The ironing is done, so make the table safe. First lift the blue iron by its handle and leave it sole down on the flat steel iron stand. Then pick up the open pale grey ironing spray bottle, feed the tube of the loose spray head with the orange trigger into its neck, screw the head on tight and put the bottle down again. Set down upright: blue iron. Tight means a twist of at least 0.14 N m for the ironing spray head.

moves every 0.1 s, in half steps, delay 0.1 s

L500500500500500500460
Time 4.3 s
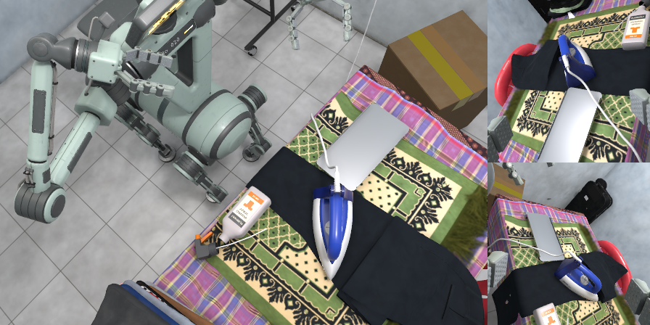C568 R448670364589546499521457412116e369698307 L530700402507554416408536515116e534718522

L501502492503500500460
L501504476506498501460
L503510449510498503500
L505514425514496505460
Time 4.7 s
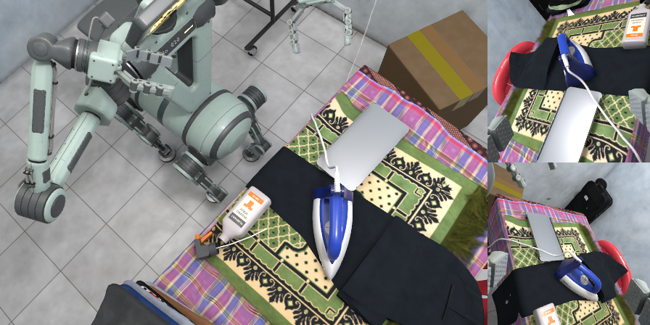C568 R448670364589546499521457412116e369698307 L530701400508556417408535515115e537719516

L505520409519494505460
L505522402519494505464
L506526401518494504500
L506530401518494504500
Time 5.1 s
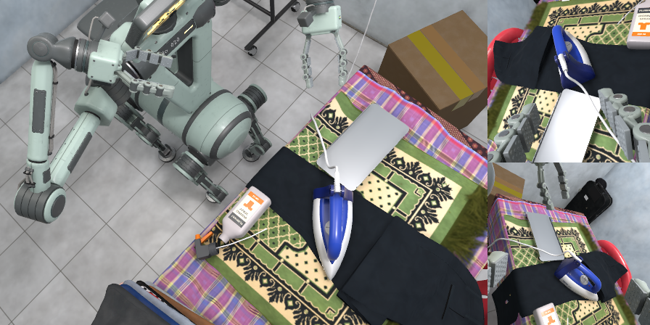C568 R448670364589546498521457412116e369698307 L532706378507568427406528517059e548720487

L505532402519492505500
L506536404519492505500
L507540405518494504500
L508542407517494502500
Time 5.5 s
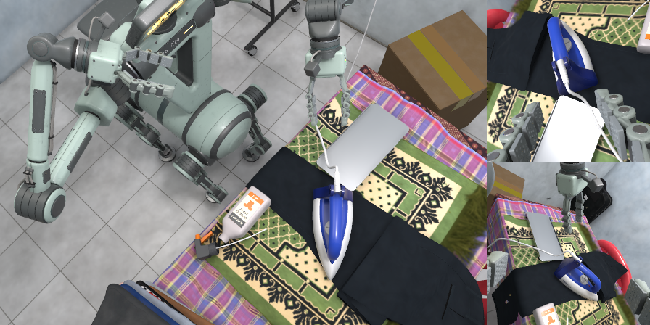C568 R448670364589546498521457412116e369698307 L533713356508579439404522516058e549716462

L507544408517492502500
L506546407517492502500
L507548408517494502500
L508550410515494503500
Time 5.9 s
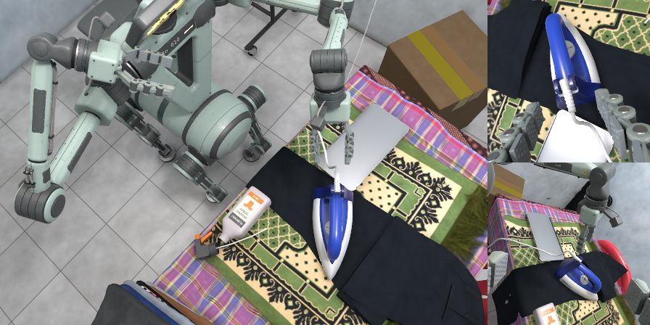C568 R448670364589546498521457412116e369698307 L534723335509587452403518514058e543712440

L506552414515492503500
L507552418514494502500
L507542434511496501500
L505530455506496501500
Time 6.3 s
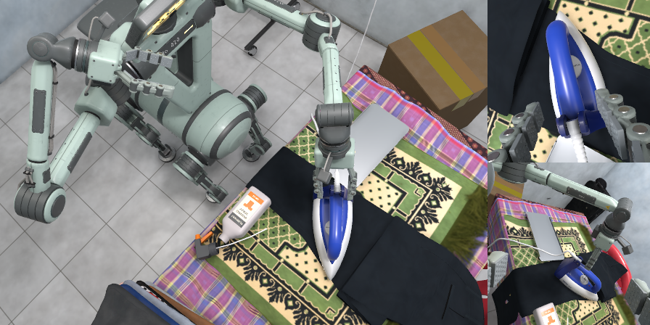C568 R448670364589546498521457412116e369698307 L535734317508593465402513512058e532709420

L504516476502496499500
L504506492500498500500
hold
hold
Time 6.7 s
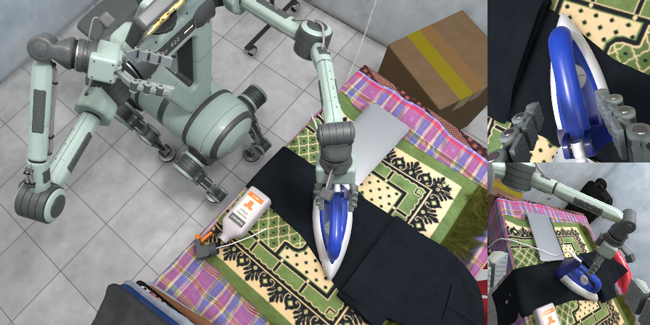C568 R448670364589546499521457412116e369698307 L536737312509594468401513511058e526707413

L500502500
L501512494
L503524490
L502536486
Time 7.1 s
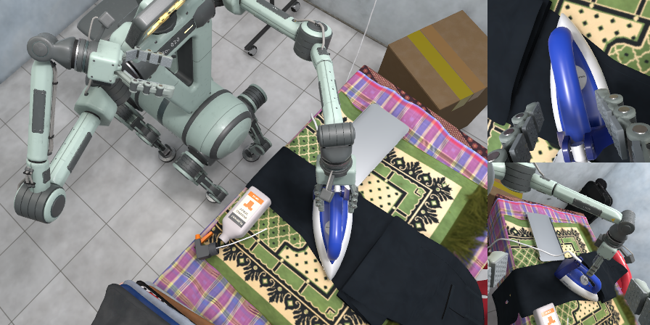C568 R448670364589546499521457412116e369698307 L536739312509594467401513511058e526708413

L502542486
L502542486
L503538488
L504530489
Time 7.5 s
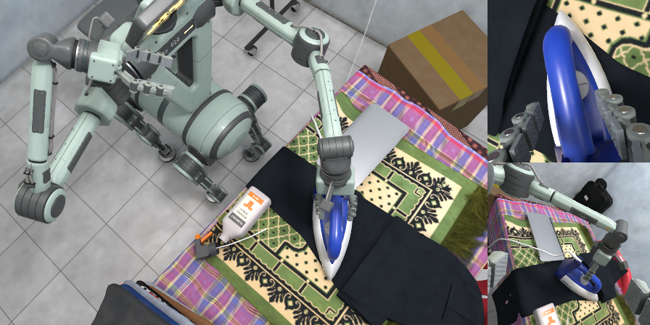C568 R448670364589546499521457412116e369698307 L537748308509594467401513511058e525712411

L502522493
hold
L502502499
L500500500500500500460
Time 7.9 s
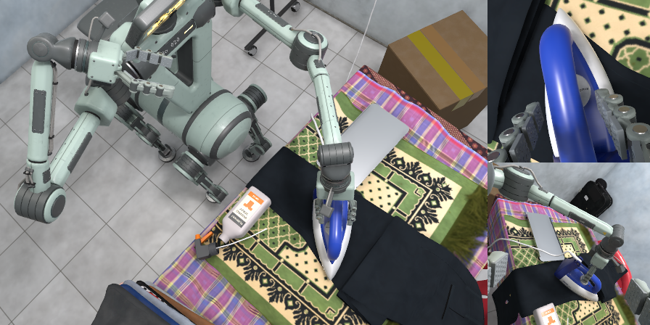C568 R448670364589546499521457412116e369698307 L537752307509594467401513511058e524714410

L500500500500500500460
L500500500500500500460
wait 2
L500498500500500500460
L500498500500500500460
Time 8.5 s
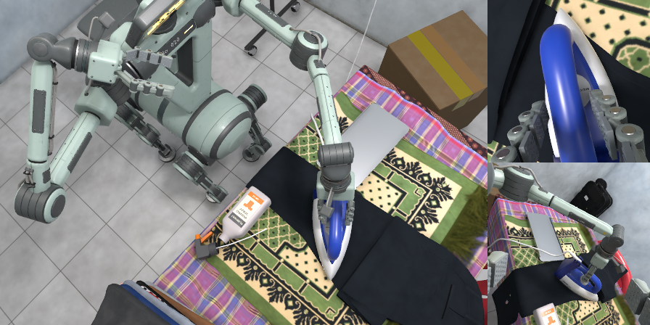C568 R448670364589546499521457412116e369698307 L537752307509594467401513511040e523714410

hold
R500502500500500500476
R498512491501500502500 L500488503
R496526482502502506500 L499472506
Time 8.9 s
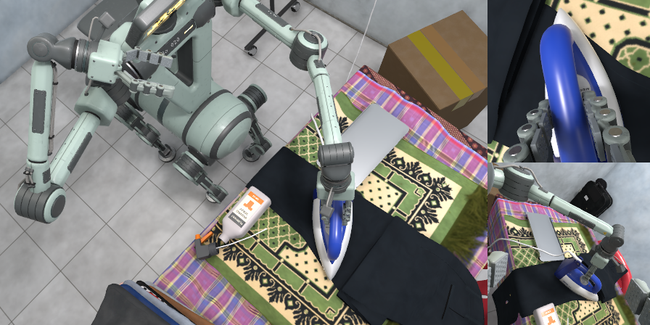C568 R448670364589546499521457412116e369699307 L537752307508594467401513511032e523714410

R494548469504502512500 L497448510
R489568457505504516500 L499430518499502498500
R489576450505504516500 L507432535500508500500
R489576450505504516500 L519450551500514500500
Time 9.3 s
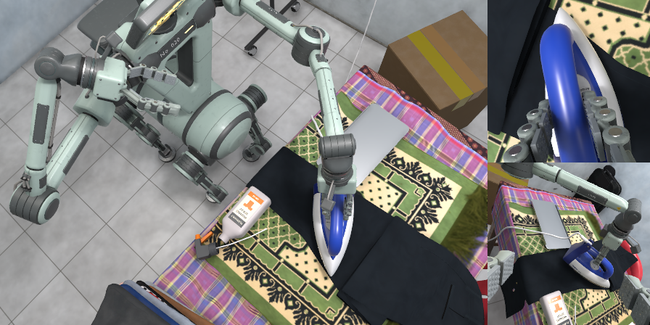C568 R447680357585553499523462410101e358707310 L537743310509594467401513511032e525710411

R491568453505504516500 L530472561500518500500
R489560457504504515500e372458603 L533488565500520500500
R489558457504504512500 L536494568501520502500
R489566450504504512500 L543496578501522502500
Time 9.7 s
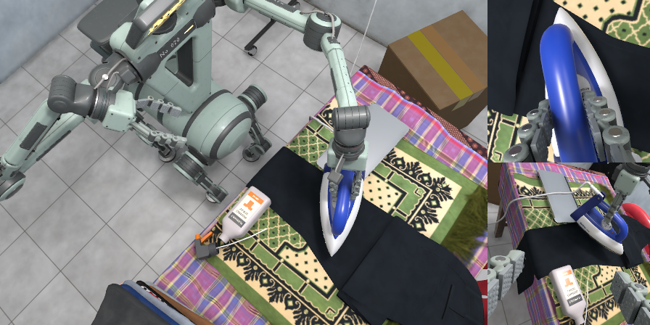C568 R445696347577563499525468408092e331706327 L543737322504594466404513524032e534710422

R488576443505504513500 L548496587501528502500e541520572
R487578441504506515500e484498522 L550496593500530500500e536524576
R486576440503506513500e486486524 L550494593498528501500
R486576440503506513500e490478520 L550494593498528501500
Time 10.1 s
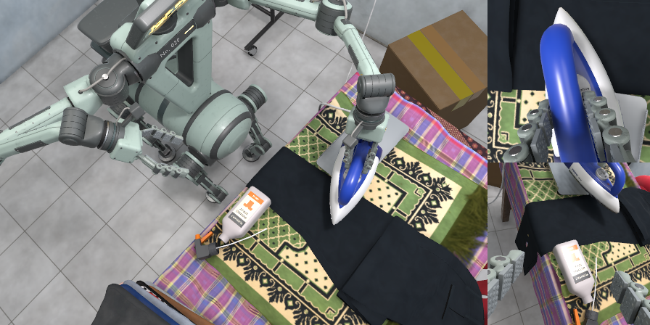C568 R443712335571570500525475407092e321702339 L553737341497594466410512543032e543714438

R486578440504506515500e499484506 L550496593498528501500
R487578439503504513500e508492494 L549496589497528500500
R487578439503504513500 L545500584497526500500
R487576439503506513500 L536508568500520500500
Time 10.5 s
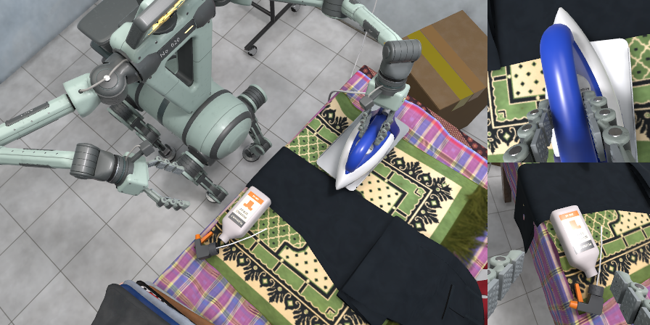C568 R440729321564577500525480405092e320699341 L564737361488593466421512561032e548718455

R487576439503506513500 L524518547500514500500
R489574437501504512500 L512520521
R489572437501504512500 L503514508500502500500
R487570441501506512500 L498504501
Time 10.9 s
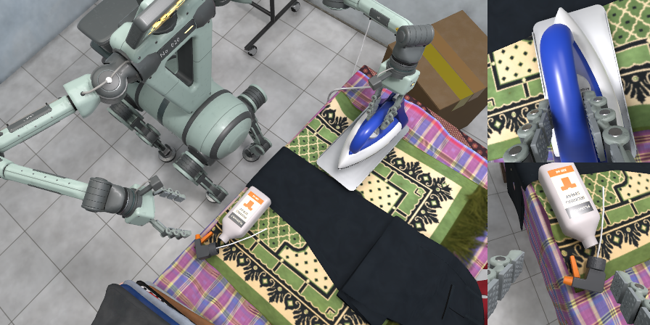C568 R438746307556583500523484404092e323699337 L570742372484593466428513569032e549720464

R488566446500506510500
R492548461501504507500 L501494502
R496528475501502504500
R497512490
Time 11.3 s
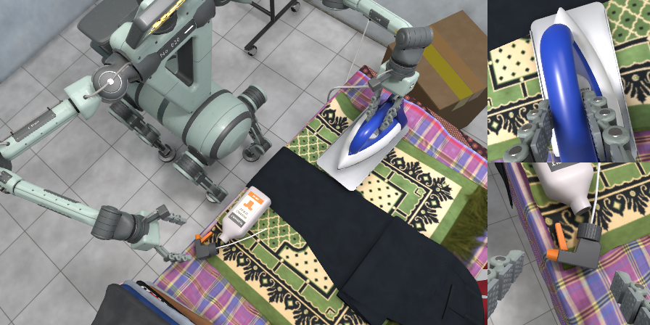C568 R436760295550586500521488403092e328702331 L570743372484593467429513569032e549721464

R499502498498500501500
hold
hold
hold
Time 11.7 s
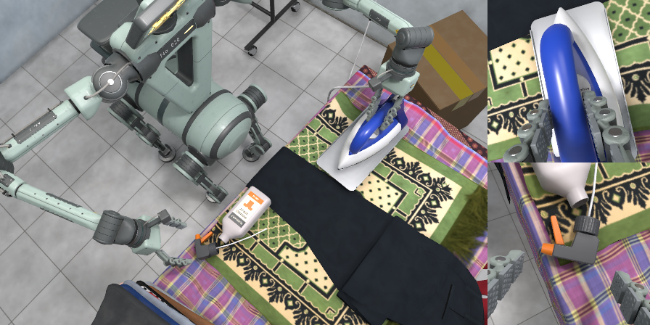C568 R435762294549587500521488403092e328703330 L570743372484593467429513569032e549721464

hold
L498494501
L498494501499502498500
hold
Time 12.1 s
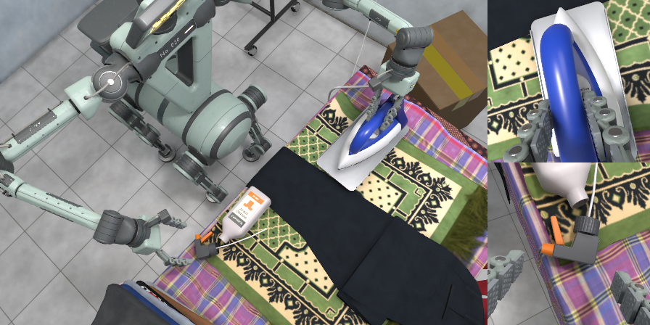C568 R435762294549587500521488403092e328703330 L570743372484593467429513569032e549721464

L498494501500500500500
hold
hold
L501494502
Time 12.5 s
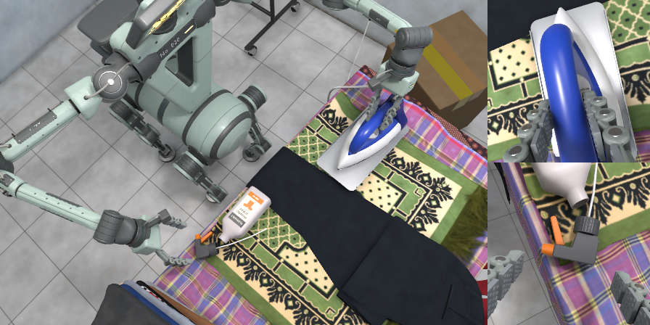C568 R435762294549587500521488403092e328703330 L570743372484593467429513569032e549721464

hold
hold
hold
hold
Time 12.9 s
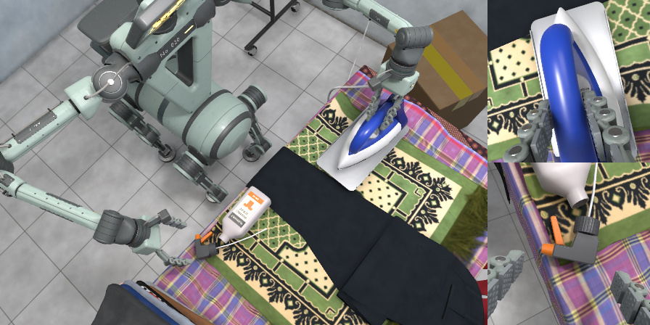C568 R435762294549587500521488403092e328703330 L570743372484593467429513569032e549721464

hold
hold
R506512501 L498500501
R514524502 L498508501
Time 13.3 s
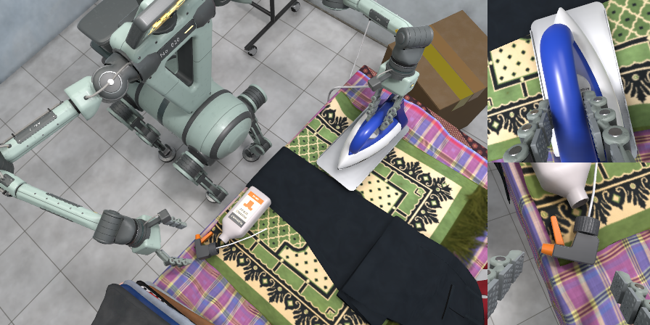C568 R435762294549587500521488403092e328703330 L570743372484593467429513569032e549721464

R521534501 L500516500
R523538500 L498518501
R520536500 L498514501
R518528501500500500500 L498510501
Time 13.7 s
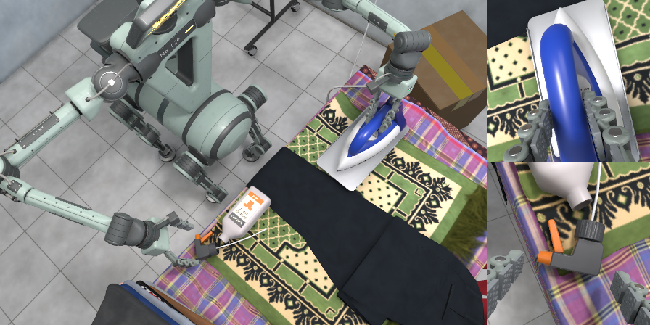C568 R440769294549587500521488403092e331706327 L570747372484593466429513569032e548723465

R513520500 L500506500
R507516499 L501504502
R503508500
L500502503
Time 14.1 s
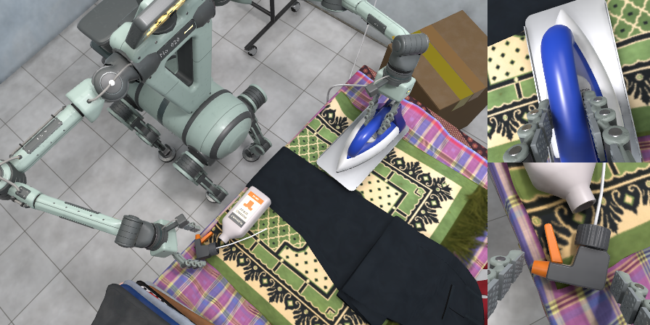C568 R443774294549587500522488403092e334709324 L570749372484593466429513569032e548724465

hold
R500500500500500500463 L498506501502498499522
hold
hold
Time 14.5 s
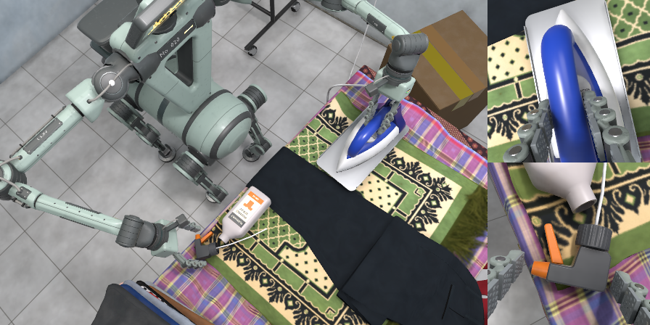C568 R443774294549587500521488403092e334709324 L569749372485593466429513569032e548724465

R500500500
hold
hold
hold
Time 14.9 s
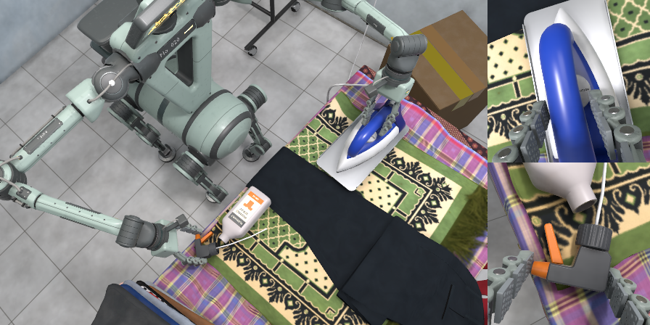C568 R443775294549587500521488403072e334709324 L569749372485593467428513569051e548724466

hold
R500498500 L501498502
R500490500 L502488503
R500478497 L505474509
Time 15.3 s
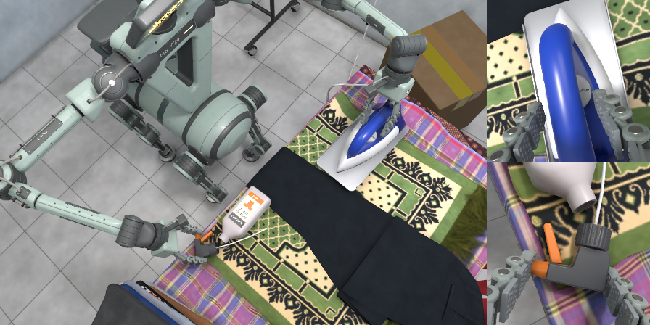C568 R443774294549587500521488403071e334709324 L569749372485593467428513569054e548724466

R501460494 L505456513
R502444493 L502442516500500500540
R498434494497498502500 L487448505501500502540
R495430497489498506500 L466462489501500502540
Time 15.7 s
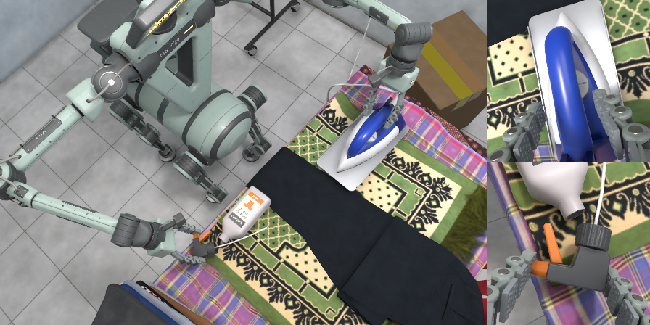C568 R443766293549587500521488403071e334709324 L570740375485593467428513569054e549720466

R489428499483496511500 L441480467500500500540
R481424502477492516500 L424492455500498500534
R478422504474492518500 L416500449
R477422503472492519500 L418504447500500503500
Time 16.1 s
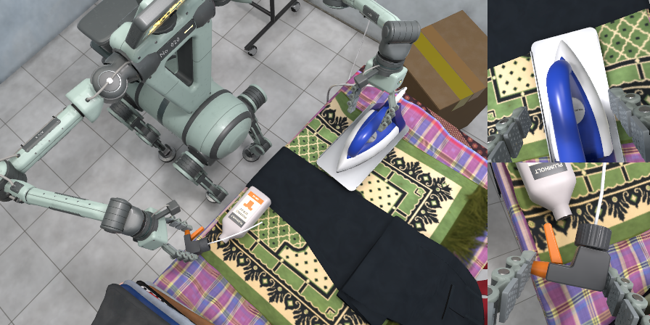C568 R440750293542590490527478406071e334709324 L558735369485593467428513568090e549718461

R477422503473490521500 L418508447501500504500
R478422504474490523500 L416510449
R477422503474490523500e555518460 L416510449500498500500
R477426503476492524500e560510460 L422510452500498500500
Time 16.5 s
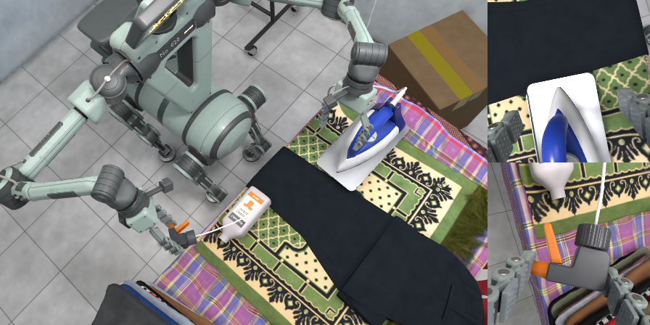C568 R435732294529592474537464415071e341713319 L540736357484593468427511568098e547719452

R484444502482494519500 L440510463
R491464502488496514500 L463508476500500503500
R494472502490496510500e514478492 L472506481e497506492
R494474502492496509500e495460504 L471506482e494502482
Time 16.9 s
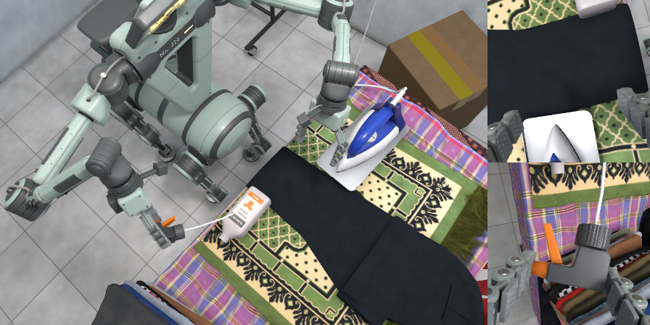C568 R431719294518591462547458422071e352714313 L526738348484593468427511567098e544720444

R491472502493496508500e492456506 L471504482e494502482
R491472502493496508500e492456506 L471506482e494504479
R491472502492498509500e493458508 L471508482500498500500
R491472502492498509500e495456509 L471508482
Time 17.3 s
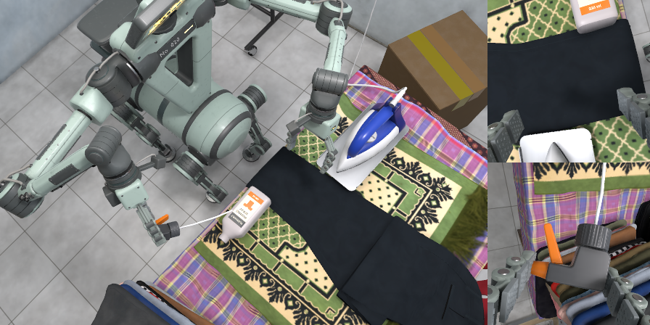C568 R429713295513589457552457427071e351705313 L520740344484593468427510567098e543720439

R491472502492496509500e494454512 L471508482
R491470502492496509500e494458512 L471508482
R491470502493498511500e494458512 L471508482
R488462501490496513500e496446518 L460512475501500502500
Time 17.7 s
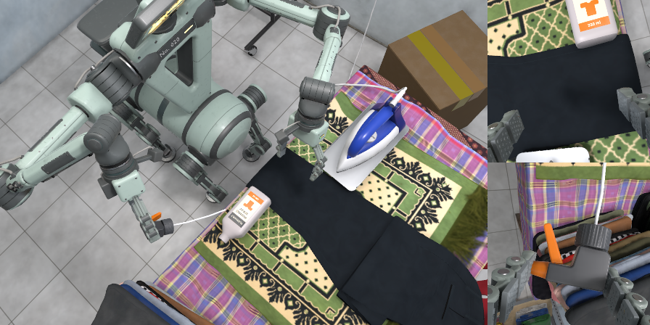C568 R427706295508587451557456431071e349695316 L513741340484593468426510566098e541721435

R487450503486496518500e497434522 L446516466
R484448502486496518500e498434527 L436520461498498501500
R487458503490496516500e497446525 L430526456498498501500
R490470503493498511500e498466517 L423530451501498502500
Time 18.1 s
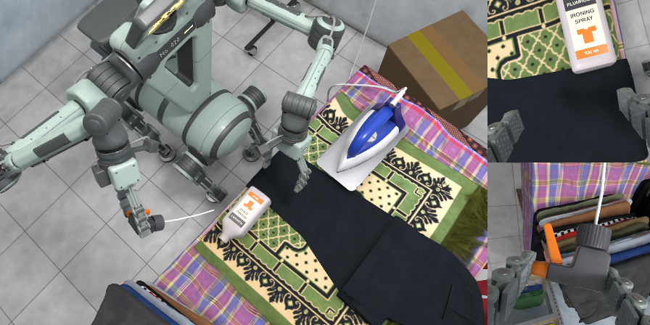C568 R425697296499583444564458436071e349682321 L502745333483593468426509566098e536722427

R494486499e499484508 L422532449
L423534454
L426532454498498501500
L434530461
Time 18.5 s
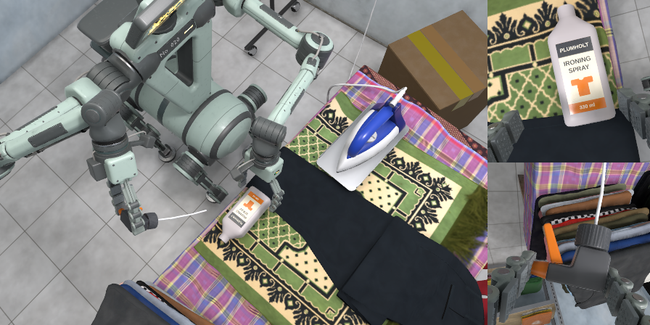C568 R423693296495581441567459438071e348677323 L485752322483594469425508565098e527723415

L452522471
L474512483
L489504493
L496502498
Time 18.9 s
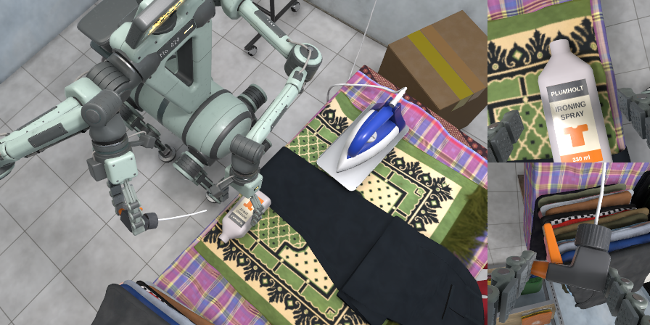C568 R423693296495581441567459438071e348677323 L474757315483593469424508565098e520725408

hold
hold
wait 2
L503500500
hold
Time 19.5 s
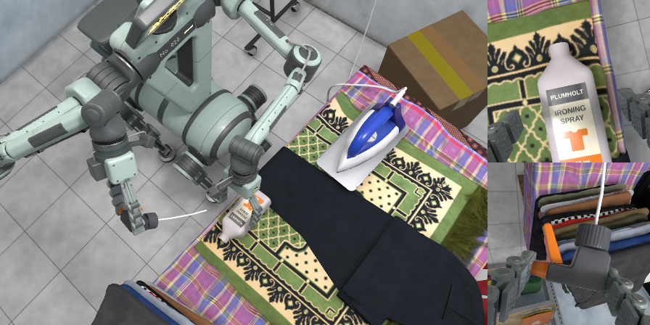C568 R423693296495581441567459438071e348677323 L473757315483593468424508565098e520725407

hold
L499512496498500504500
L497526492495500507500
L496538488492500506500
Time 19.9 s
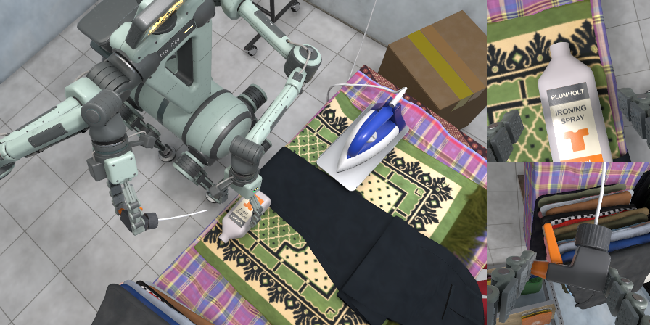C568 R423693296495581441567459438071e348677323 L473758315482593468424508565098e520726408

L493544488494502505500
L492542486
L492536486498500501500
L493528488
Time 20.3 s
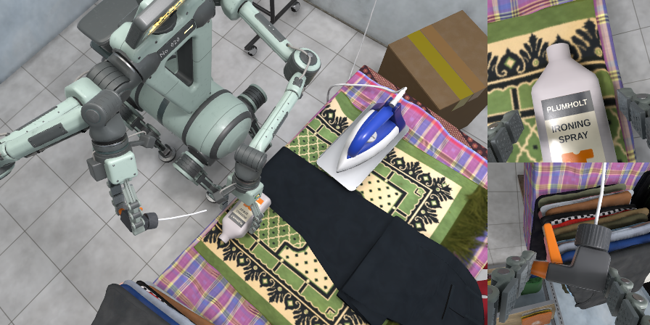C568 R423693296495581441567459438071e348677323 L472767312478591464424507565098e520732409

L494520492
L496510495
hold
hold
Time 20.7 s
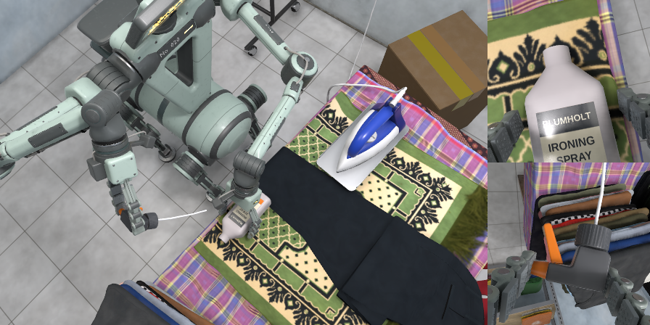C568 R423693296495581441567459438071e348677323 L471772310478591464424508565098e518734408

L500498500500500500460
hold
hold
hold
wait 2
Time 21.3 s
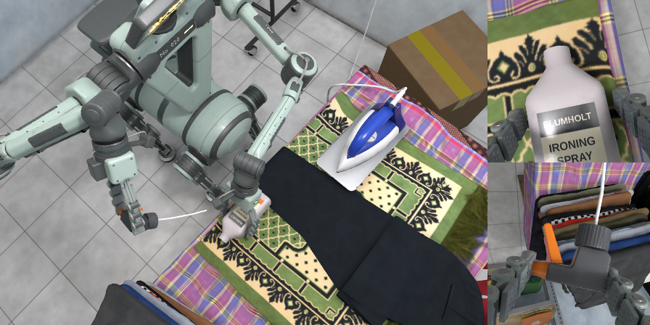C568 R423693296495581441567459438071e348677323 L471772310478591464424508565085e518734408

hold
hold
hold
L501496502
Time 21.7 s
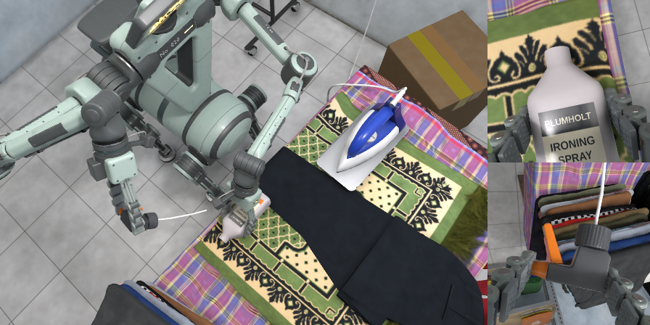C568 R423693296495581441567459438071e348677323 L471772310478591464424507565071e518734408

L503490500498502501500
L503480500496506508500
L505470503494510515500
L505468506492516519500
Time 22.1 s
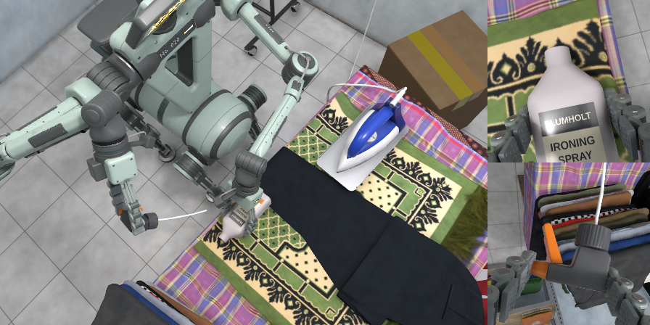C568 R423693296495581441567459438071e348677323 L471770310475589463425506566070e519734409

R501500502 L506468508489520524500
R504502502 L509470508487520525500
R507504502 L512470509485522527500
R512508503e509502493 L513472510485522527500
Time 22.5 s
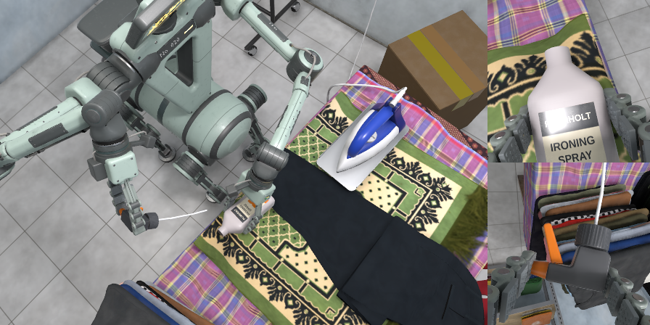C568 R424693296495581441567459438071e349677323 L473763312456580460433500574070e523738414

R517510505e515502490 L514472512484522528500
R519512505 L516472510482522529500
R521512507 L519472511482522529500
R522512506500498500500 L519472511481522528500
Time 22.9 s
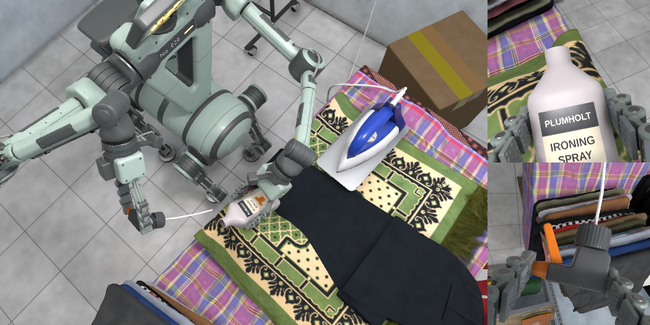C568 R427695297495581441567459438071e351677322 L477757314435564460445496583070e524744419

R522512506 L520476512481520528500
R519512505 L521478514483520526500
R518512506 L521478511481518525500
R514508505 L513484507485514520500
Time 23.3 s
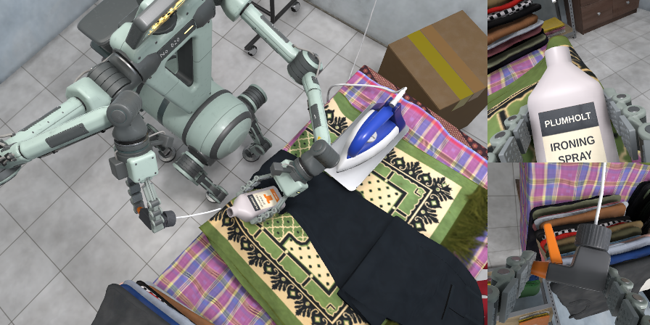C568 R432698298495581441567459439071e354674321 L482752317419544462456497590070e523749421

R508504501 L507490505489512511500
R503502500
L496496501496506501500
hold
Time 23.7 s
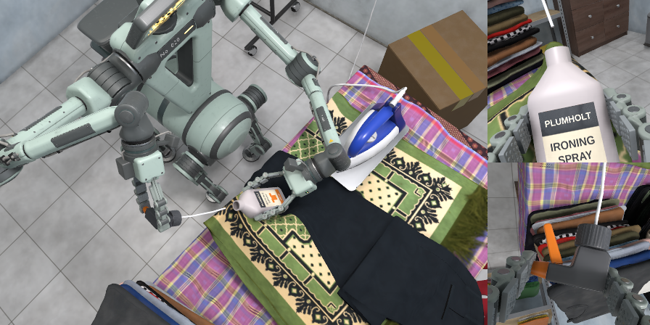C568 R434699298496581441567459439071e356674321 L485750318413533464462499592070e522751421

hold
hold
hold
hold
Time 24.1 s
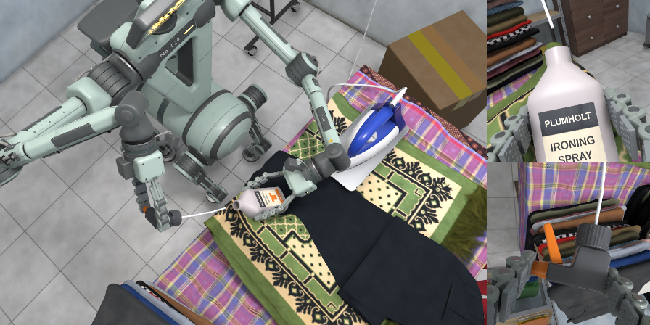C568 R434699299496581441568459439071e356674321 L485750318413533464462499592070e522751421

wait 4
R511498504498498501500
R523498507497498505500
R530504509498498507500
R533512513498498504500
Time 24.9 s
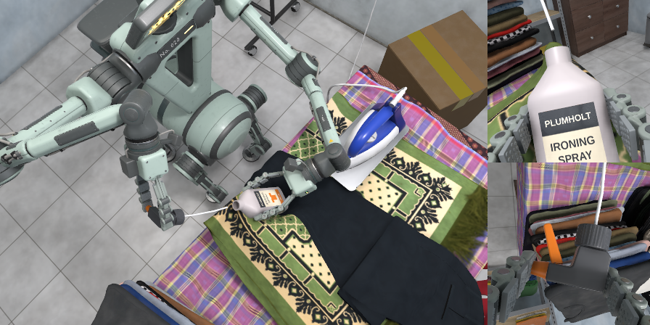C568 R437699299495580440569460440071e359671321 L485750318413533464462499592070e522751421

R530522515498498501500
R525532516e520486500
R528542519
R533548523
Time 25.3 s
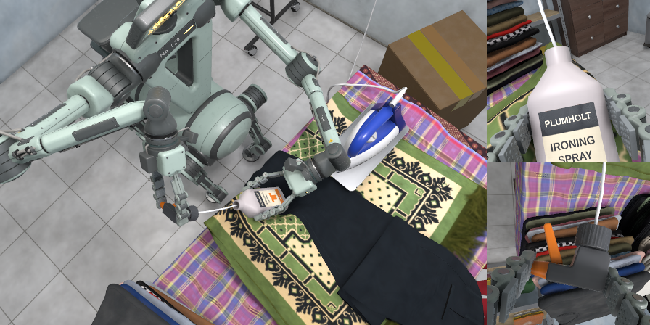C568 R443704302493579439570461441071e365667321 L485750318413533464462499592070e522750421

R537554524
R540556525
R540556525
R539552523e549490497
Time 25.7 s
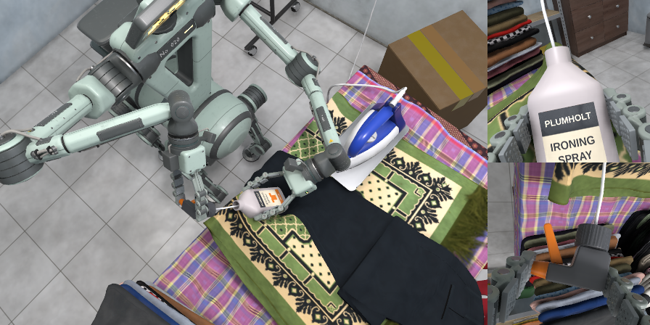C568 R450714307493579439570460441071e374665319 L485750318413533464462499592070e522750421

R536546520
R532538515
R526528510
R516518508
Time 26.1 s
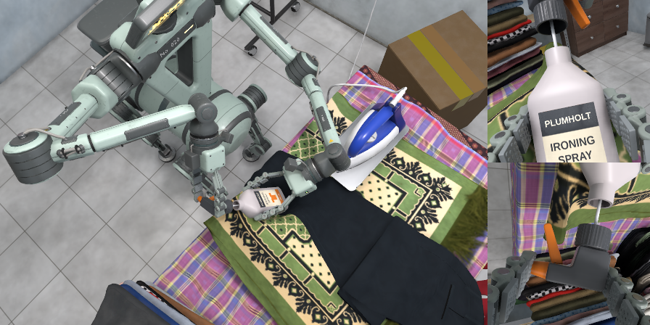C568 R460727312493579439570461441071e386663318 L485750318413533464462499592070e522750421

R508510504
R502502503
hold
hold
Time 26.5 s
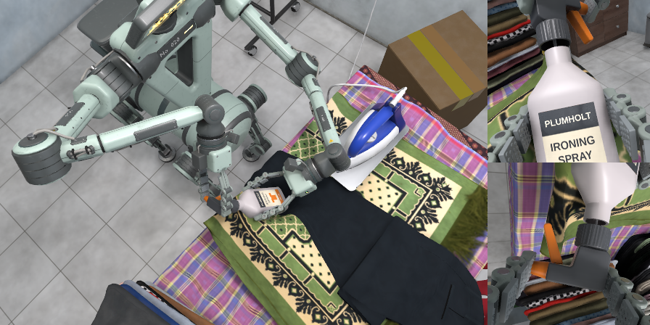C568 R462729313494579439570460441071e389664318 L485750318413533464462499592070e522750421

R503502500501498502500
R506506501
R510510503501498502500
R511514504
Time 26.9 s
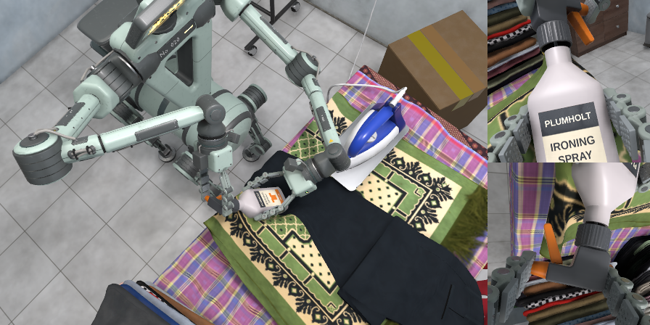C568 R463730313494580440571461441071e390664318 L485750318413533464462499592070e522750421

R509512505
R508510504502502499500
R505504503507506502500
R502500503512514506500
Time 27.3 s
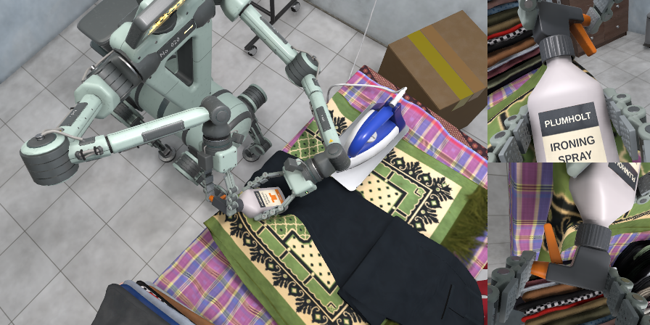C568 R465732314493580440571462441071e393664318 L485750318413533464462499592070e522750421

R504498505520522510500
R505496503526528510500
R505496503529530511500e532502503
R505496503529532511500 L494496499
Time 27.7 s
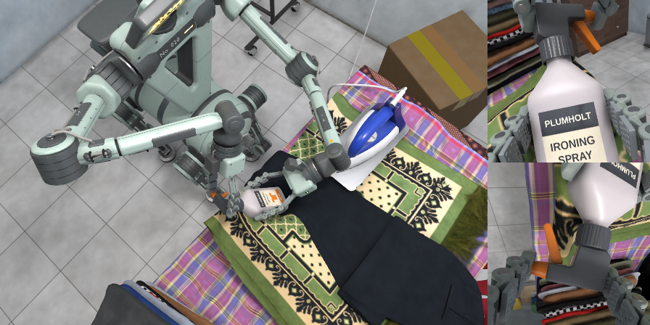C568 R466732315479587455562476425071e398664318 L485750318413533464462499592070e522751421

R505496503529532511500
R506496501529530511500
R506498501522524508500
R504498502515516506529
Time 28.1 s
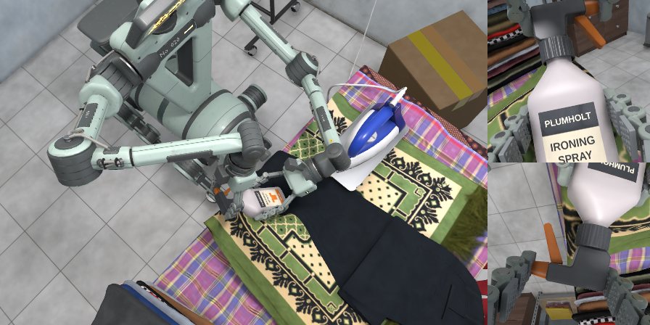C568 R467731315463591482542499409071e405667317 L485750318413533464462499592071e522751421

R501498502508508504500
hold
R498500501502500499500
hold
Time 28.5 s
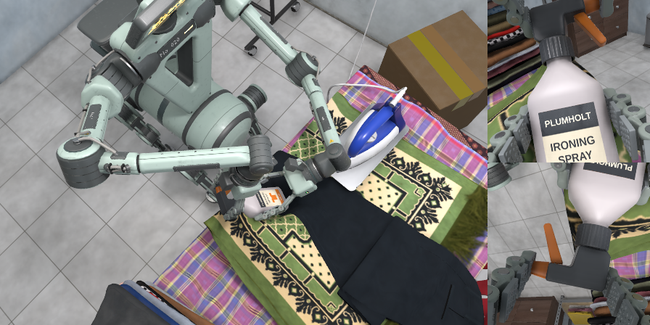C568 R467730315458590491534507406071e408668317 L485750318413533464462499592071e522751421

R500500500
hold
hold
hold
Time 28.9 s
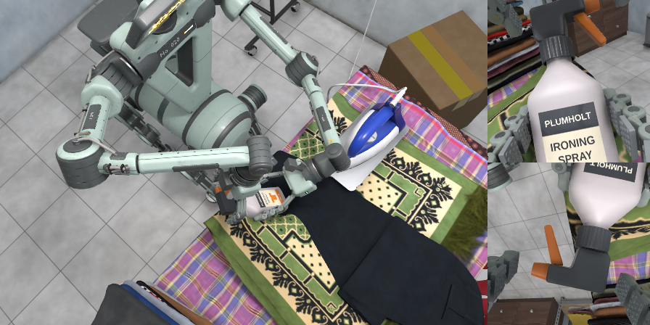C568 R467730315459591492534507406100e408668317 L485750318413533464462499592070e522750421

R500494500504500489500
R499488498509502475500
R498482497514504459500
R498478497518504448500
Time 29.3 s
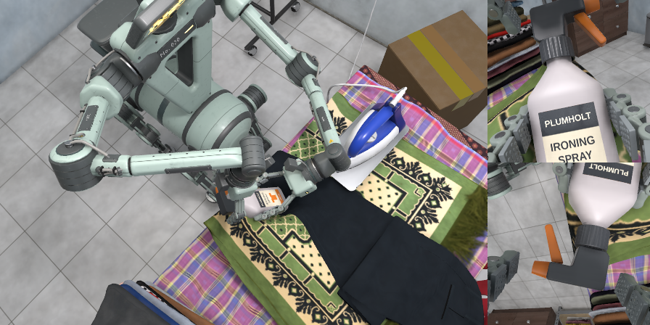C568 R467729315467594495534507406100e402669316 L485750318413533464462499592070e522750421

R493478495520504441500e375540483
R489482493522504437500e367558490
R485486491523504439500e371578494
R481490489523504439500e374590505
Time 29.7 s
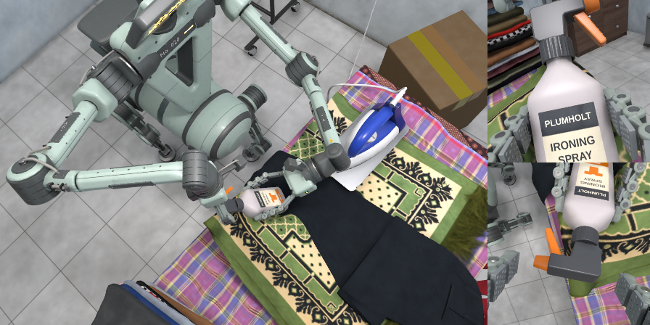C568 R466725314511599510534506406100e375678312 L485750318413533464462499592070e522750421

R477496490522504440500
R477500490516498442500
R481500489497478451500
R487502490478458462460
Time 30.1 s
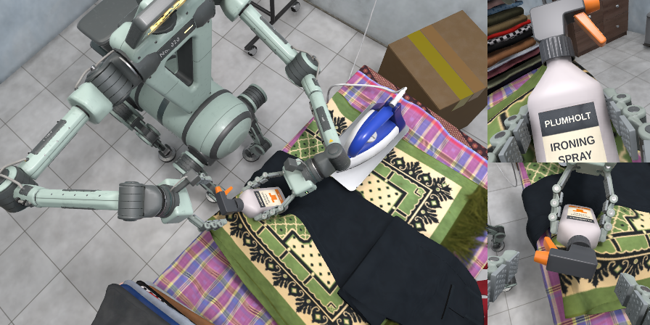C568 R462724311554581524536504407100e349699315 L485750318413533464462499592070e522750421

R497502492458442469460
R501502492443434473460
R503502495439430474500
R503502495437428475500
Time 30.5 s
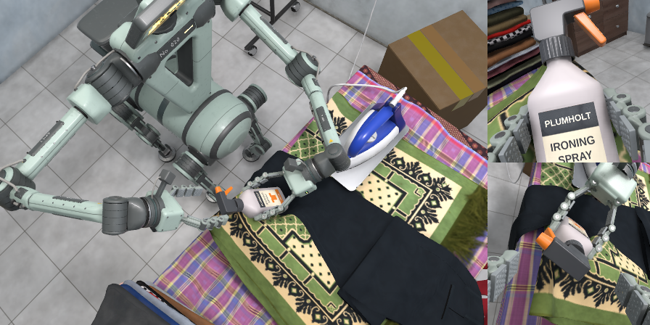C568 R460724310563572527563472427100e344705317 L485750318413533464462499592070e522750421

R503504495437428475460
R505504496440432476462
R503502498454448480500
R502502499469464486500
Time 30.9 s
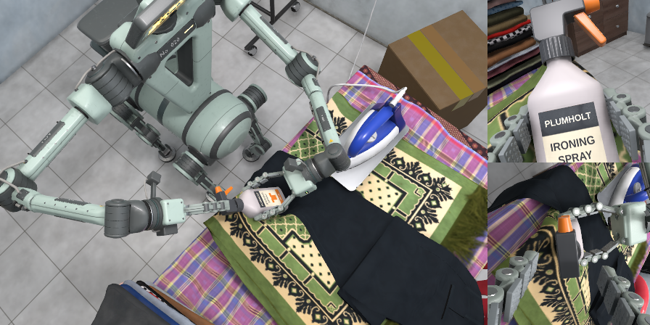C568 R461725308563573527576435499060e345705317 L485750318413533464462499592070e522750421

R502500499485482494500
hold
R501500502500500500500
hold
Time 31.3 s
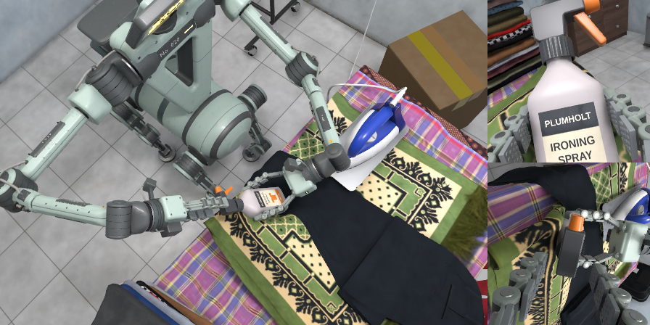C568 R462725308563573527570432521049e346705316 L485750318413533464462499592070e522750421

R498500501
hold
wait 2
R504506502
R511512504
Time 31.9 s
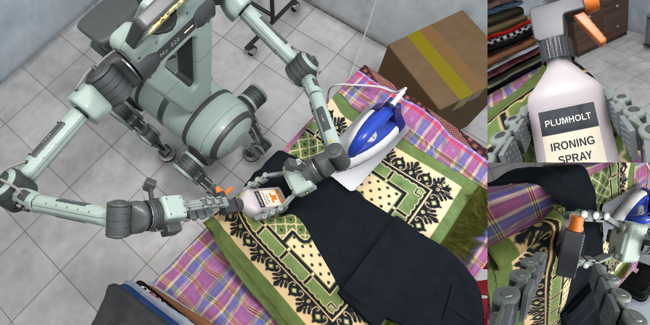C568 R462725308563573527570432520049e345705316 L485750318413533464462499592070e522750421

R518518506499498498500e506492498
R519522508e506490498
R516518508
R511514504497500500464
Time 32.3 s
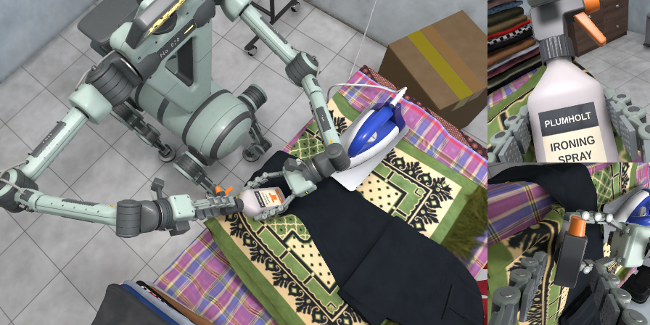C568 R466729310563572528569431521049e347704316 L485750318413533464462499592070e522750421

R505508503
R501502502500500500500
hold
hold
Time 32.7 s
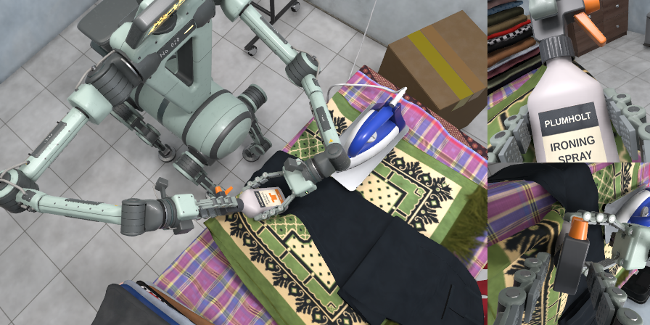C568 R467731310563573527569431522037e347703315 L485750318413533464462499592070e522750421

hold
hold
hold
R500500500503504500500
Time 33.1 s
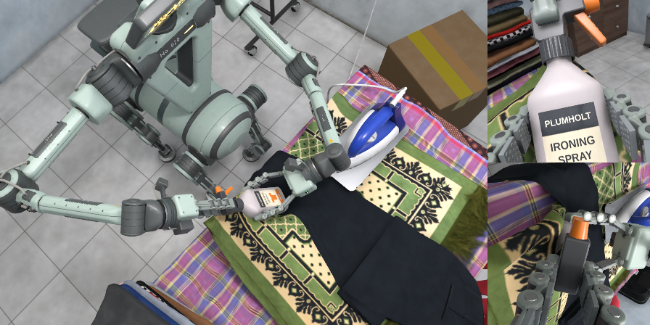C568 R467731310563573527569431522022e347703315 L485750318413533464462499592070e522750421

R500500500515518506500
R500500500531536514500
R500500500548554519500
R500500500557566524500
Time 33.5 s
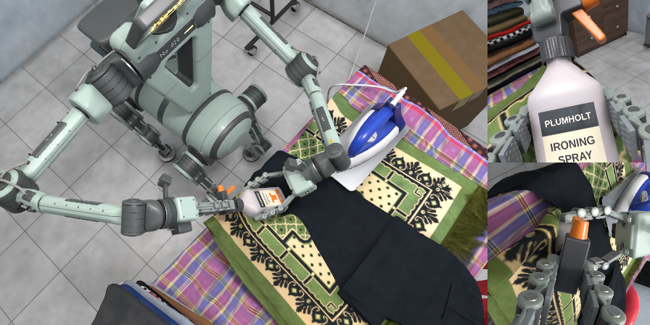C568 R467731310563573527576435496022e347703315 L485750318413533464462499592070e522750421

R500500500560570524500
R500500500561570526500
R500500500563570525500
R500500500563572525500
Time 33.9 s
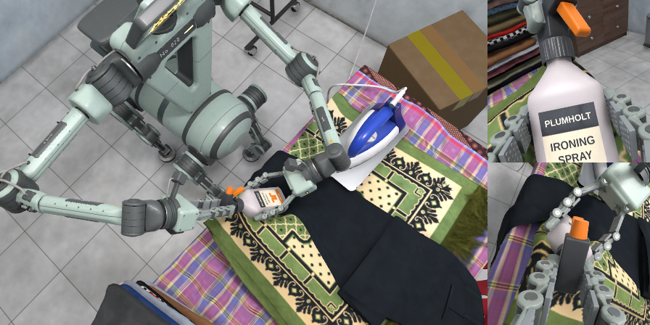C568 R467731310563573527566468432022e348703315 L485750318413533464462499592070e522750421

R500498500561572526500e497492502
R500498500561572526500
R501500502561572526500
R500500500561570526500
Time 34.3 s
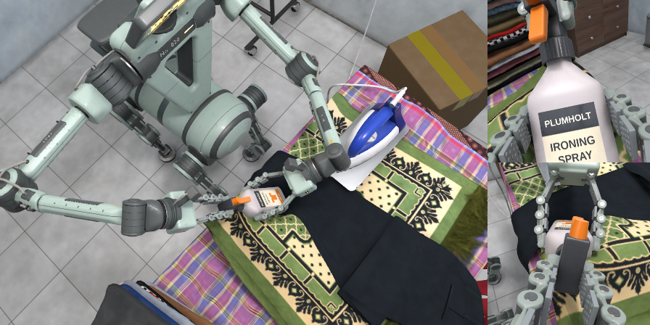C568 R467731310563573527520518404022e347702316 L485750318413533464462499592071e522750421

R500500500561570526500
R500500500561572526500
R500500500561572526500
R500500500561572526500e497494502
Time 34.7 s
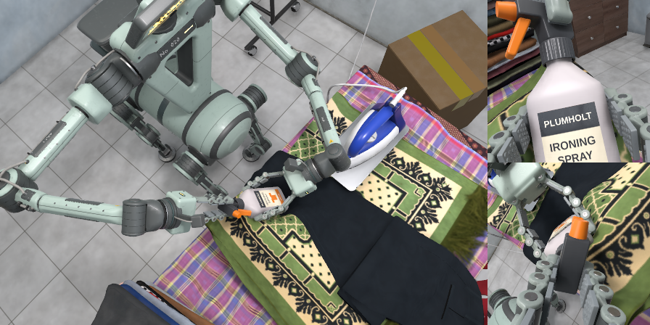C568 R467731310563573527464558427022e348702315 L485750318413533464462499592072e522750421

R500500500561572526500
R500500500557568524500
R500500500548556519500
R499500498534540514524
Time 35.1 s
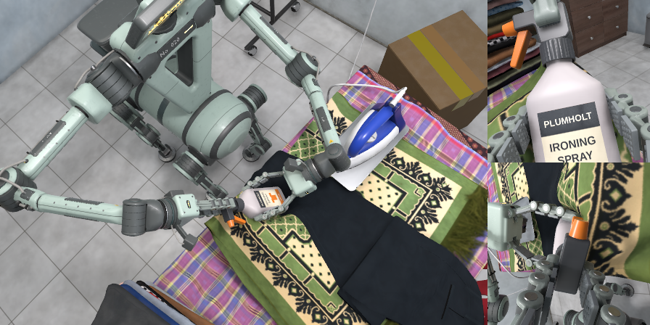C568 R467731310563573527428568487022e347701316 L485750318413533464462499593073e522750421

R500500500519522508500
hold
hold
R500498500
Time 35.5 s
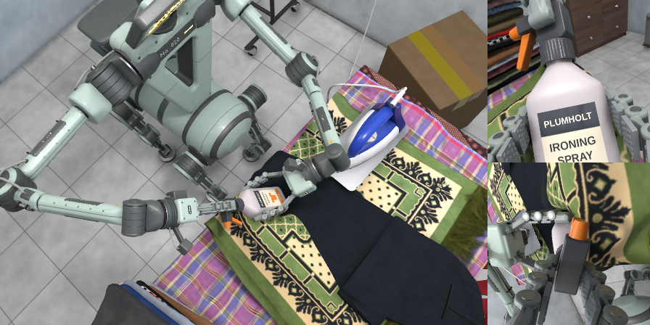C568 R467731310563572527424565505029e347702316 L485750318413533465462499593073e522750420

hold
R497498500
R489490496
R481478492497498500500
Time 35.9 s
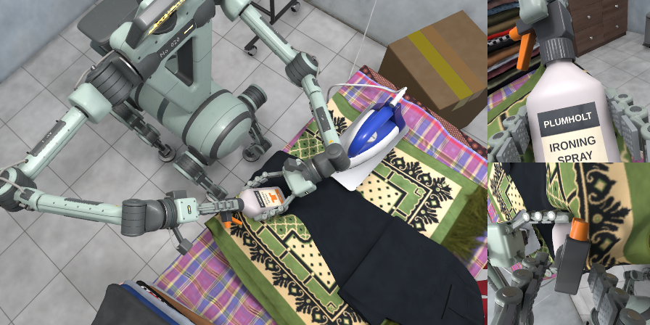C568 R467731310563573527424565505046e347702316 L485750318413533465462499593073e522750420

R478474492486486495500
R478476492473470488500
R488484494457450481500
R496496498443434476500
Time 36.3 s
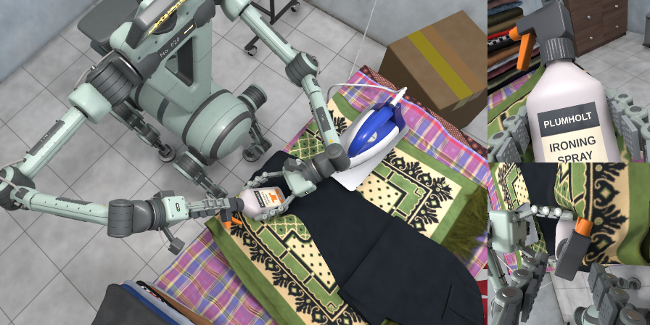C568 R462725308564572527429569482046e345703317 L485750318413533465462499593073e522750420

R500500500436426474500e498496501
R498500501433426473500
R498498501435426472500
R500502500436426474500
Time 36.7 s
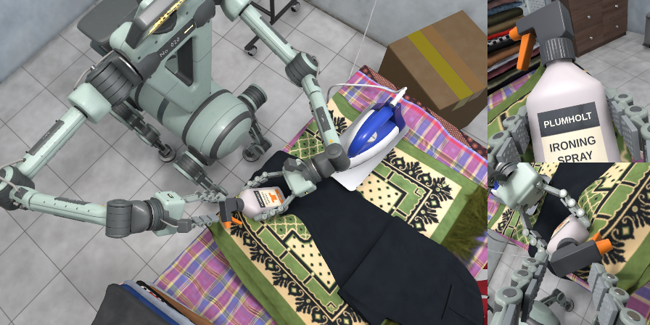C568 R462725308564572527471554421046e345703317 L485750318413533465462499593073e522750420

R502500499436426474500
R500500500435426472500
R498500501435426472500
R498498501435426472500
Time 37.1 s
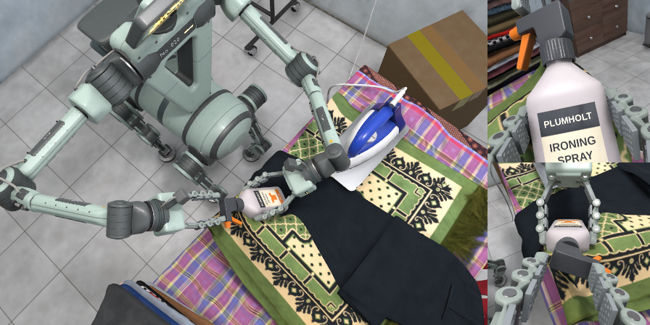C568 R462725308564572527530509405046e345704317 L485750318413533465462499593073e522750420

R500500500435426475500
R500500500433426473500e503494500
R500500500435426472500
R498498501438428473500
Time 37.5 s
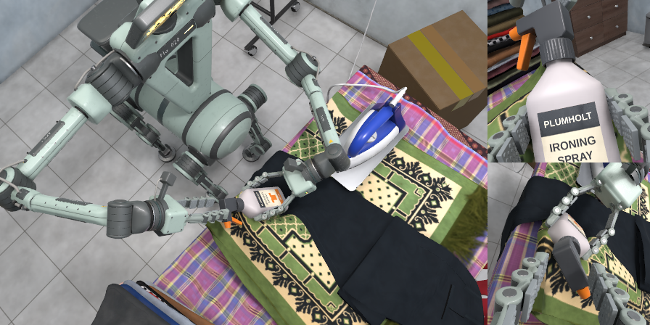C568 R462725308563573527572457445046e345704317 L485750318413533465462499593073e522750420

R498500501451442480500
R500500500463460486500
R500500500481478492500
hold
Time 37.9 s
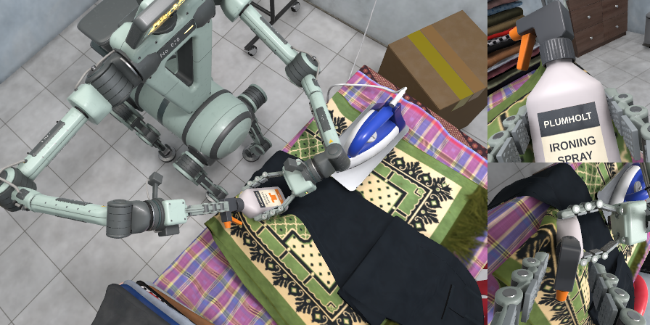C568 R462725308563573527576436494046e345704317 L485750318413533465462499593073e522750420

R500500500500500500500
hold
R501500502
R505504503
R509510505
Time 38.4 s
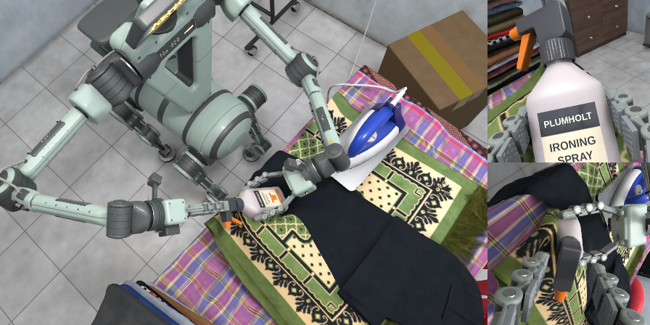C568 R462725308563573527576435495046e345704317 L485750318413533465462499593073e522750420

R515518509499500498500
R519522508
R516520508
R512514506498498501466
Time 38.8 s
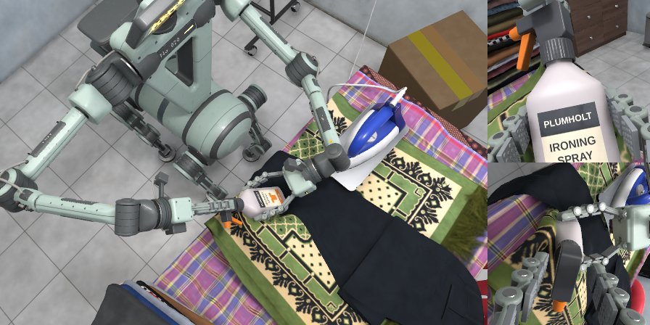C568 R465729310564572527576435495046e346704316 L485750318413533465462499593073e522750420

R505506503
hold
hold
hold
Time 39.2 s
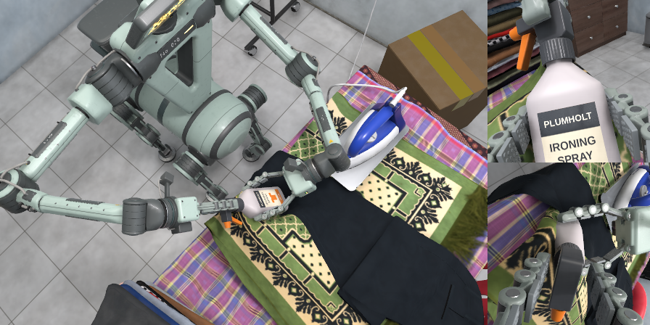C568 R467731310563573527576436496037e348703315 L485750318413533465462499593073e522750420

hold
hold
hold
R500500500503504500500
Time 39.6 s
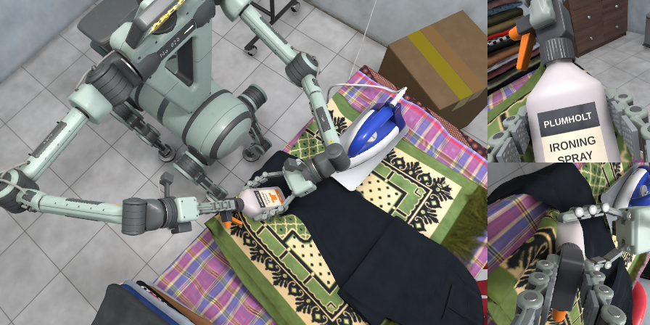C568 R467731310563573527576436496022e348703315 L485750318413533465462499593073e522750420

R500500500517520505500
R500500500533540513500
R501500502549558520500
R501500502560570524500e497494502
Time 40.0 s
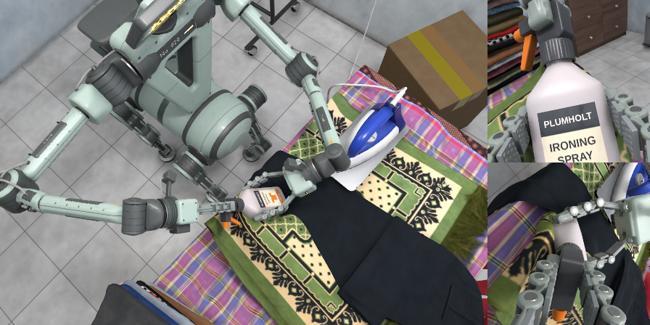C568 R467731311563573527578442476022e347704315 L485750318413533465462499593073e522750420

R500500500565574525500 L497498500
R500500500567576527500
R500500500567576527500
R500500500565576528500
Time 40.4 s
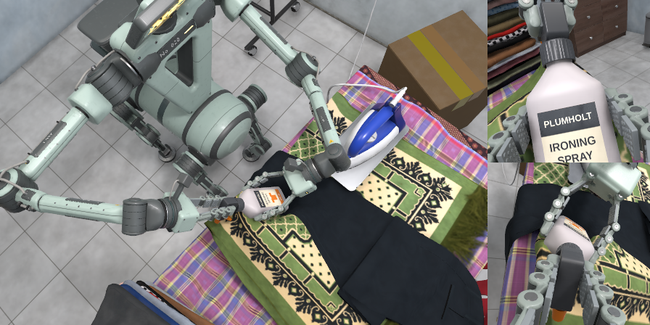C568 R467731311563573527555483418022e347703315 L485750318412533465462499593073e522750420

R500500500564576526500e497494502
R500500500565576528500
R500500500565576528500
R501502502565576528500
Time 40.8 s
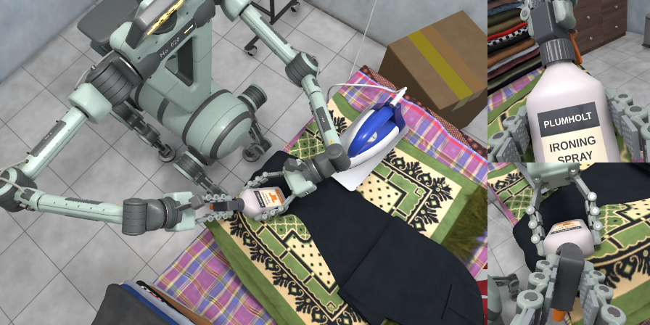C568 R467731311563573527499536407022e347702316 L485750318412533465462499593073e522750420

R500500500565576528500
R500500500565576528500e497492502
R500500500565576528500
R501500502565576528500
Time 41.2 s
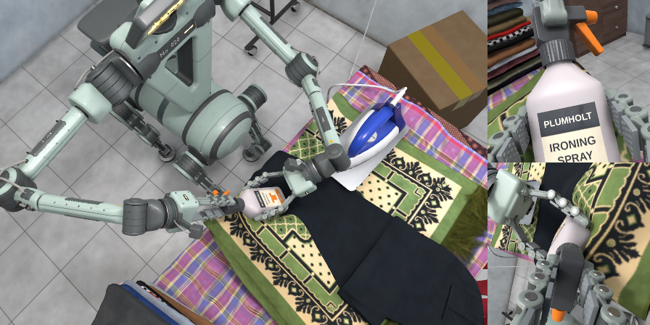C568 R467731311563572527444567452022e347701316 L485750318412533465462499593073e522750420

R500500500565576528500
R500500500564574526500
R500500500552560521500
R500500500538544516500
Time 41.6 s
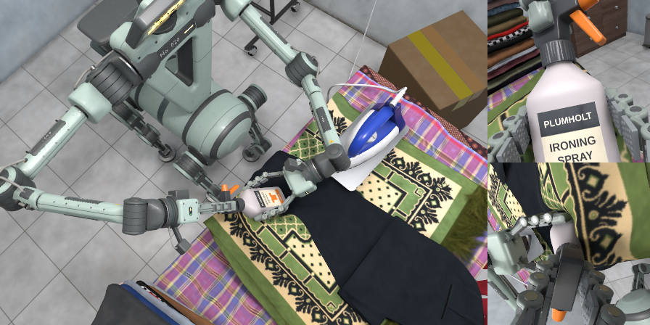C568 R467731311563573527423561517022e347701316 L485750318412533465462499593073e522750420

R500500500532536515500
R500500500530534512500
R500500500523528510500
R500498500518520506500
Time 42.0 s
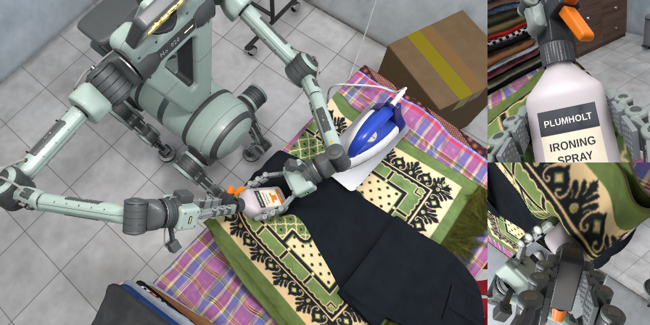C568 R467732311563573527430539560022e347700316 L485750318412533465463498593073e522750420

R500498500514516505500
R500500500
hold
hold
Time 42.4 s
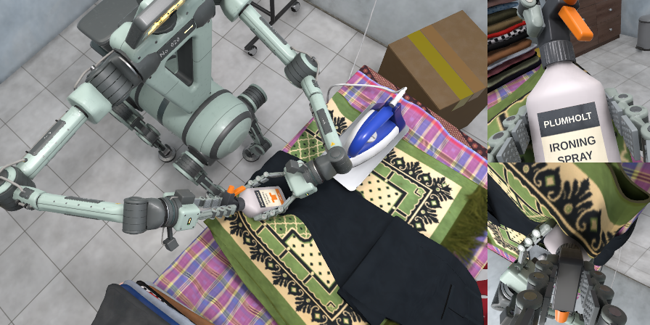C568 R467732311563573526434534567023e347700316 L485750318411533468465496594073e521749419

hold
R500500500507506502527
hold
hold
hold
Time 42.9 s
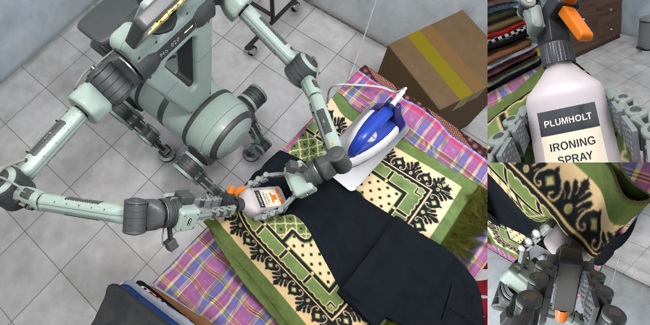C568 R467732311563573527433533567023e347700316 L485750318411533468465496594073e521749419

hold
hold
hold
hold
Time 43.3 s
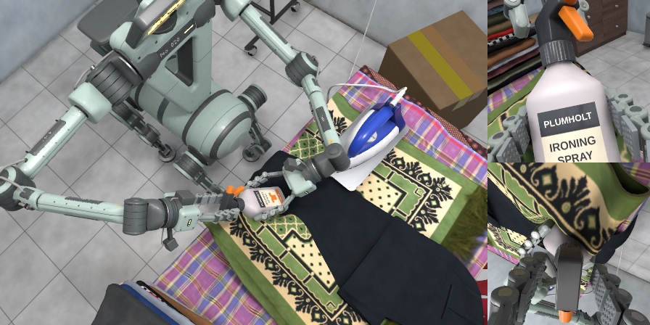C568 R467732311563573527435531569050e347700316 L485750318413533465462499593073e522750421

R497496500
R489488496
R479476493 L496500498499502498500
R465458494 L490502497502500493500
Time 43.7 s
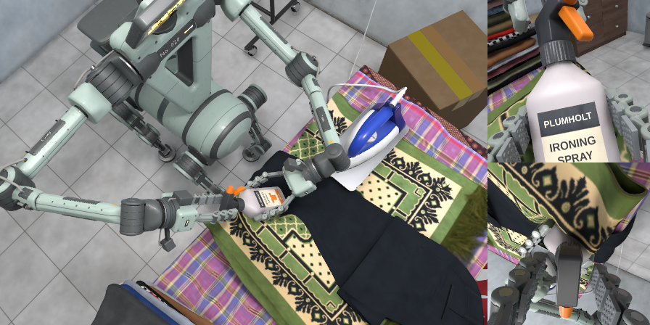C568 R466730310563573527435531569050e347701316 L485750318413533464462499593073e522750421

R453446501 L483506495506496488500
R446440515 L475512491511492481500
R449444522 L471518489516488475500e502488493
R461458518 L470522488517486474500
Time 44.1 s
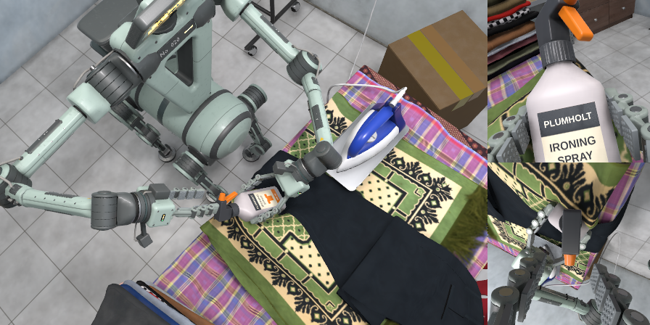C568 R457719311564572527435531570050e342704319 L482752317418543463458498591073e523749421

R477474513 L472524487517486474500
L476524489516484472500
L477524490516482472500
R500500500 L479526489516482472500
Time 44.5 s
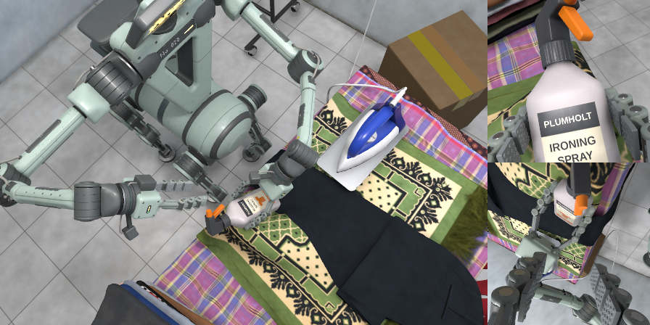C568 R451713314563573527435531569050e339706320 L475758314437567460444497583073e523744419

L481528489516482472500
L485528491516482472500
L488528491515480473500
L490528490513480472500
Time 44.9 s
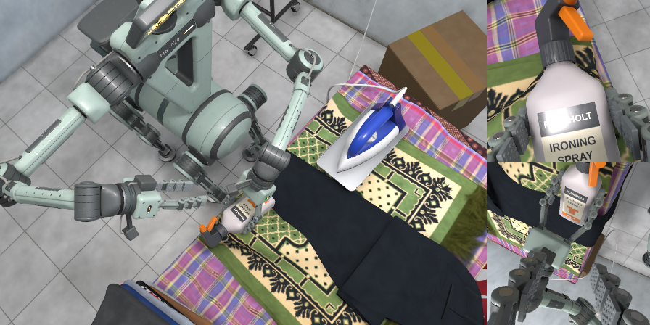C568 R451713314563573527435531569050e339706320 L472764311459582461433501574073e522738414

L494528492511482476500
L496526495508486484500
L500520497505492491500
L502514499503496495500
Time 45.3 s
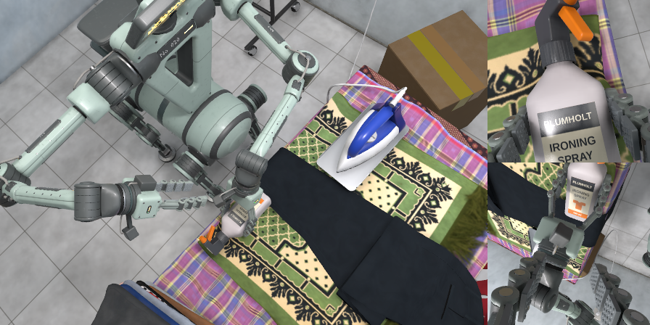C568 R451713314563573527435531569050e339706320 L470770310476590464425507566073e519733409

L500510500502498499525
L501506502500498500500
hold
hold
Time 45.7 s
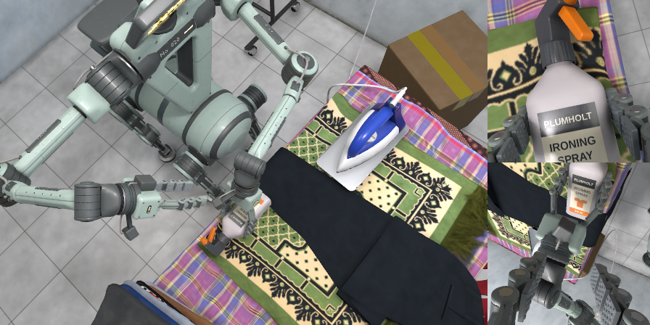C568 R451713314563573527435531569050e339706320 L471772310477590464425507565073e518733408

hold
L500500500
hold
hold
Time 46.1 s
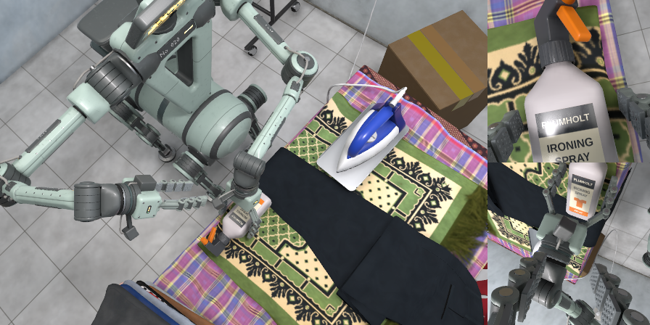C568 R451713314563573527435531569050e339706320 L470772310478591464425507565098e518733408

L501496502
L504486505
L509472511
L512454519
L514442527
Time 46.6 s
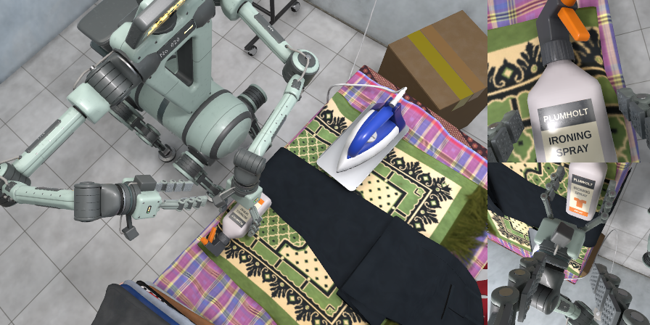C568 R451713314563573527435531569050e339706320 L471769311478591464424507565098e519732409

L516436536
L513438546
L514442553
L511450553
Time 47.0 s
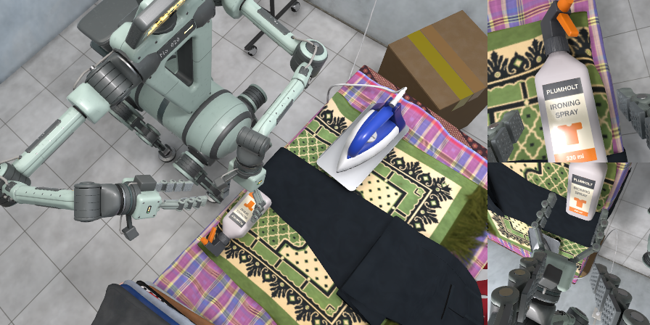C568 R451713314563573527435531569050e339706320 L474755319478591464424508565098e525726413

L508464539
L503480523
L502492509e501500502
Le496504495
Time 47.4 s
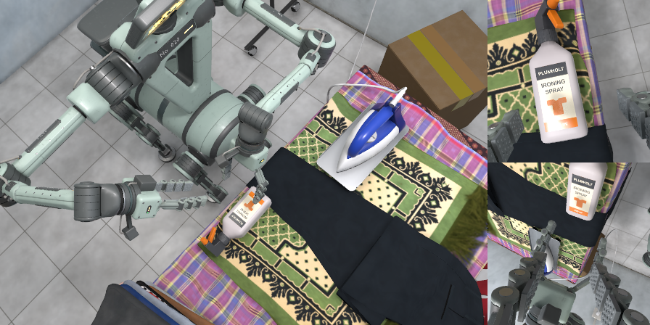C568 R451713314563573527435531569050e339706320 L476747328478591464424508565098e530723418

hold
hold
hold
hold
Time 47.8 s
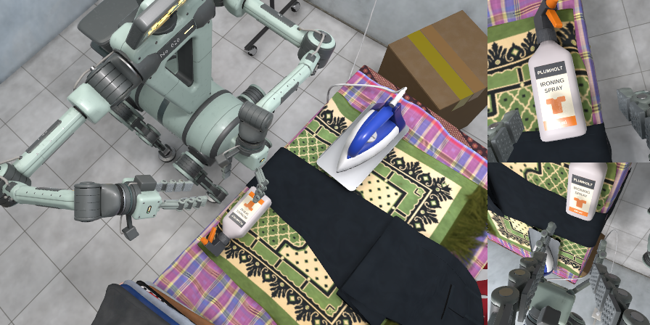C568 R451713314563573527435531569050e340706320 L476746328478591464424507565098e530724418

hold
L497500500
hold
hold
hold
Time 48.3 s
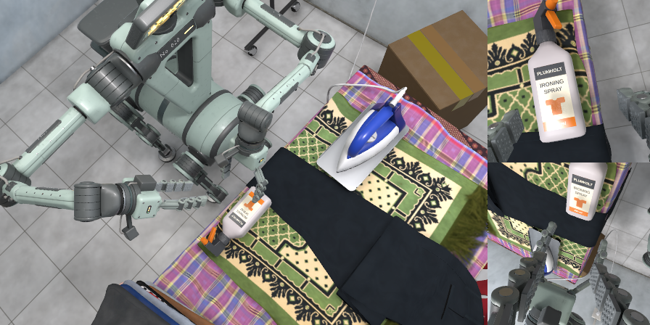C568 R451713314563573527435531569050e340706320 L476746328478591464425507565098e530724418

hold
hold
hold
hold
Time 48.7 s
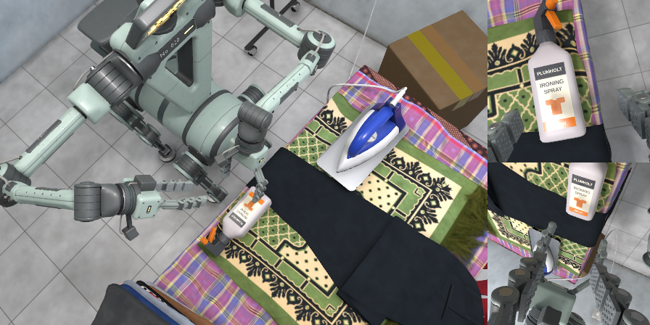C568 R451713314563573527435531569050e340706320 L476746328478591464425507565098e530724418

hold
hold
hold
hold
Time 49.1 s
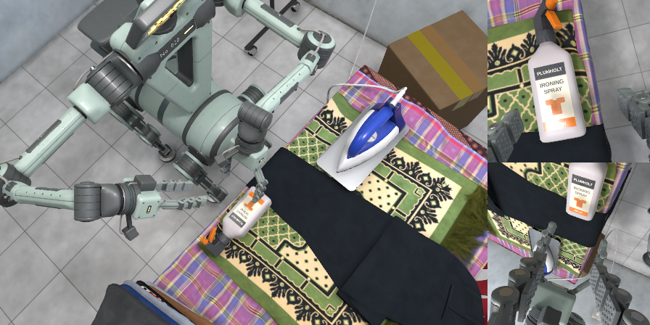C568 R451713314563573527435531569050e340706320 L476746328478591464425507565098e530724418

done
